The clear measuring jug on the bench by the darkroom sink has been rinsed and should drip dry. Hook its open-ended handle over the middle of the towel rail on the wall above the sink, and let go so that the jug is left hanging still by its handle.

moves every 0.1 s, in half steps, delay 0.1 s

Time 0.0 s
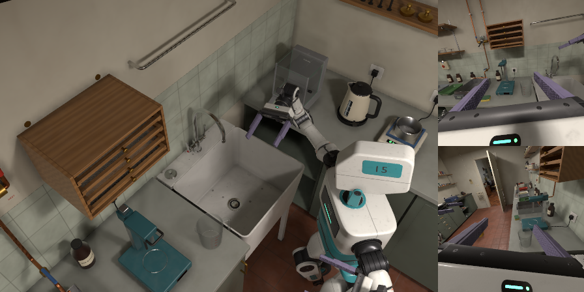C550 R534818519450529419424531558128e591866598 L569827383413507550550498587128e651893337

hold
R495508493503504499500
R488522480506508497500
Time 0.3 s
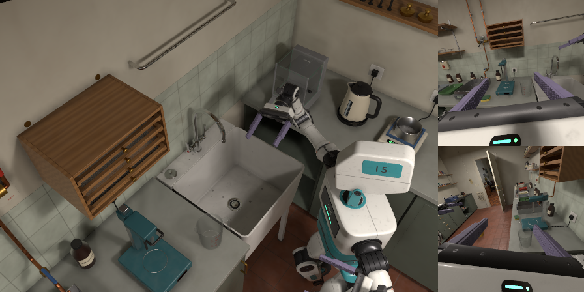C550 R534819518449530419425530559128e591866598 L569827383413507550550498587128e651893337

R480536465509514491500
R474550452513522489500
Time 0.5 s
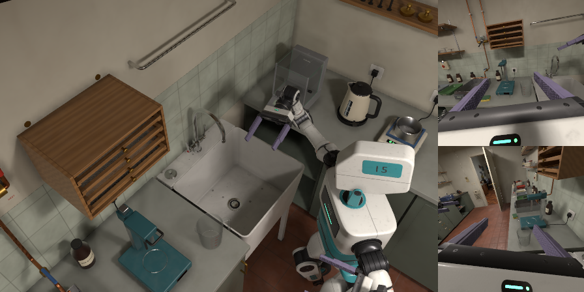C550 R532823515446534423429531564128e590865597 L569827383413507550550498587128e651893337

R467562444516526488500
R462570439518526487500
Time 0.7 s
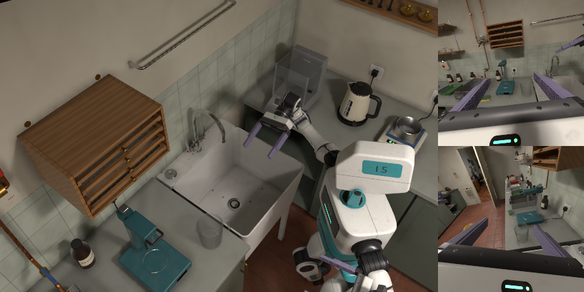C550 R528829508440541431437529572128e585863595 L569827383413507550550498587128e651893337

R462572436519528485500
R462574436517528484500
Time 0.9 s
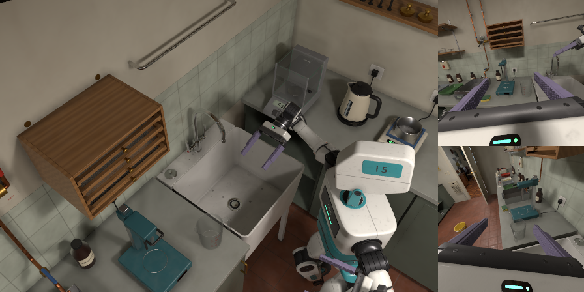C550 R524837501436550441447527580128e576861589 L569827383413507550550498587128e651893337

R462576436517528486500
R462578439518528487500
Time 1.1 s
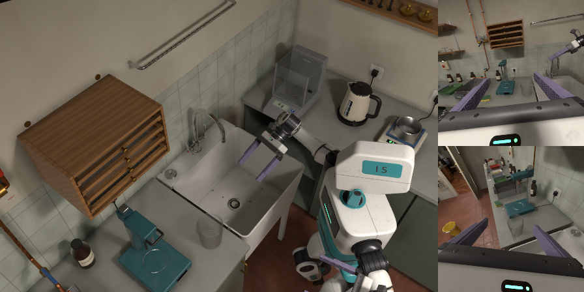C550 R520846494433557452457524587128e567859582 L569827383413507550550498587128e651893337

R462578441518528487500
R462578441517528486500
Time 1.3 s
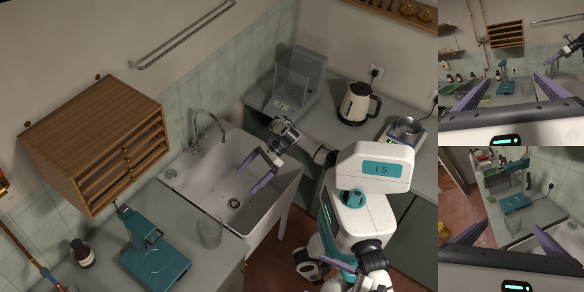C550 R515854488432563463468519593128e559856573 L569827383413507550549498587128e651893337

R462578441517526486500e446478414
R462580443517526486500e459472421
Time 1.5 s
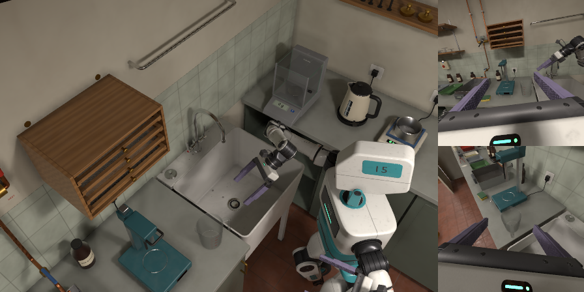C550 R511863481432569475479515597128e553854563 L569827383413507550549498587128e651893337

R462580448516524488500e470464425
R462576452516522488500
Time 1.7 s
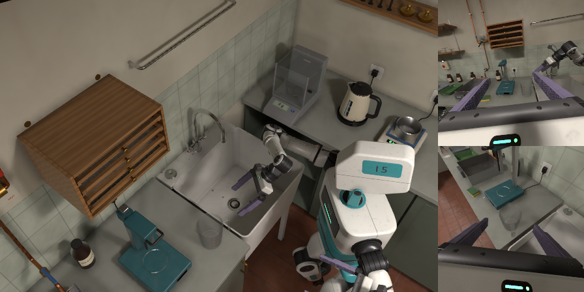C550 R507872475433573486489509599128e549850555 L569828383413507550550498587128e651893337

R465568459512518491500
R471560466509514491500
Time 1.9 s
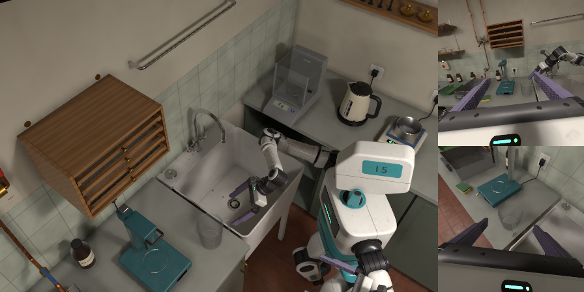C550 R503879471435576495497504600128e547850546 L569827383413507550550498587128e651893336

R478546477506512494500
R484532483505508496500
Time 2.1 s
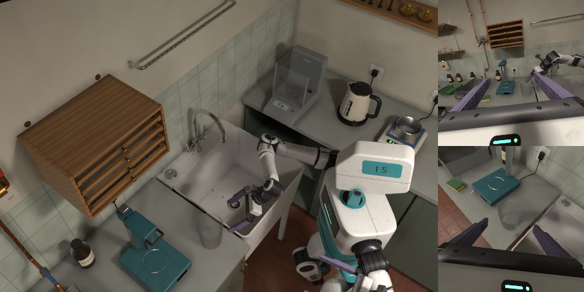C550 R501884468437578500502501600128e545851540 L569827383413507550550498587128e651893336

R491520488502504496500
R497510494
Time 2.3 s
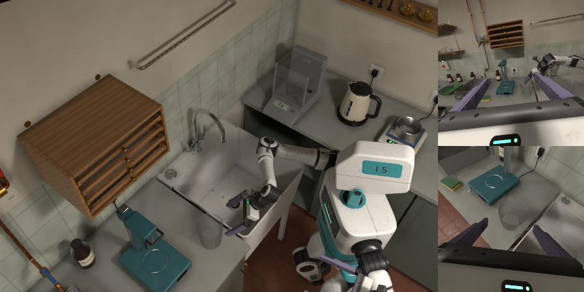C550 R499887466438579502504500600128e544852538 L569827383413507550550498587128e651893336

hold
hold
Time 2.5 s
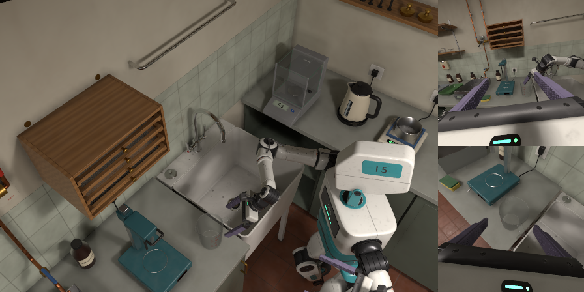C550 R499887466439579502504500600128e544852537 L569827383413507550550498587128e651893337

hold
R489516503
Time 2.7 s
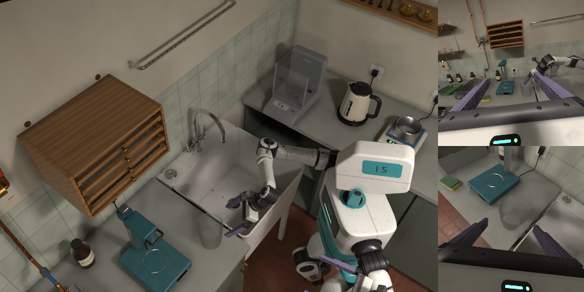C550 R499887466438579502504500600128e544852538 L569827383413507550550498587128e651893337

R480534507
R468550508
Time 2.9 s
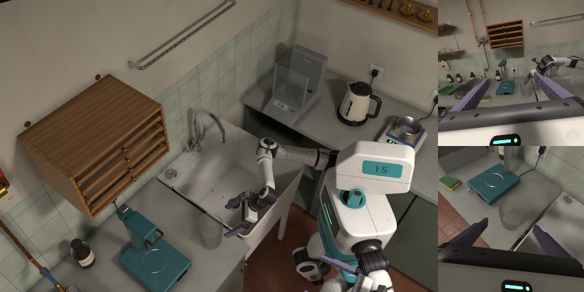C550 R497891467439579502504500600128e544854539 L569827383413507550550498587128e651893337

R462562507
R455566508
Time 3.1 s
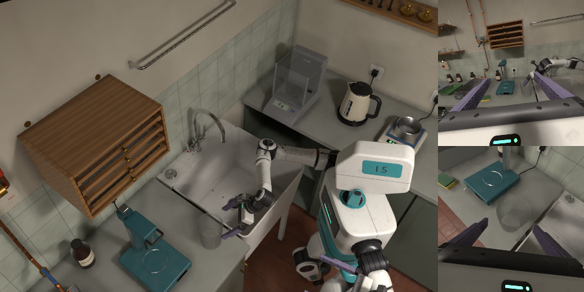C550 R493897468439579502504500600128e544858539 L569827383413507550550498587128e651893337

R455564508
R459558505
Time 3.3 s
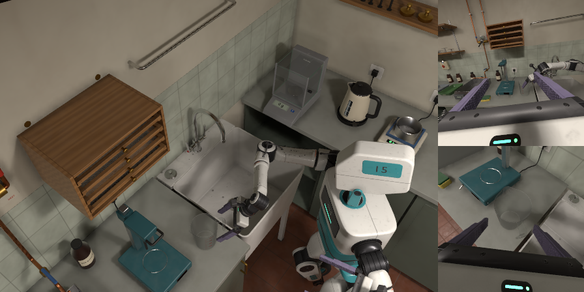C550 R488905468439579502504500600128e544862540 L569827383413507550550498587128e651893337

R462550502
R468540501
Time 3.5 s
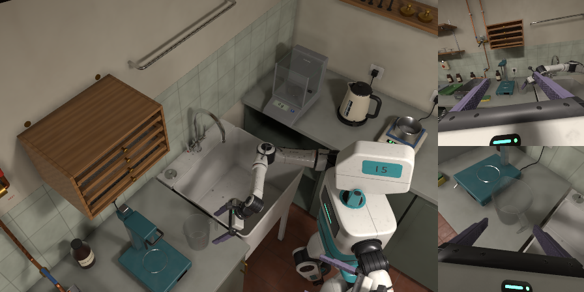C550 R484910469439579502504500600128e544864540 L569827383413507550550498587128e651893337

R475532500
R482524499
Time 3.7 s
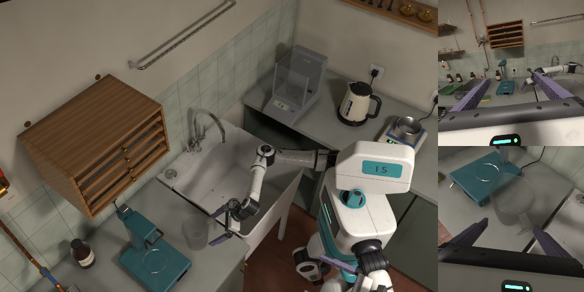C550 R481914469439579502504500600128e544866539 L569827383413507550550498587128e651893337

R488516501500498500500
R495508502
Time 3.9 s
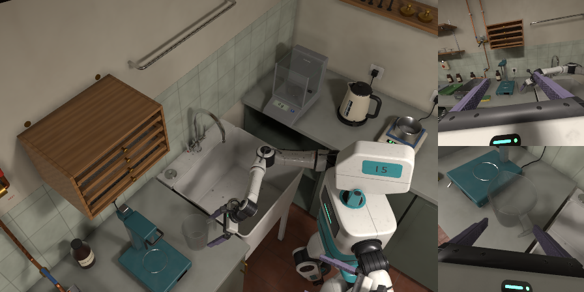C550 R479916469439579502503500600128e544867539 L569827383413507550550498587128e651893337

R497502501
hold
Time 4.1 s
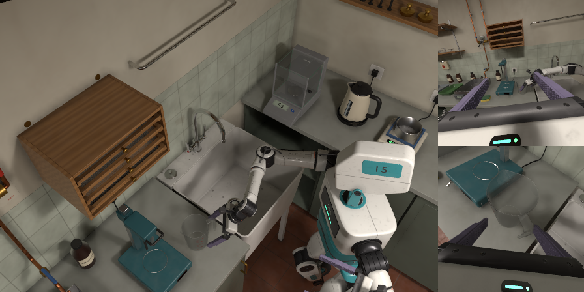C550 R479916469439579502503500600128e544867539 L569827383413507550550498587128e651893337

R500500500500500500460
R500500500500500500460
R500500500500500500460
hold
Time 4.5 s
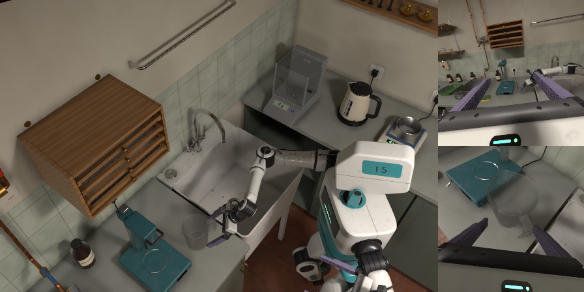C550 R479916469439579502503500600128e544867539 L569827383413507550550498587128e651893337

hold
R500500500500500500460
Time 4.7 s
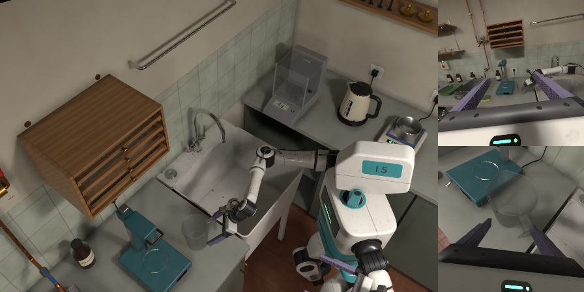C550 R479916469439579502503500600088e544867539 L569827383413507550550498587128e651893337

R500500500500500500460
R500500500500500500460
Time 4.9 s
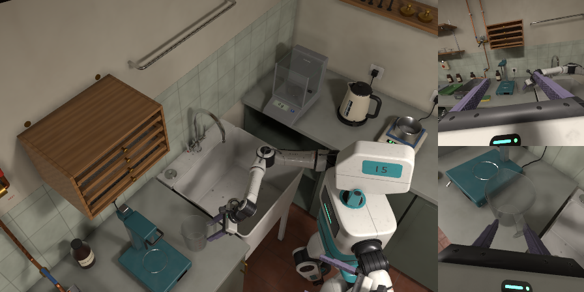C550 R479916469439579502503500600049e544867539 L569827383413507550550498587128e651893337

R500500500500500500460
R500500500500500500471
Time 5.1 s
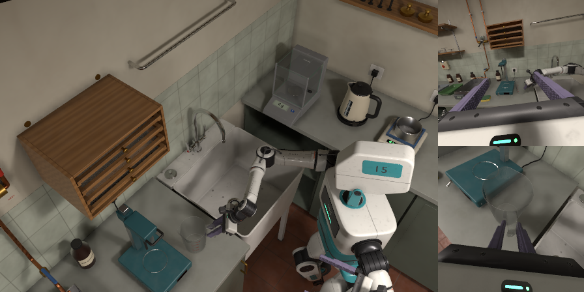C550 R479916469439579502503500600022e544867539 L569827383413507550550498587128e651893337

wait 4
R502492501499498502500
R505486503499494502500
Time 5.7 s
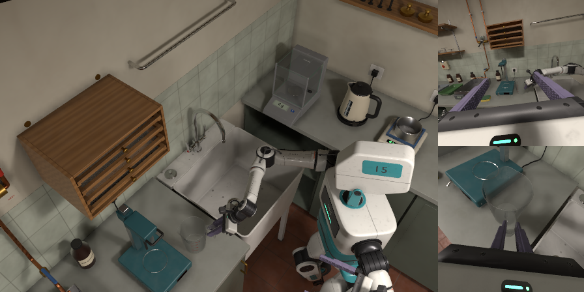C550 R479916469439579502503500600022e544867539 L569827383413507550550498587128e651893337

R509482505500486500500
R514484508500478500500
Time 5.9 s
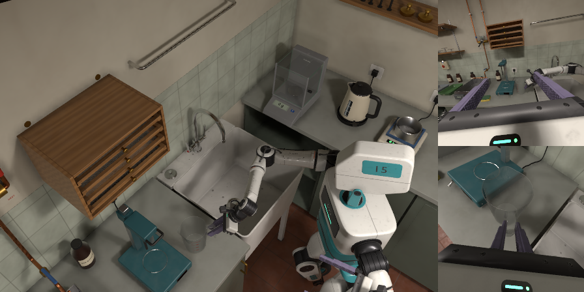C550 R480915469439579500499500600022e545867542 L569827383414507550550498587128e651893337

R517486511499470502500
R517490514499466502500
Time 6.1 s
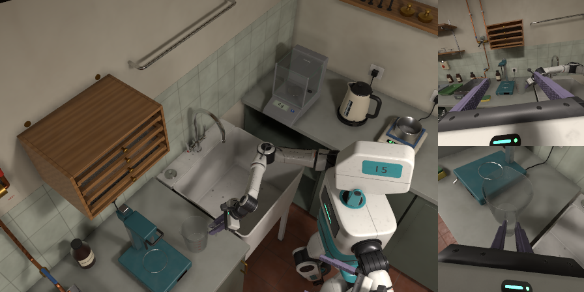C550 R482913470439579493489500599022e546866548 L569827383414507550550498587128e651893337

R517496514500466500500
R516498513500466500500e522496555
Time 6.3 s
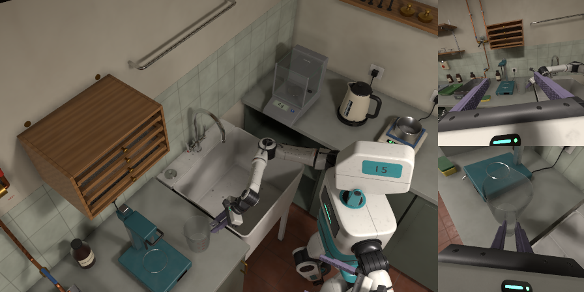C550 R483912472440579485476500597022e548867554 L569827383414507550550498587128e651893337

R514500512500466500500
R511498513500464500500
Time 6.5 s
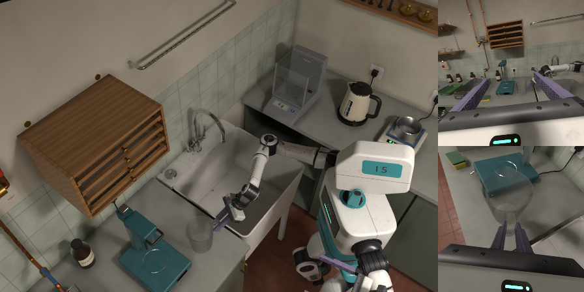C550 R485912473443579477463500593022e551866560 L569827383414507550550498587128e651893337

R509500512500464500500
R507500508499466502500
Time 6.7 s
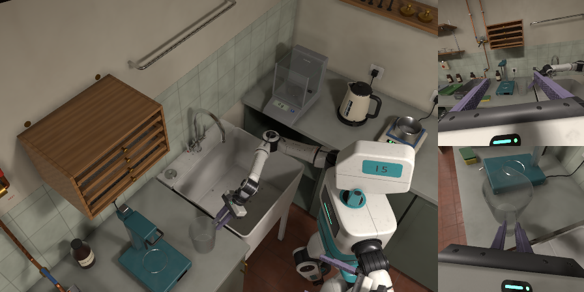C550 R486912475447579470451500587022e553866564 L569827383414507550550498587128e651893337

R505500507500466500500
R504500509502466501500
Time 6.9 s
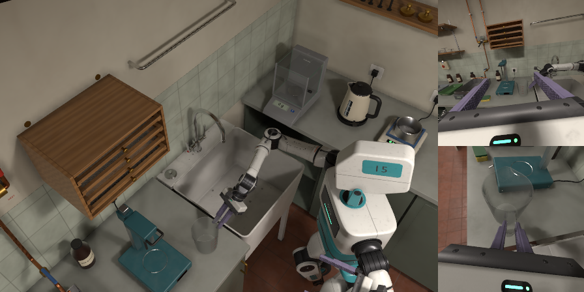C550 R487913476451579463440500580022e555867567 L569827383414507550550498587128e651893337

R502500508499466502500
R500498504499464502500
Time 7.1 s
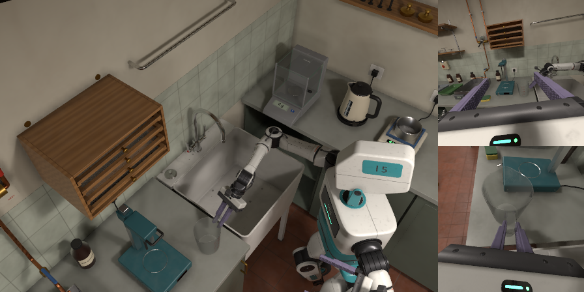C550 R488913476456579457430500571022e557868569 L569827383414507550550498587128e651893337

R497498505500464500500
R498500504500466500500
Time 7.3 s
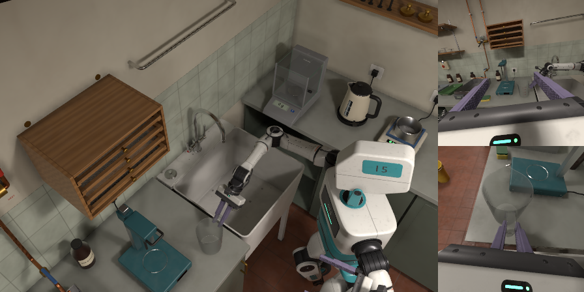C550 R487912477463579451420500560022e557868570 L569827383414507550550498587128e651893337

R496500503499466502500
R495500502499466502500
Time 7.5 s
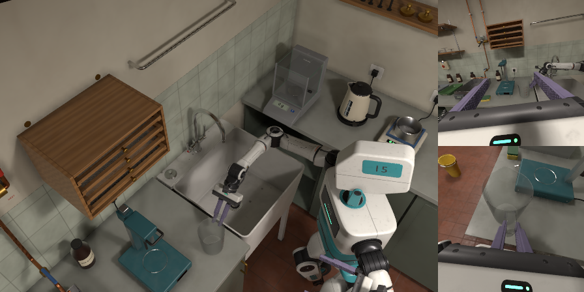C550 R487913477470579447413500550022e556869569 L569827383413507550550498587128e651893337

R494498499499466502500
R492498498501466503500
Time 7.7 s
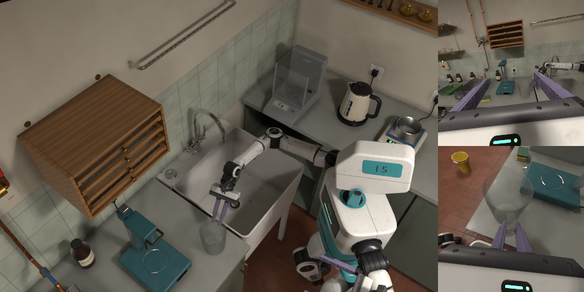C550 R487913478477579443407500538022e555870567 L569827383413507550550498587128e651893337

R490500497501466503500
R488500496499464502500
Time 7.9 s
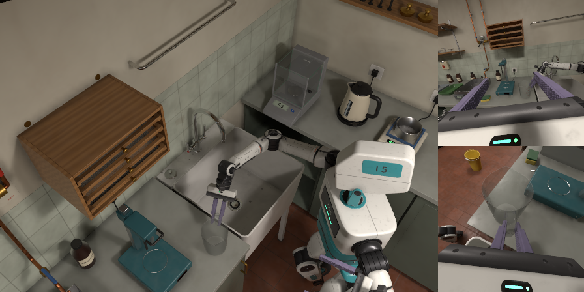C550 R486912477484579441403499525022e553870564 L569827383413507550550498587128e651893337

R488502493500464500500
R488504493500466500500
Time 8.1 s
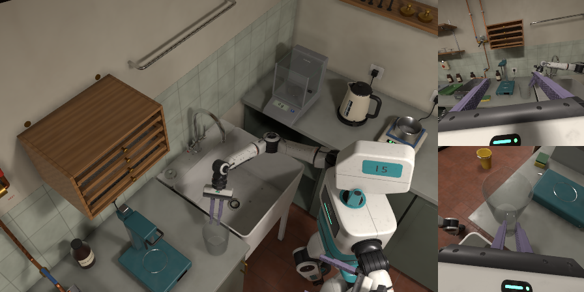C550 R484913477493579439401500511022e550870558 L569827383413507550550498587128e651893337

R488506493499470502500
R489508494499476502500
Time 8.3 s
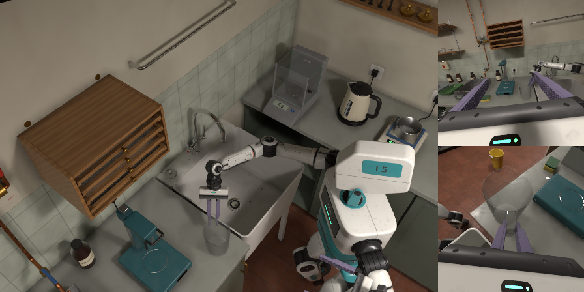C550 R483913476501579438400500498022e548870551 L569827383413507550550498587128e651893337

R491510495501482503500
R493510496502486501500
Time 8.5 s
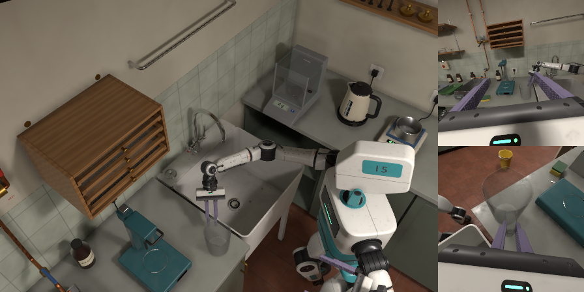C550 R482914475506579439401500489022e546870546 L569827383413507550550498587128e651893337

R496508498500492500500
R498508499
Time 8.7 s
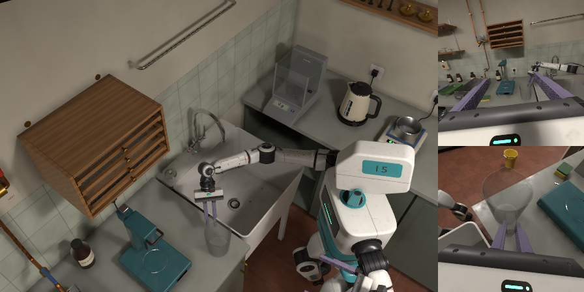C550 R482916475509579440401499484022e545869543 L569827383413507550550498587128e651893337

hold
hold
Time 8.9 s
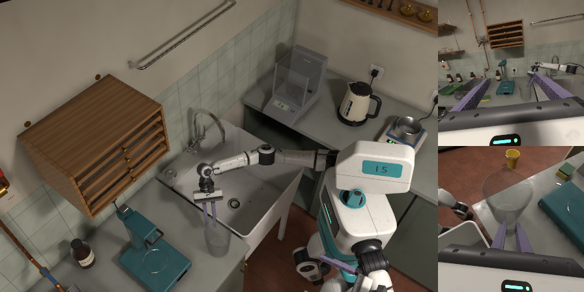C550 R481916475509579439401499484022e545870543 L569827383413507550550498587128e651893337

R500502500
hold
R500502500501500498540
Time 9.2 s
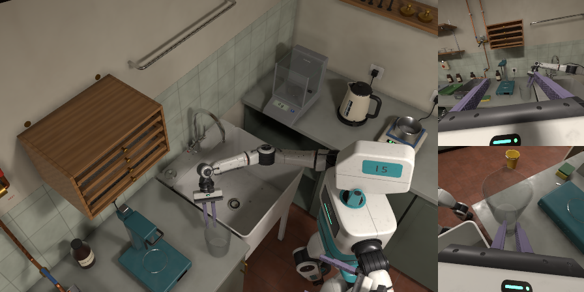C550 R481916475509579439401499484022e545870543 L569827383413507550550498587128e651893337

R500502500501500498540
R500502500502500501540
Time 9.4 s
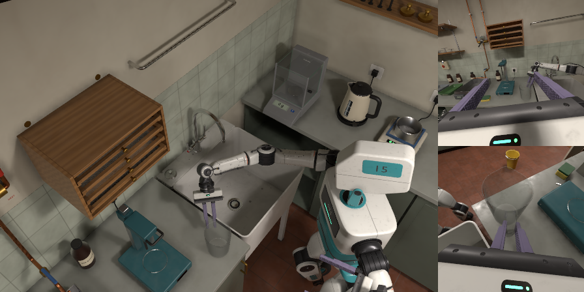C550 R481916475510579439401500484022e545869542 L569827383413507550550498587128e651893337

R500502500502500501540
R500502500500500500540
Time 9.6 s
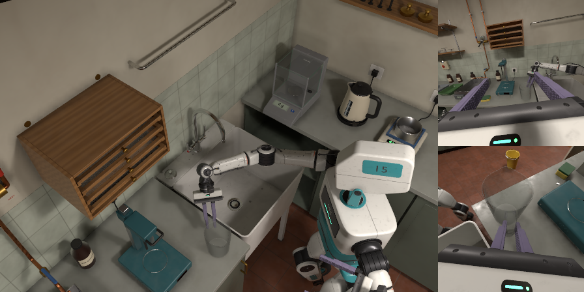C550 R481916475509579439401499484032e545869543 L569827383413507550550498587128e651893337

R500500500500498500540
R500500500500500500540
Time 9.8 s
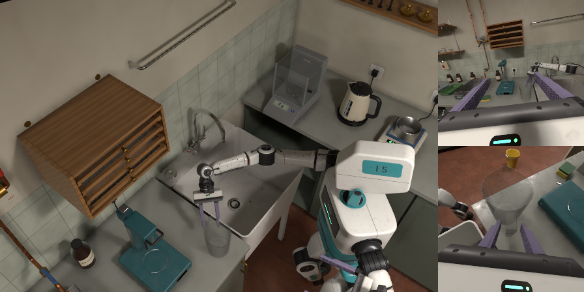C550 R481917475509579439401499484063e545870542 L569827383413507550550498587128e651893337

R500500500500500500540
R500500500500500500534
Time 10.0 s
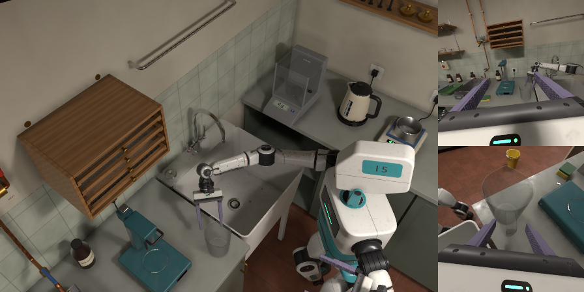C550 R481917475509579439401499484105e545870543 L569827383413507550550498587128e651893337

hold
R502496501
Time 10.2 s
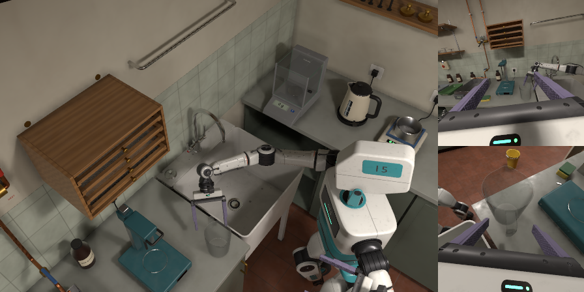C550 R481917475510579439401499484128e545870543 L569827383413507550550498587128e651893337

R506482506498504499500
R510466510496508498500
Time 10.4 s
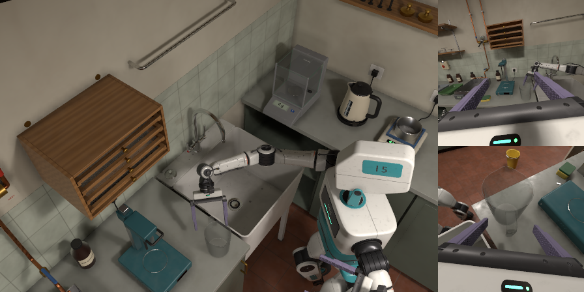C550 R482916475509579439401500484128e545869544 L569827383413507550550498587128e651893337

R518452512496516500500
R526444514496524500500
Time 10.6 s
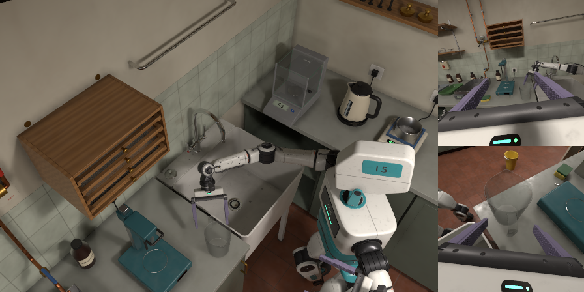C550 R483911476507578438401500488128e547869551 L569827383414507550550498587128e651893337

R534448514496530500500
R534456509496534500500
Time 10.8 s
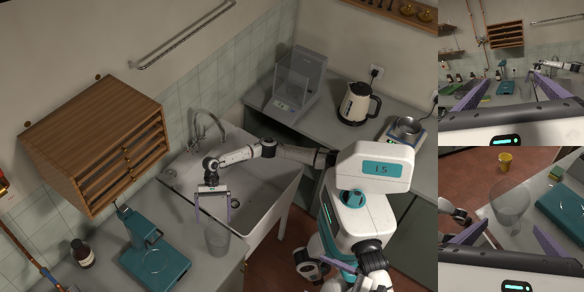C550 R486905478500577436400499499128e551868560 L569827383414507550550498587128e651893337

R535466503496536500500
R534474500496536498500e534486555
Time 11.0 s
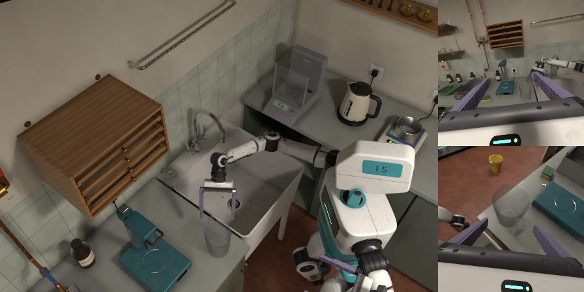C550 R490901479491576436401499513128e555867568 L569827383414507550550498587128e651893337

R531480496496536498500e533484548
R529484493498536499500e527486535
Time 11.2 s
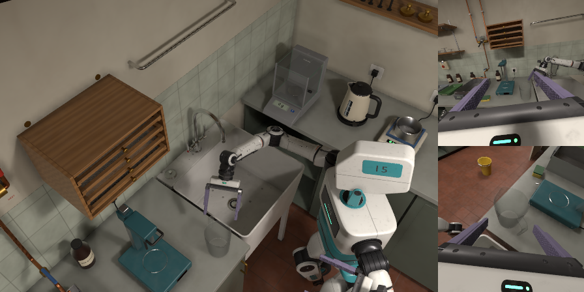C550 R493898479482576437404499527128e559865573 L569828383414507550550498587128e651893336

R528486490498536499500e522484527
R526488489498536499500
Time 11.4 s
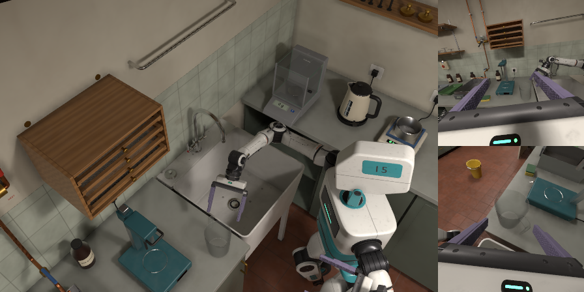C550 R497897478473575440408499540128e561863576 L569827383414507550550498587128e651893337

R526492489498536499500
R524494486498536499500
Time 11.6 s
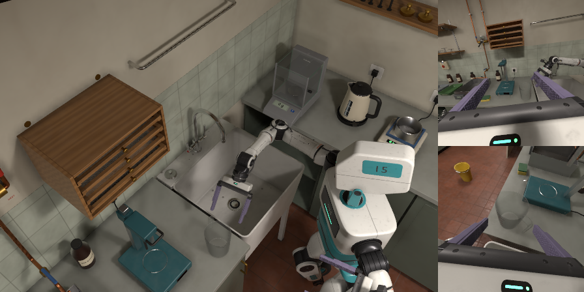C550 R499895477465575444415499552128e562862577 L569827383414507550550498587128e651893337

R522496485500536500500
R521496482500536500500
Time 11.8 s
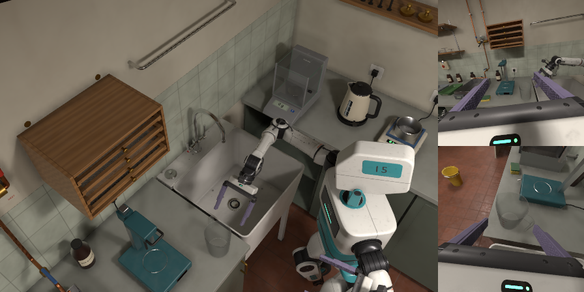C550 R502895475457574449423500564128e561860576 L569827383414507550550498587128e651893337

R519498481500538500500
R518498480498538499500
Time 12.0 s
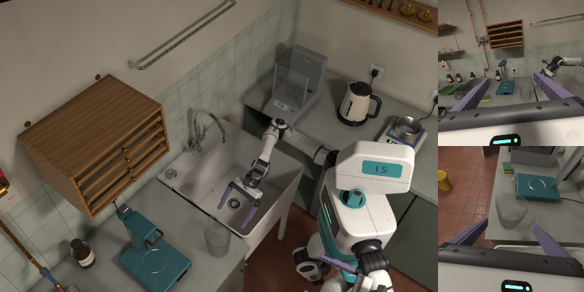C550 R504895473450574455433499574128e559859573 L569827383413507550550498587128e651893337

R515498476498536499500
R515500476501536498500
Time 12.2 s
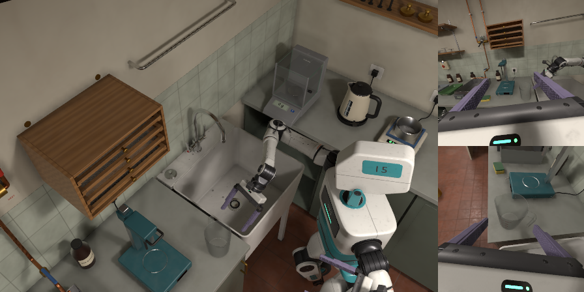C550 R506894471444574462444500583128e555857568 L569827383413507550550498587128e651893337

R512500477500538500500
R511498476500538500500
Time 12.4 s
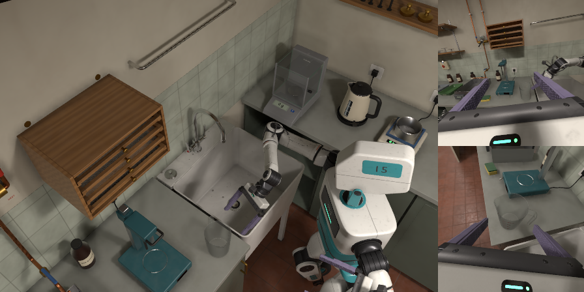C550 R508894468440574471456500590128e551855560 L569827383413507550550498587128e651893337

R509500475500536500500
R507500474500536500500e474478418
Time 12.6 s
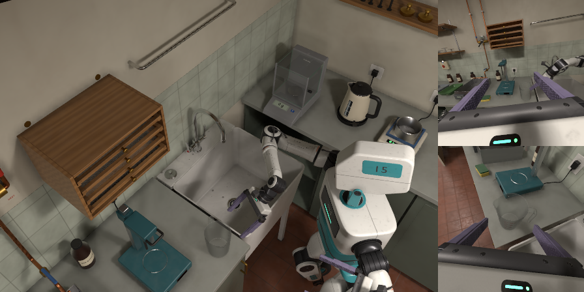C550 R509894466436574479469500595128e548854552 L569827383413507550550498587128e651893337

R504500475500536500500
R503500477500534500500
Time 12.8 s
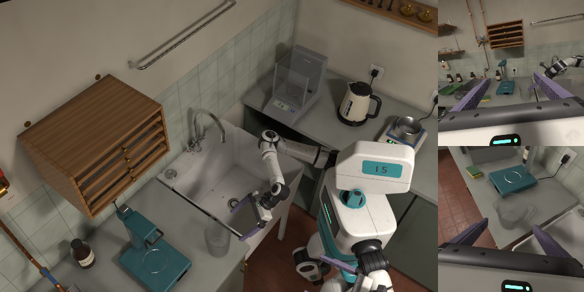C550 R509894463434574488482500598128e546851543 L569827383413507550550498587128e651893337

R502500479500528500500
R501500482500522500500e496482448
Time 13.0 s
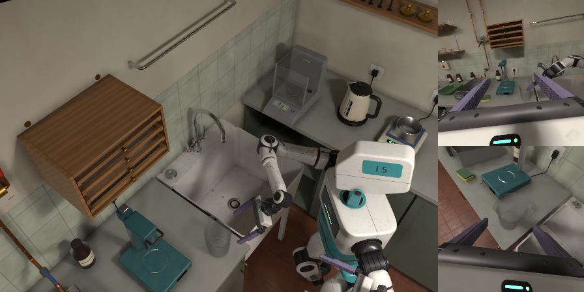C550 R510894460433574497495500600128e544851535 L569827383413507550550498587128e651893337

R499500488500516500500e501474464
R499500493500512500500e503474477
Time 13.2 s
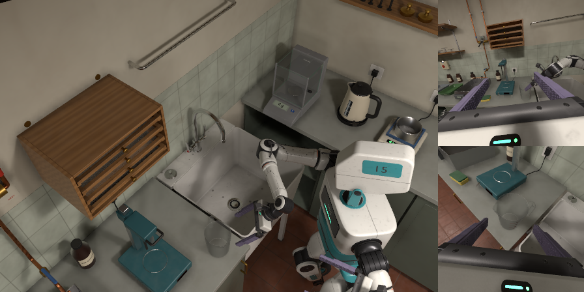C550 R510894459433574502503500600128e544848531 L569828383413507550550498587128e651893337

R500500496
hold
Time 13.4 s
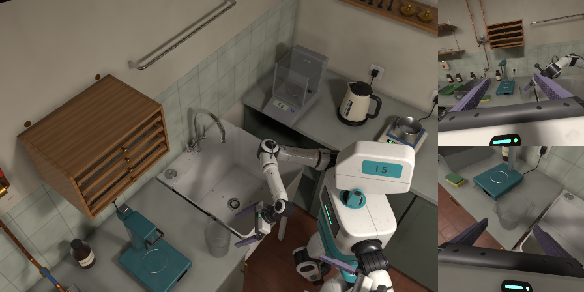C550 R510894458433574505507500600128e545846529 L569827383413507550550498587128e651893337

R500500500500500500500
hold
hold
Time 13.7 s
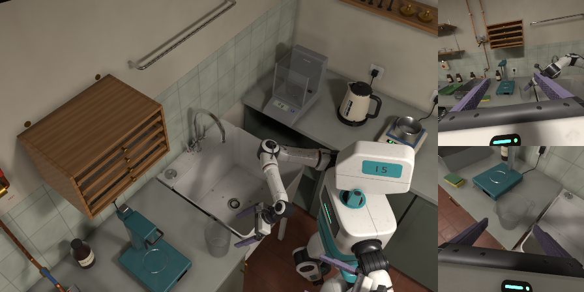C550 R510894458433574505507500600128e545846529 L569827383413507550550498587128e651893336

R494508494500506500500
R488514489500514500500e501492469
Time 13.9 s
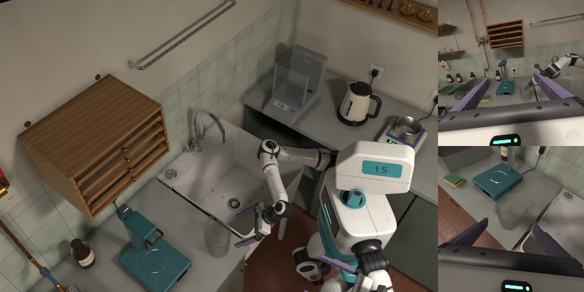C550 R509895458433574506509500600128e545846528 L569827383413507550550498587128e651893336

R483520486500518500500e503486461
R479520489500520500500e502494462
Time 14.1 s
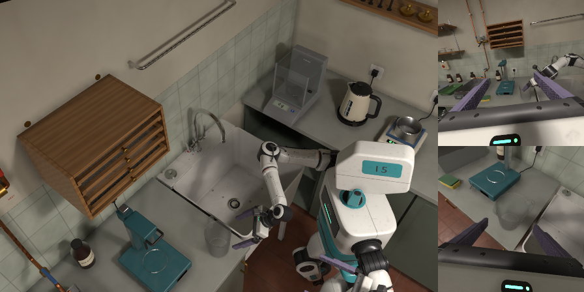C550 R507897456434574511516500599128e545845524 L569827383413507550550498587128e651893336

R477522492500520500500
R476524494500520500500
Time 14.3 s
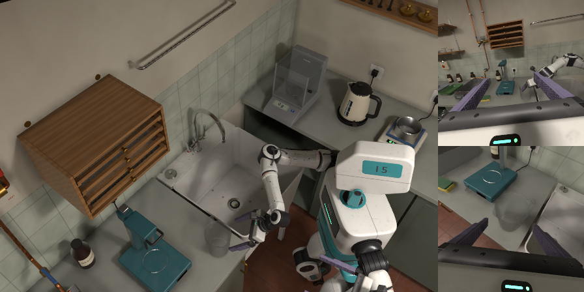C550 R505899455435574516523500597128e545845519 L569827383413507550550498587128e651893337

R475526496500520500500
R476526498500520500500
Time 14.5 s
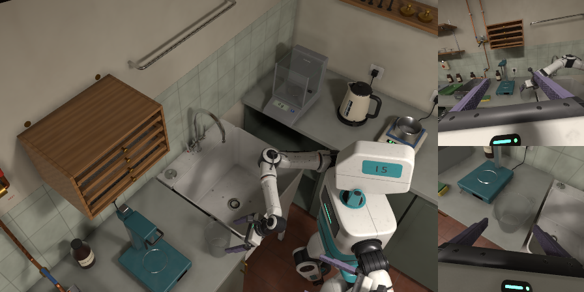C550 R502902455437574521531499595128e545847515 L569827383413507550550498587128e651893337

R474526502499520502500
R473528504499520502500
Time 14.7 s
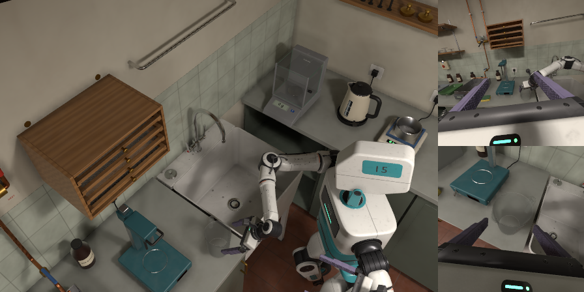C550 R499905455438574526539499592128e545849512 L569827383413507550550498587128e651893337

R474530506500520500500
R473532508500520500500
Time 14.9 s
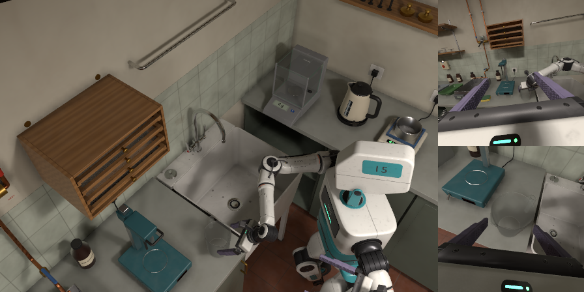C550 R496908455441574531546499589128e546852509 L569827383413507550550498587128e651893337

R474534511499520502500
R473534513499520502500
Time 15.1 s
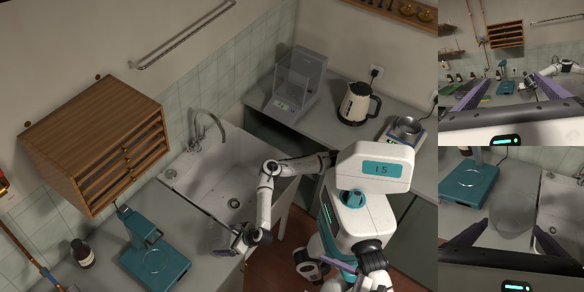C550 R493912457443574536553499585128e546854506 L569827383413507550550498587128e651893337

R474532515500516500500
R478528515500514500500
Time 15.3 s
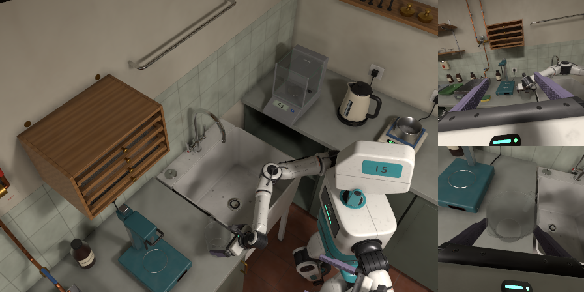C550 R490916458446574540558499581128e546857504 L569827383413507550550498587128e651893337

R483522514499510502500
R488516509
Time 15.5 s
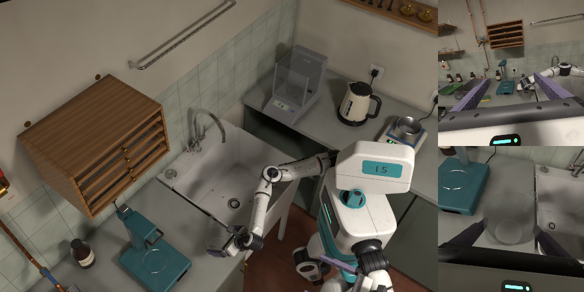C550 R488918460448574542562500578128e546859503 L569827383413507550550498587128e651893337

R495510504500502500500
hold
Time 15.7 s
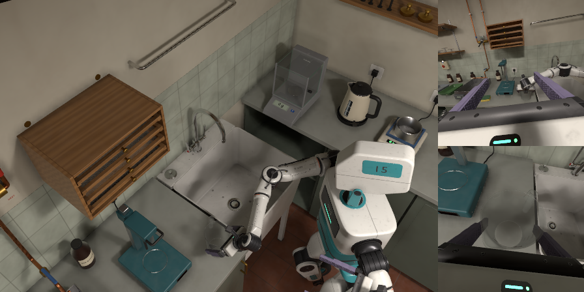C550 R488919461448574542563500578128e546859503 L569827383413507550550498587128e651893337

hold
hold
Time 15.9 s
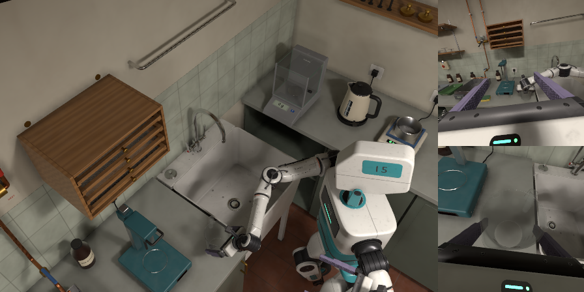C550 R488920460448574542563500578128e546859502 L569827383413507550550498587128e651893337

R497498501500500500460
R497498501498500499460
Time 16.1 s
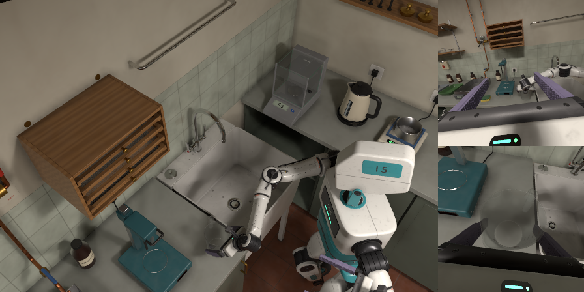C550 R488919461448574542563500578128e546859502 L569827383413507550550498587128e651893337

R498498499498498499460
hold
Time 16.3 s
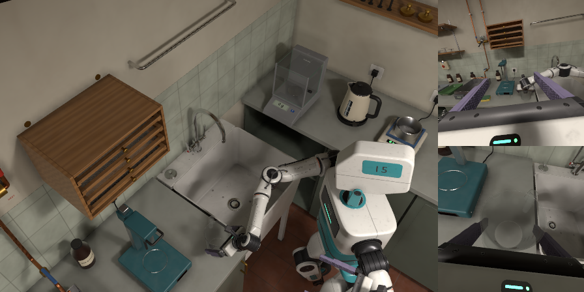C550 R487919460448575542562500578112e546859503 L569827383413507550550498587128e651893337

R500500500500500500460
R500500500502502501490
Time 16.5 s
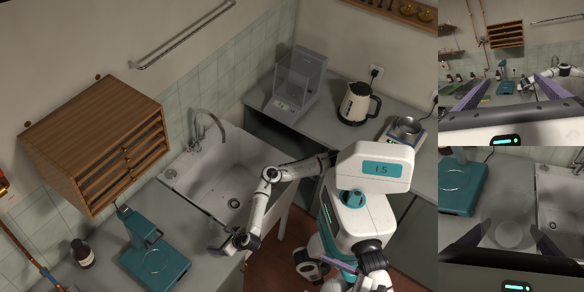C550 R487919460448575541562500578112e546859503 L569827383413507550550498587128e651893337

R500500500500500500490
R500500500500500500490
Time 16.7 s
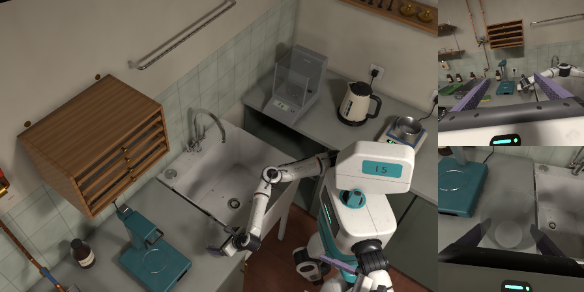C550 R487919460448575542562500578112e546859503 L569827383413507550550498587128e651893337

hold
hold
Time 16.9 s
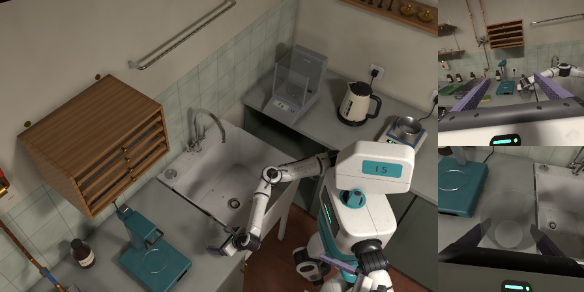C550 R487919460448575542563500578112e546859503 L569827383413507550550498587128e651893337

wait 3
R500494500 L500496500
R500482500e499480502 L500482500e500482500
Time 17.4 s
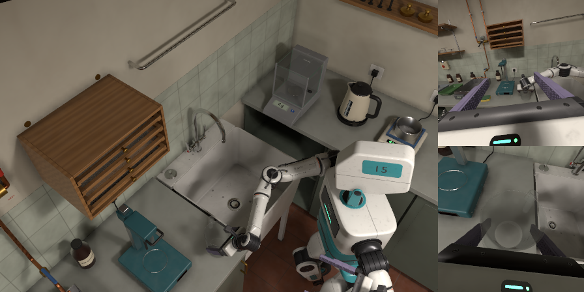C550 R487919460448575542563500578112e546859503 L569827383413507550550498587128e651893336

R500464500e499462502 L500464500e502466501
R500452500e499454502 L502454501e500456500
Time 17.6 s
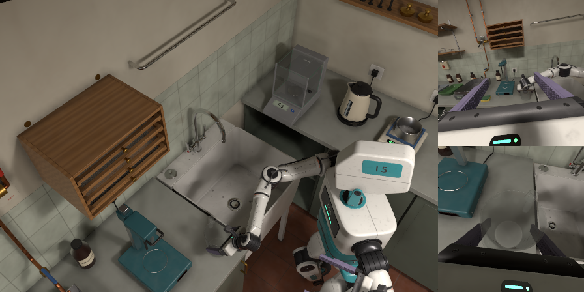C550 R487916460448575542563500578112e546855503 L569824383414507550550498587128e651889336

R502452501e499454502 L502454501e499454497
R500456500e499458502 L500456500e499456497
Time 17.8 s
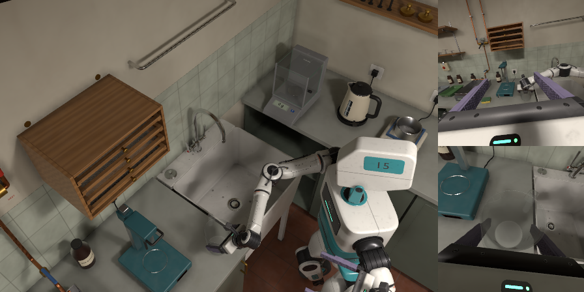C550 R487911460448575542563500578112e546850503 L569819383414507550550498587128e651883336

R500466500e500464500 L500468500e503468504
R500484500 L501484498
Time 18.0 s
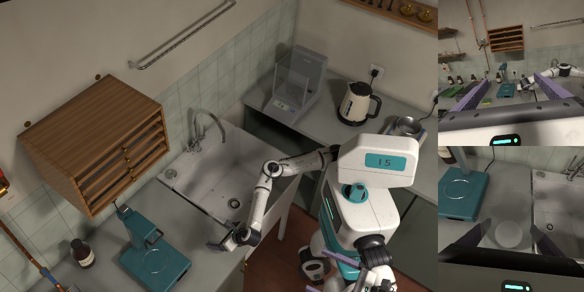C550 R487906460448575542563500578112e546846503 L569815383414507550550498587128e651879336

hold
hold
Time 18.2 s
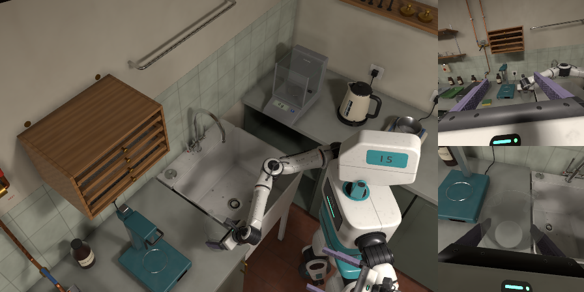C550 R488906461448575542563500578112e546845503 L569814383413507550550498587128e651879337

hold
hold
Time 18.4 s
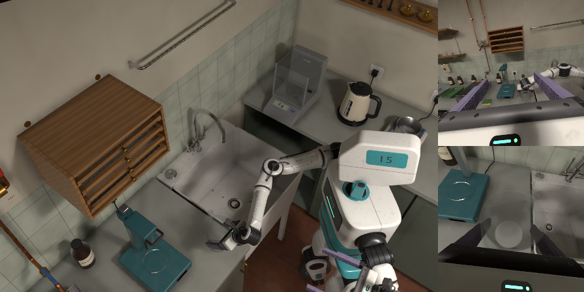C550 R487906460448575542563500578112e546845503 L569814383414507550550498587128e651879336

R501478498 L500500500
R500456500
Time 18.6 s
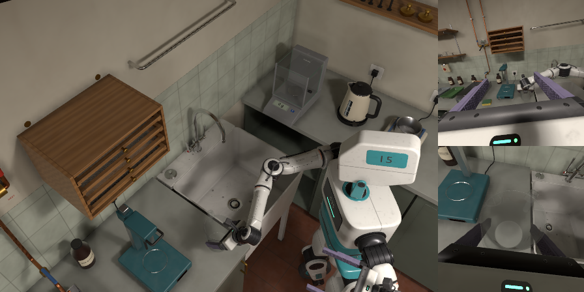C550 R487905460448575542563500578112e546845503 L569814383414507550550498587128e651879336

R502432501
R502418501
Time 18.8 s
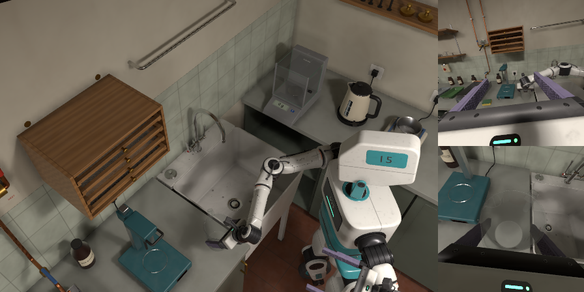C550 R487899460448575542563500578112e547841503 L569814383413507550550498587128e651879336

R500412500
R500412500
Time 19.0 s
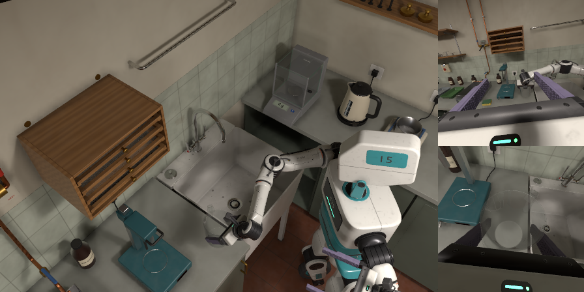C550 R488890460448575542562500578112e547836503 L569814383413507550550498587128e651879336

R500420500
R500432500e515450497
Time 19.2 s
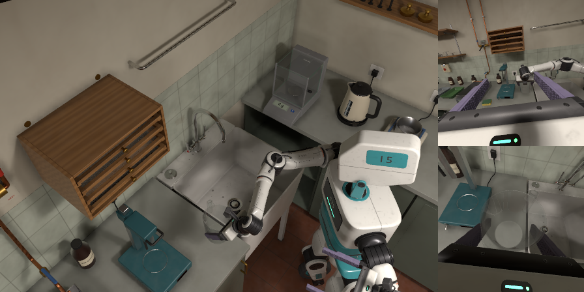C550 R488880460448575542563500578112e548831503 L569814383413507550550498587128e651879336

R500444500e514456494
R500456500e511472497
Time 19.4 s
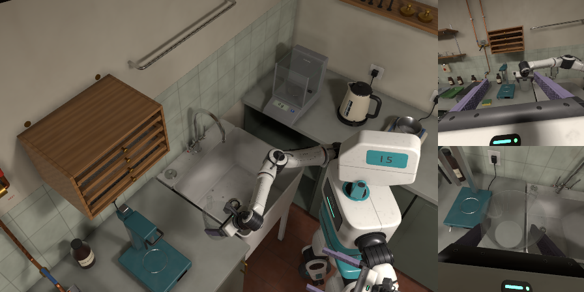C550 R487873461448575542563500578112e550826502 L569814383413507550550498587128e651879337

R500476500
hold
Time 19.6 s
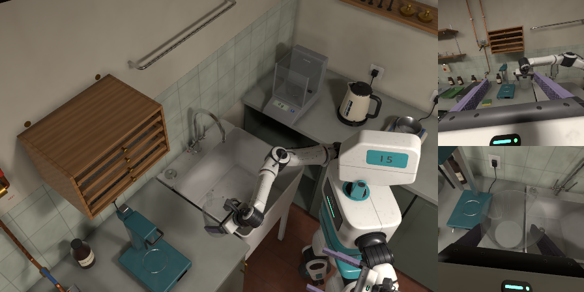C550 R488869460448575542563500578112e551825502 L569814383413507550550498587128e651879337

hold
R505482512503500504500e504480514
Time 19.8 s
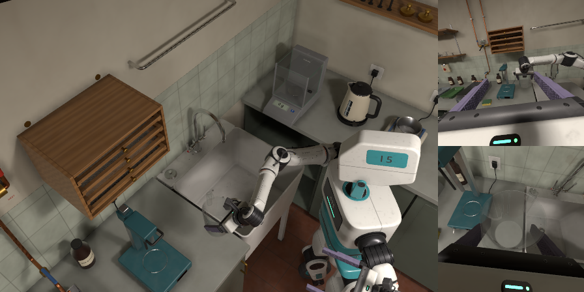C550 R488869460448575542563500578112e551825502 L569814383413507550550498587128e651879337

R512464525504498505500e508458527
R519444537504498505500e518436539
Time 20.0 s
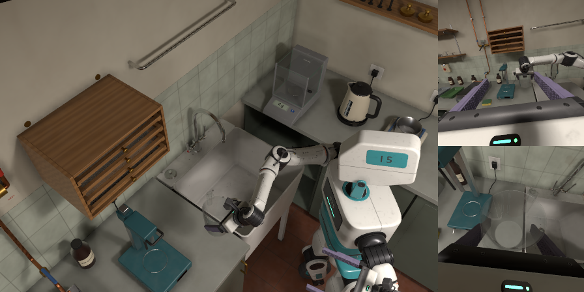C550 R488867462447573542562500578112e551820505 L569814383414507550550498587128e651879337

R523432546506498506500e530420546
R525422554508496507500e540414549
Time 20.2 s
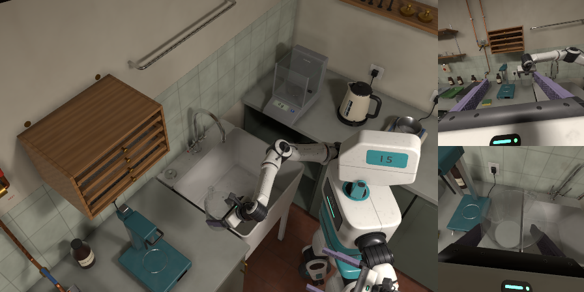C550 R490860467445571543561500579112e554812510 L569814383414507550550498587128e651879337

R526418562508496507500e546416550
R524416565508498507500e547428552
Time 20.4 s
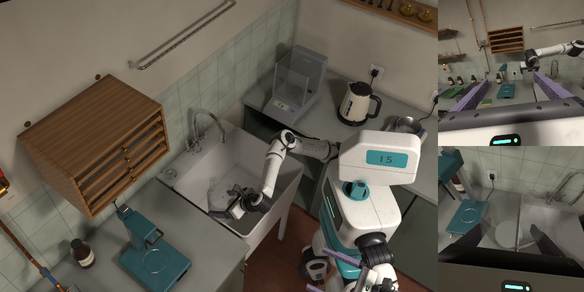C550 R493852473442568544560499580112e559802515 L569814383414507550550498587128e651879337

R524416565510498507500e550436550
R521416566509498509500e553442549
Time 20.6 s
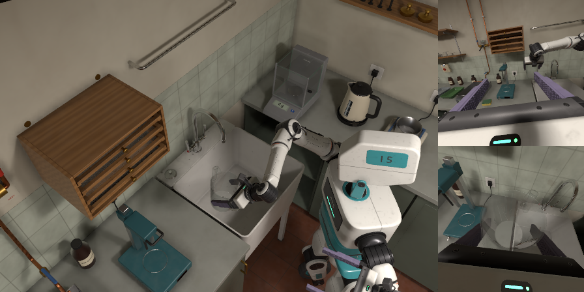C550 R496843480439565545559499581112e565795521 L569814383414507550550498587128e651879337

R519416567509498509500e549454553
R518418569510496507500
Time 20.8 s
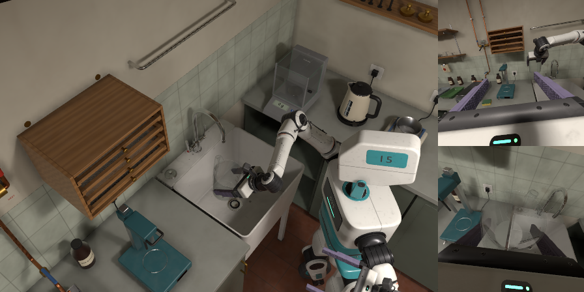C550 R498833487436561546558499582112e570790527 L569814383414507550550498587128e651879337

R517420570511496508500
R515418569510498510500
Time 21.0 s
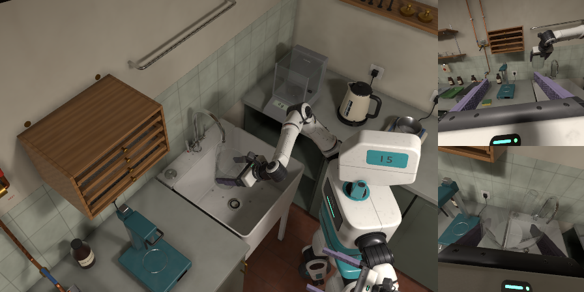C550 R500825495434558547556497583112e574787534 L569814383414507550550498587128e651879337

R515418569509498509500
R514420571509496509500
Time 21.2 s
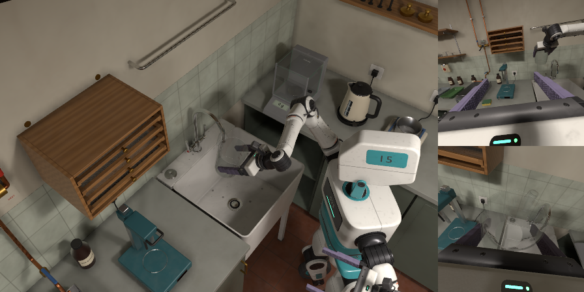C550 R501816503431554549555496583112e579785540 L569814383414507550550498587128e651879337

R512420575510496510500
R509422575510496510500
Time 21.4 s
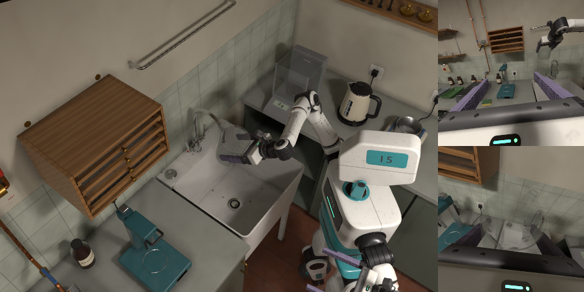C550 R503807511428550549554495584112e583784547 L569814383414507550550498587128e651879337

R509422573509496509500 L500500500
R508422574509498509500
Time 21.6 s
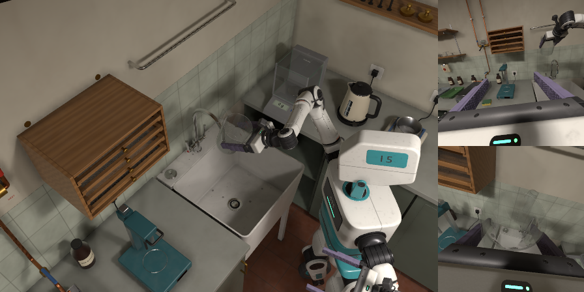C550 R503799519426545549553494585112e587784553 L569814383414507550550498587128e651879337

R507424576510498510500
R506426578510496510500
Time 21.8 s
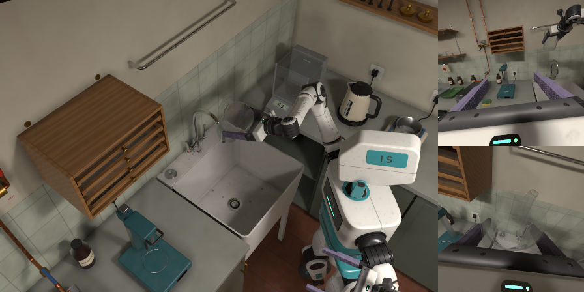C550 R504790527424541550552493585112e590785558 L569814383414507550550498587128e651879337

R505426580510496510500
R502428581510496510500e517520543
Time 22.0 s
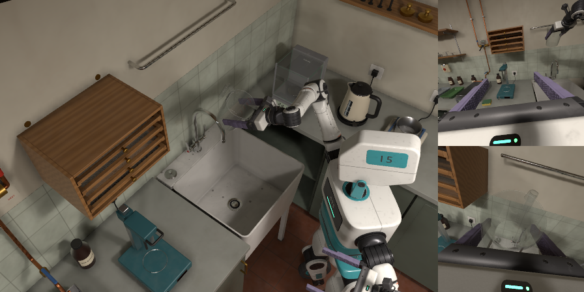C550 R505782536421536550551492586112e593787564 L569814383414507550550498587128e651879337

R499428581510496510500e504526543
R495430581509496509500e496530541
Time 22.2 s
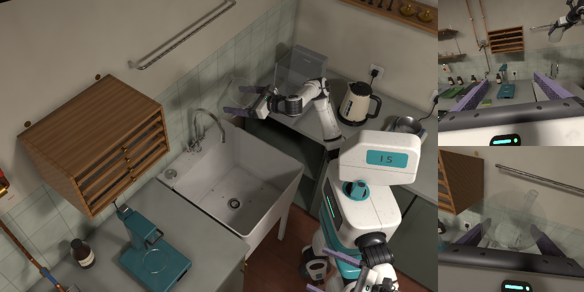C550 R505774545419532550549490586112e594790568 L569814383414507550550498587128e651879337

R494434583508496511500e492532536
R493436585509496512500e494532533
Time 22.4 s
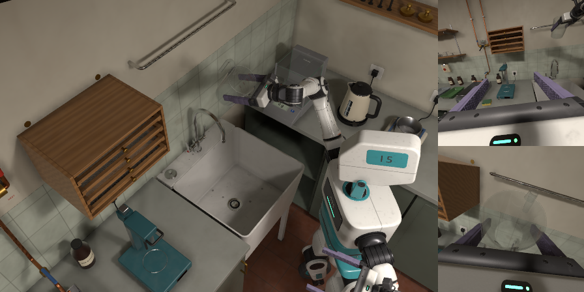C550 R504767554418528549548489587112e593793572 L569814383414507550550498587128e651879337

R490438586510498510500e489532528
R487444584510498510500e485530524
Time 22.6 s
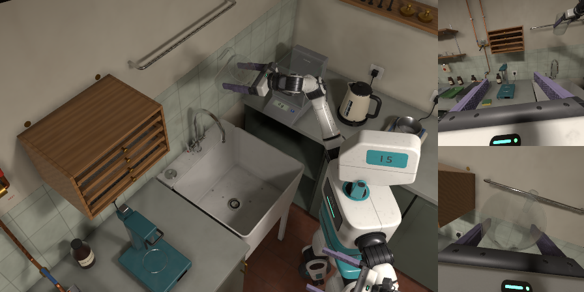C550 R503760563416523549547488587112e592796575 L569814383414507550550498587128e651879337

R484452580509496509500e489526521
R484462571507498508500
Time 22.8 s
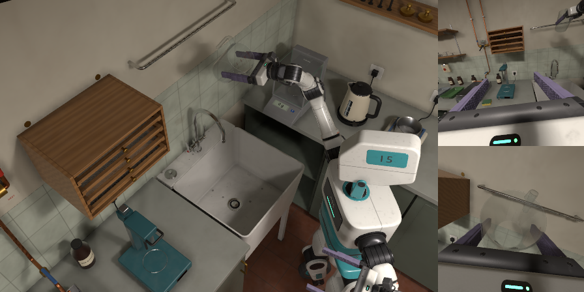C550 R501754573415519549547486587112e591799578 L569814383413507550550498587128e651879337

R487470559505498507500
R487480541506498506500
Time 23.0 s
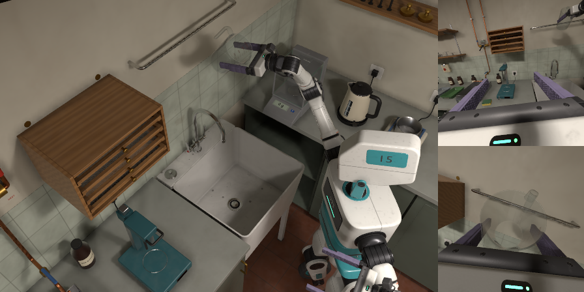C550 R500750580414515548546486588112e591800579 L569814383413507550550498587128e651879337

R489488528
R494492515
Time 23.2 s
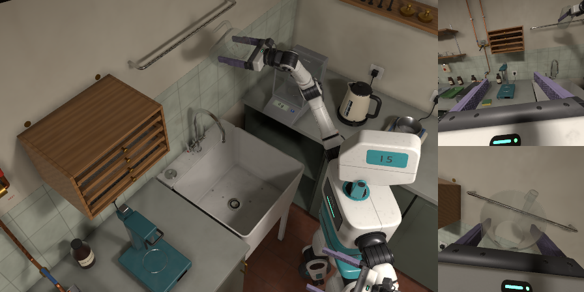C550 R498749584413513548546485588112e591801579 L569814383413507550550498587128e651879337

R498496504
hold
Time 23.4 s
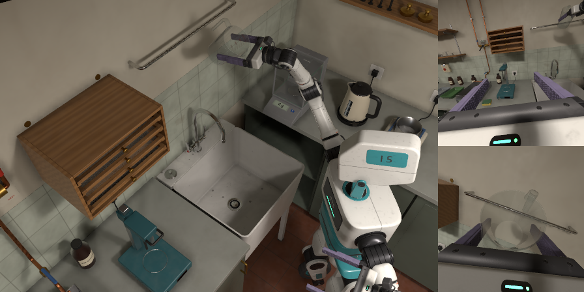C550 R498748586413513548546485588112e591801579 L569814383413507550550498587128e651879337

R500498500
hold
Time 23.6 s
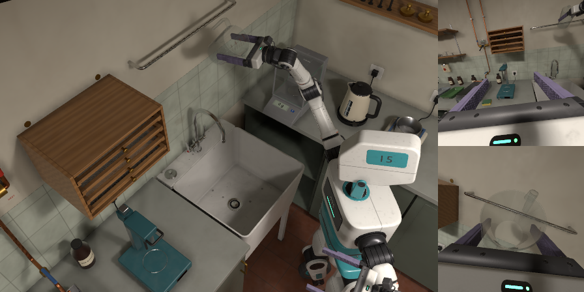C550 R498748586413513548546485588112e591801579 L569814383413507550550498587128e651879337

hold
hold
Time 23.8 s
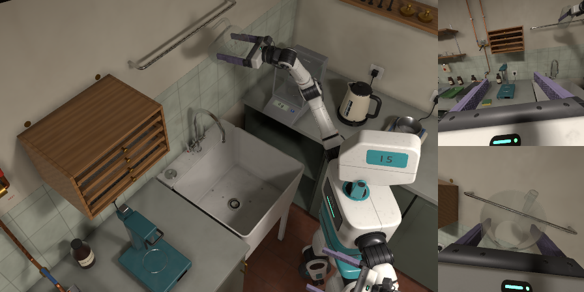C550 R498748586413513548546485588112e591801579 L569814383413507550550498587128e651879337

hold
R494498503503496499500
R486496509506490497500
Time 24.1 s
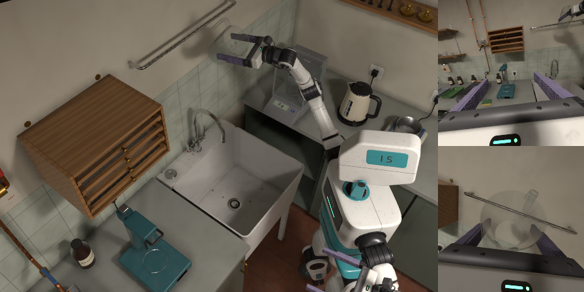C550 R497748586413513547545484588112e591801579 L569814383413507550550498587128e651879337

R477496517511486492500
R470496522514484491500
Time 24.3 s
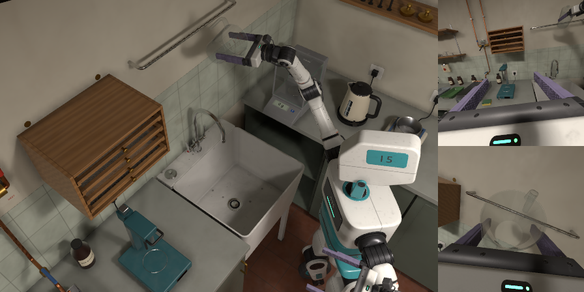C550 R495747588411514543539479589112e590801579 L569814383413507550550498587128e651879337

R460500528514484491500
R452506535511486492500
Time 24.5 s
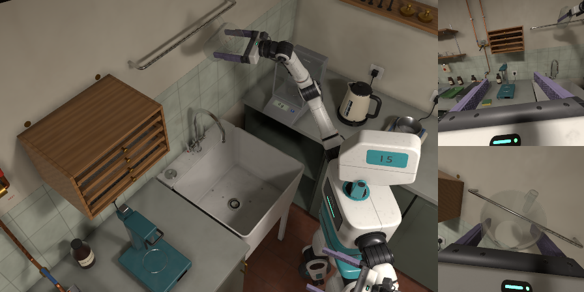C550 R490747591409515538533473591112e589801579 L569814383413507550550498587128e651879337

R450514539510488494500
R451524540507492495500
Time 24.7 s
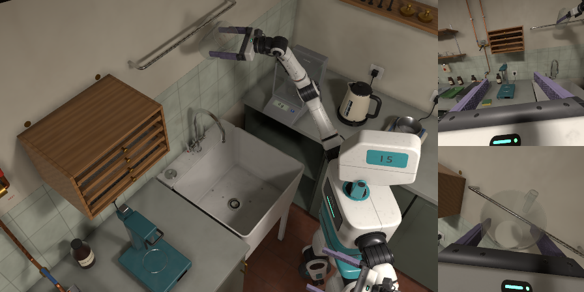C550 R485749595407517534527469591112e587801577 L569814383413507550550498587128e651879337

R455536537504496497500
R458544532501498498500
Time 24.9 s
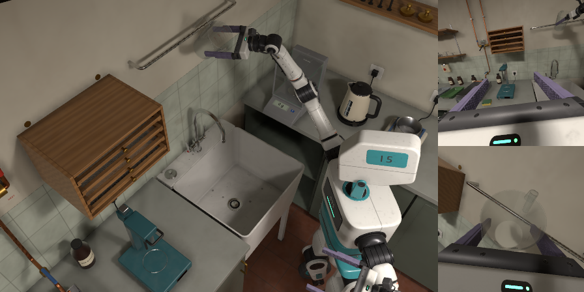C550 R480753599407518532525467591112e585803577 L569814383413507550550498587128e651879337

R462550532499498497500
R467554528497500496500
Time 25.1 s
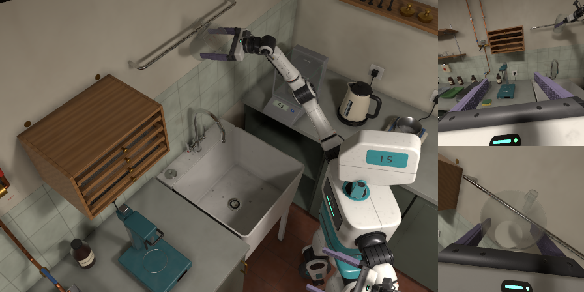C550 R475758603407519531524467591112e583805579 L569814383413507550550498587128e651879337

R473550522496500498500
R479546518497500496500
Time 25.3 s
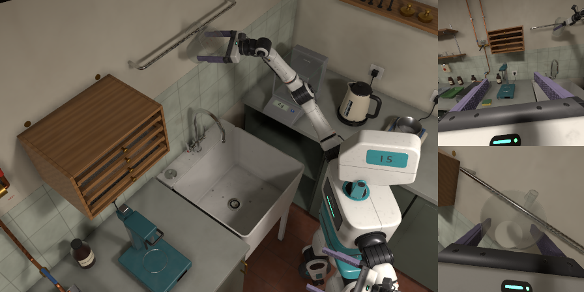C550 R472764605407520531524468592112e583808580 L569814383414507550550498587128e651879337

R484538512
R489530508498500499500
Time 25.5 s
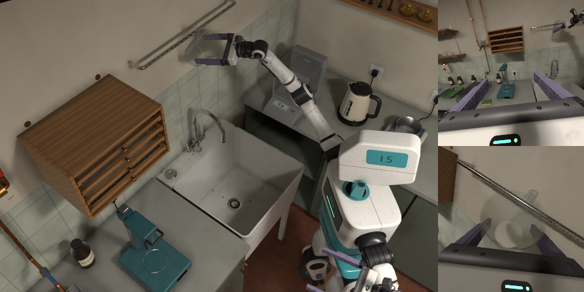C550 R470769607407522531523468592112e582810581 L569814383414507550550498587128e651879337

R493524505498500499500
R495516504
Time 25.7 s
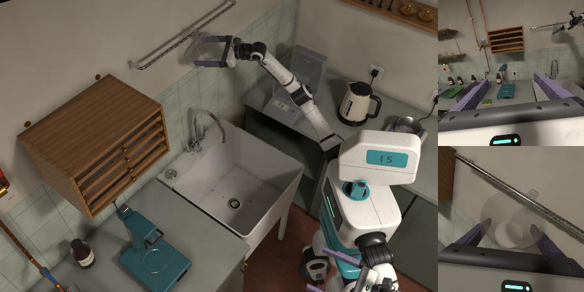C550 R469771607407522531523469592112e582812582 L569814383414507550550498587128e651879337

hold
hold
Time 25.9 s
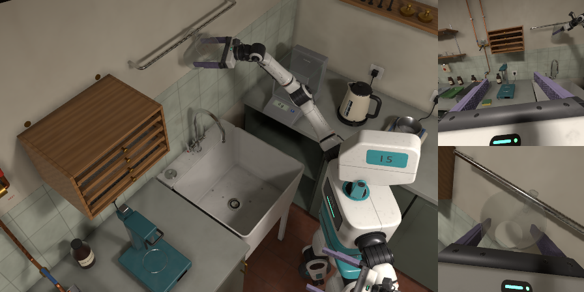C550 R469772608408522531523469592112e582812583 L569814383413507550550498587128e651879337

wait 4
R501498498
hold
hold
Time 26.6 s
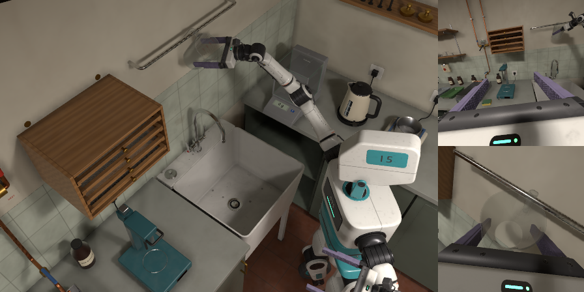C550 R469772608408522531523469592112e582812583 L569814383413507550550498587128e651879337

hold
R500500500500500500516
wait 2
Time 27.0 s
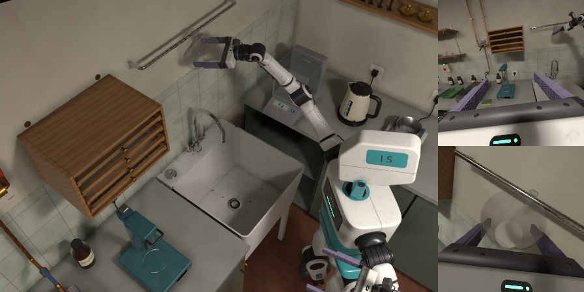C550 R469772608408522531523469592112e582812583 L569814383413507550550498587128e651879337

hold
R502500501
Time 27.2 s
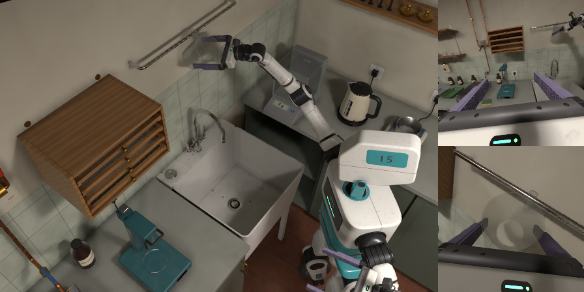C550 R469772607408522531523469592128e582812583 L569814383413507550550498587128e651879337

hold
R508498498
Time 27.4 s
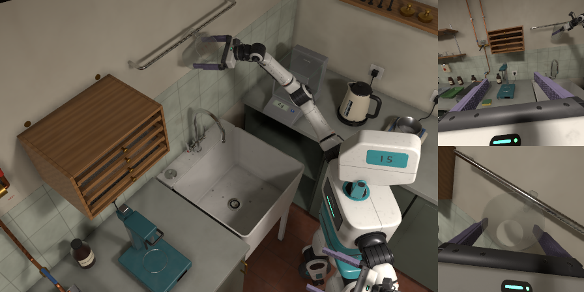C550 R469772608408522531523469592128e582812583 L569814383413507550550498587128e651879337

R520494493
R539490487
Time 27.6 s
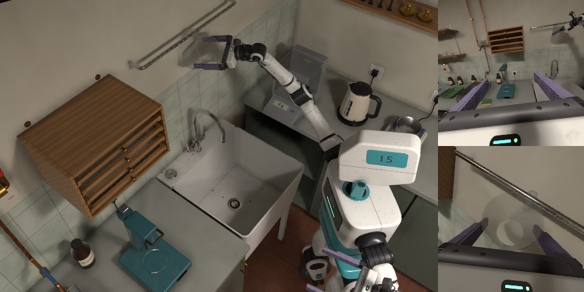C550 R471772607408522531523469592128e583813584 L569814383414507550550498587128e651879337

R558486481
R575482475e540504524
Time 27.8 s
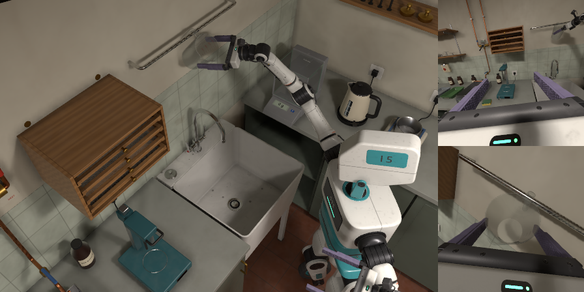C550 R477770605408522531523469592128e587814586 L569814383414507550550498587128e651879337

R587478470
R594478469
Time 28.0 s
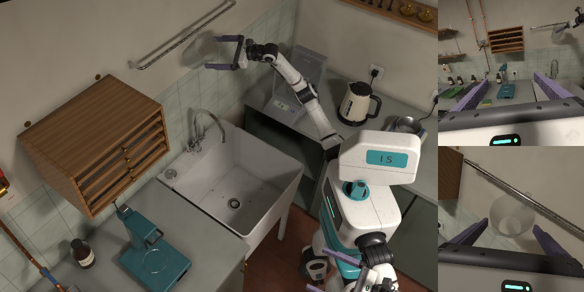C550 R487768602407522531524469592128e591815589 L569814383414507550550498587128e651879337

R594478469
R587480470
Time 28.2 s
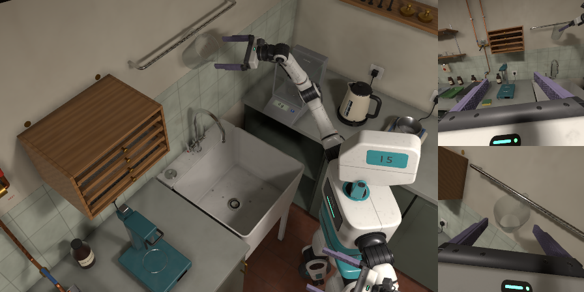C550 R497765598407521531524469592128e595815591 L569814383414507550550498587128e651879336

R576482473e507500504
R561484479e496500500
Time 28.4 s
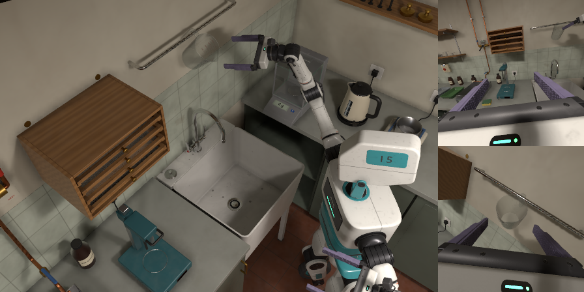C550 R506763595407521531524469592128e596816592 L569814383414507550550498587128e651879337

R545490483
R530494491
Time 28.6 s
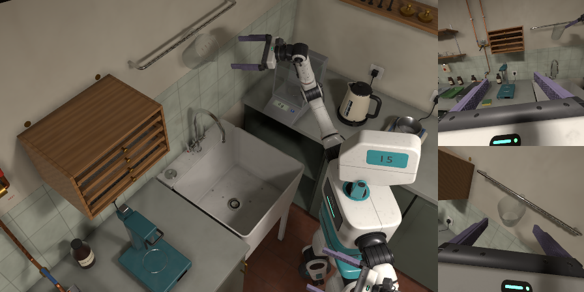C550 R511762593407522531523469592128e596816592 L569814383413507550550498587128e651879337

R514496496
hold
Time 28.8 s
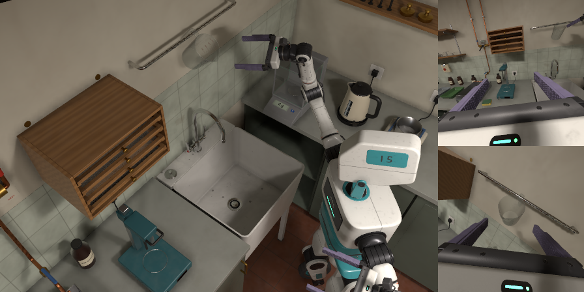C550 R513761593407522531523469592128e597816592 L569814383413507550550498587128e651879337

hold
hold
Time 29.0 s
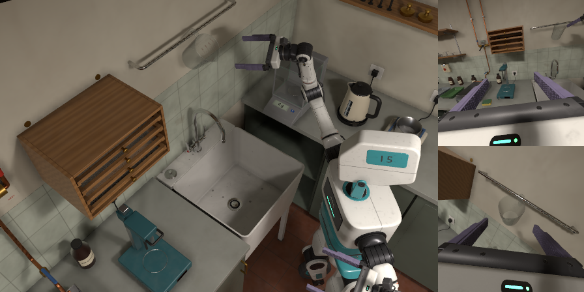C550 R513761593408522531523469592128e597816592 L569814383413507550550498587128e651879337

hold
hold
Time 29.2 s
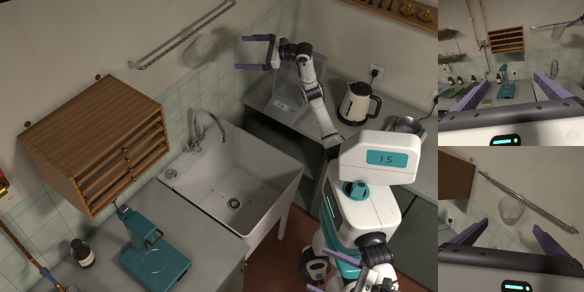C550 R513761593408522531523469592128e597816592 L569814383413507550550498587128e651879337

hold
hold
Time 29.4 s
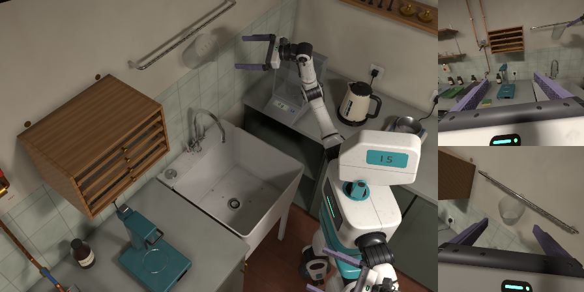C550 R513761593408522531523469592128e597816592 L569814383413507550550498587128e651879337

hold
hold
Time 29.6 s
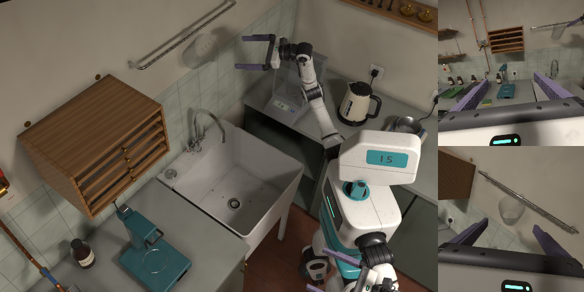C550 R513761593408522531523469592128e597816592 L569814383413507550550498587128e651879337

done
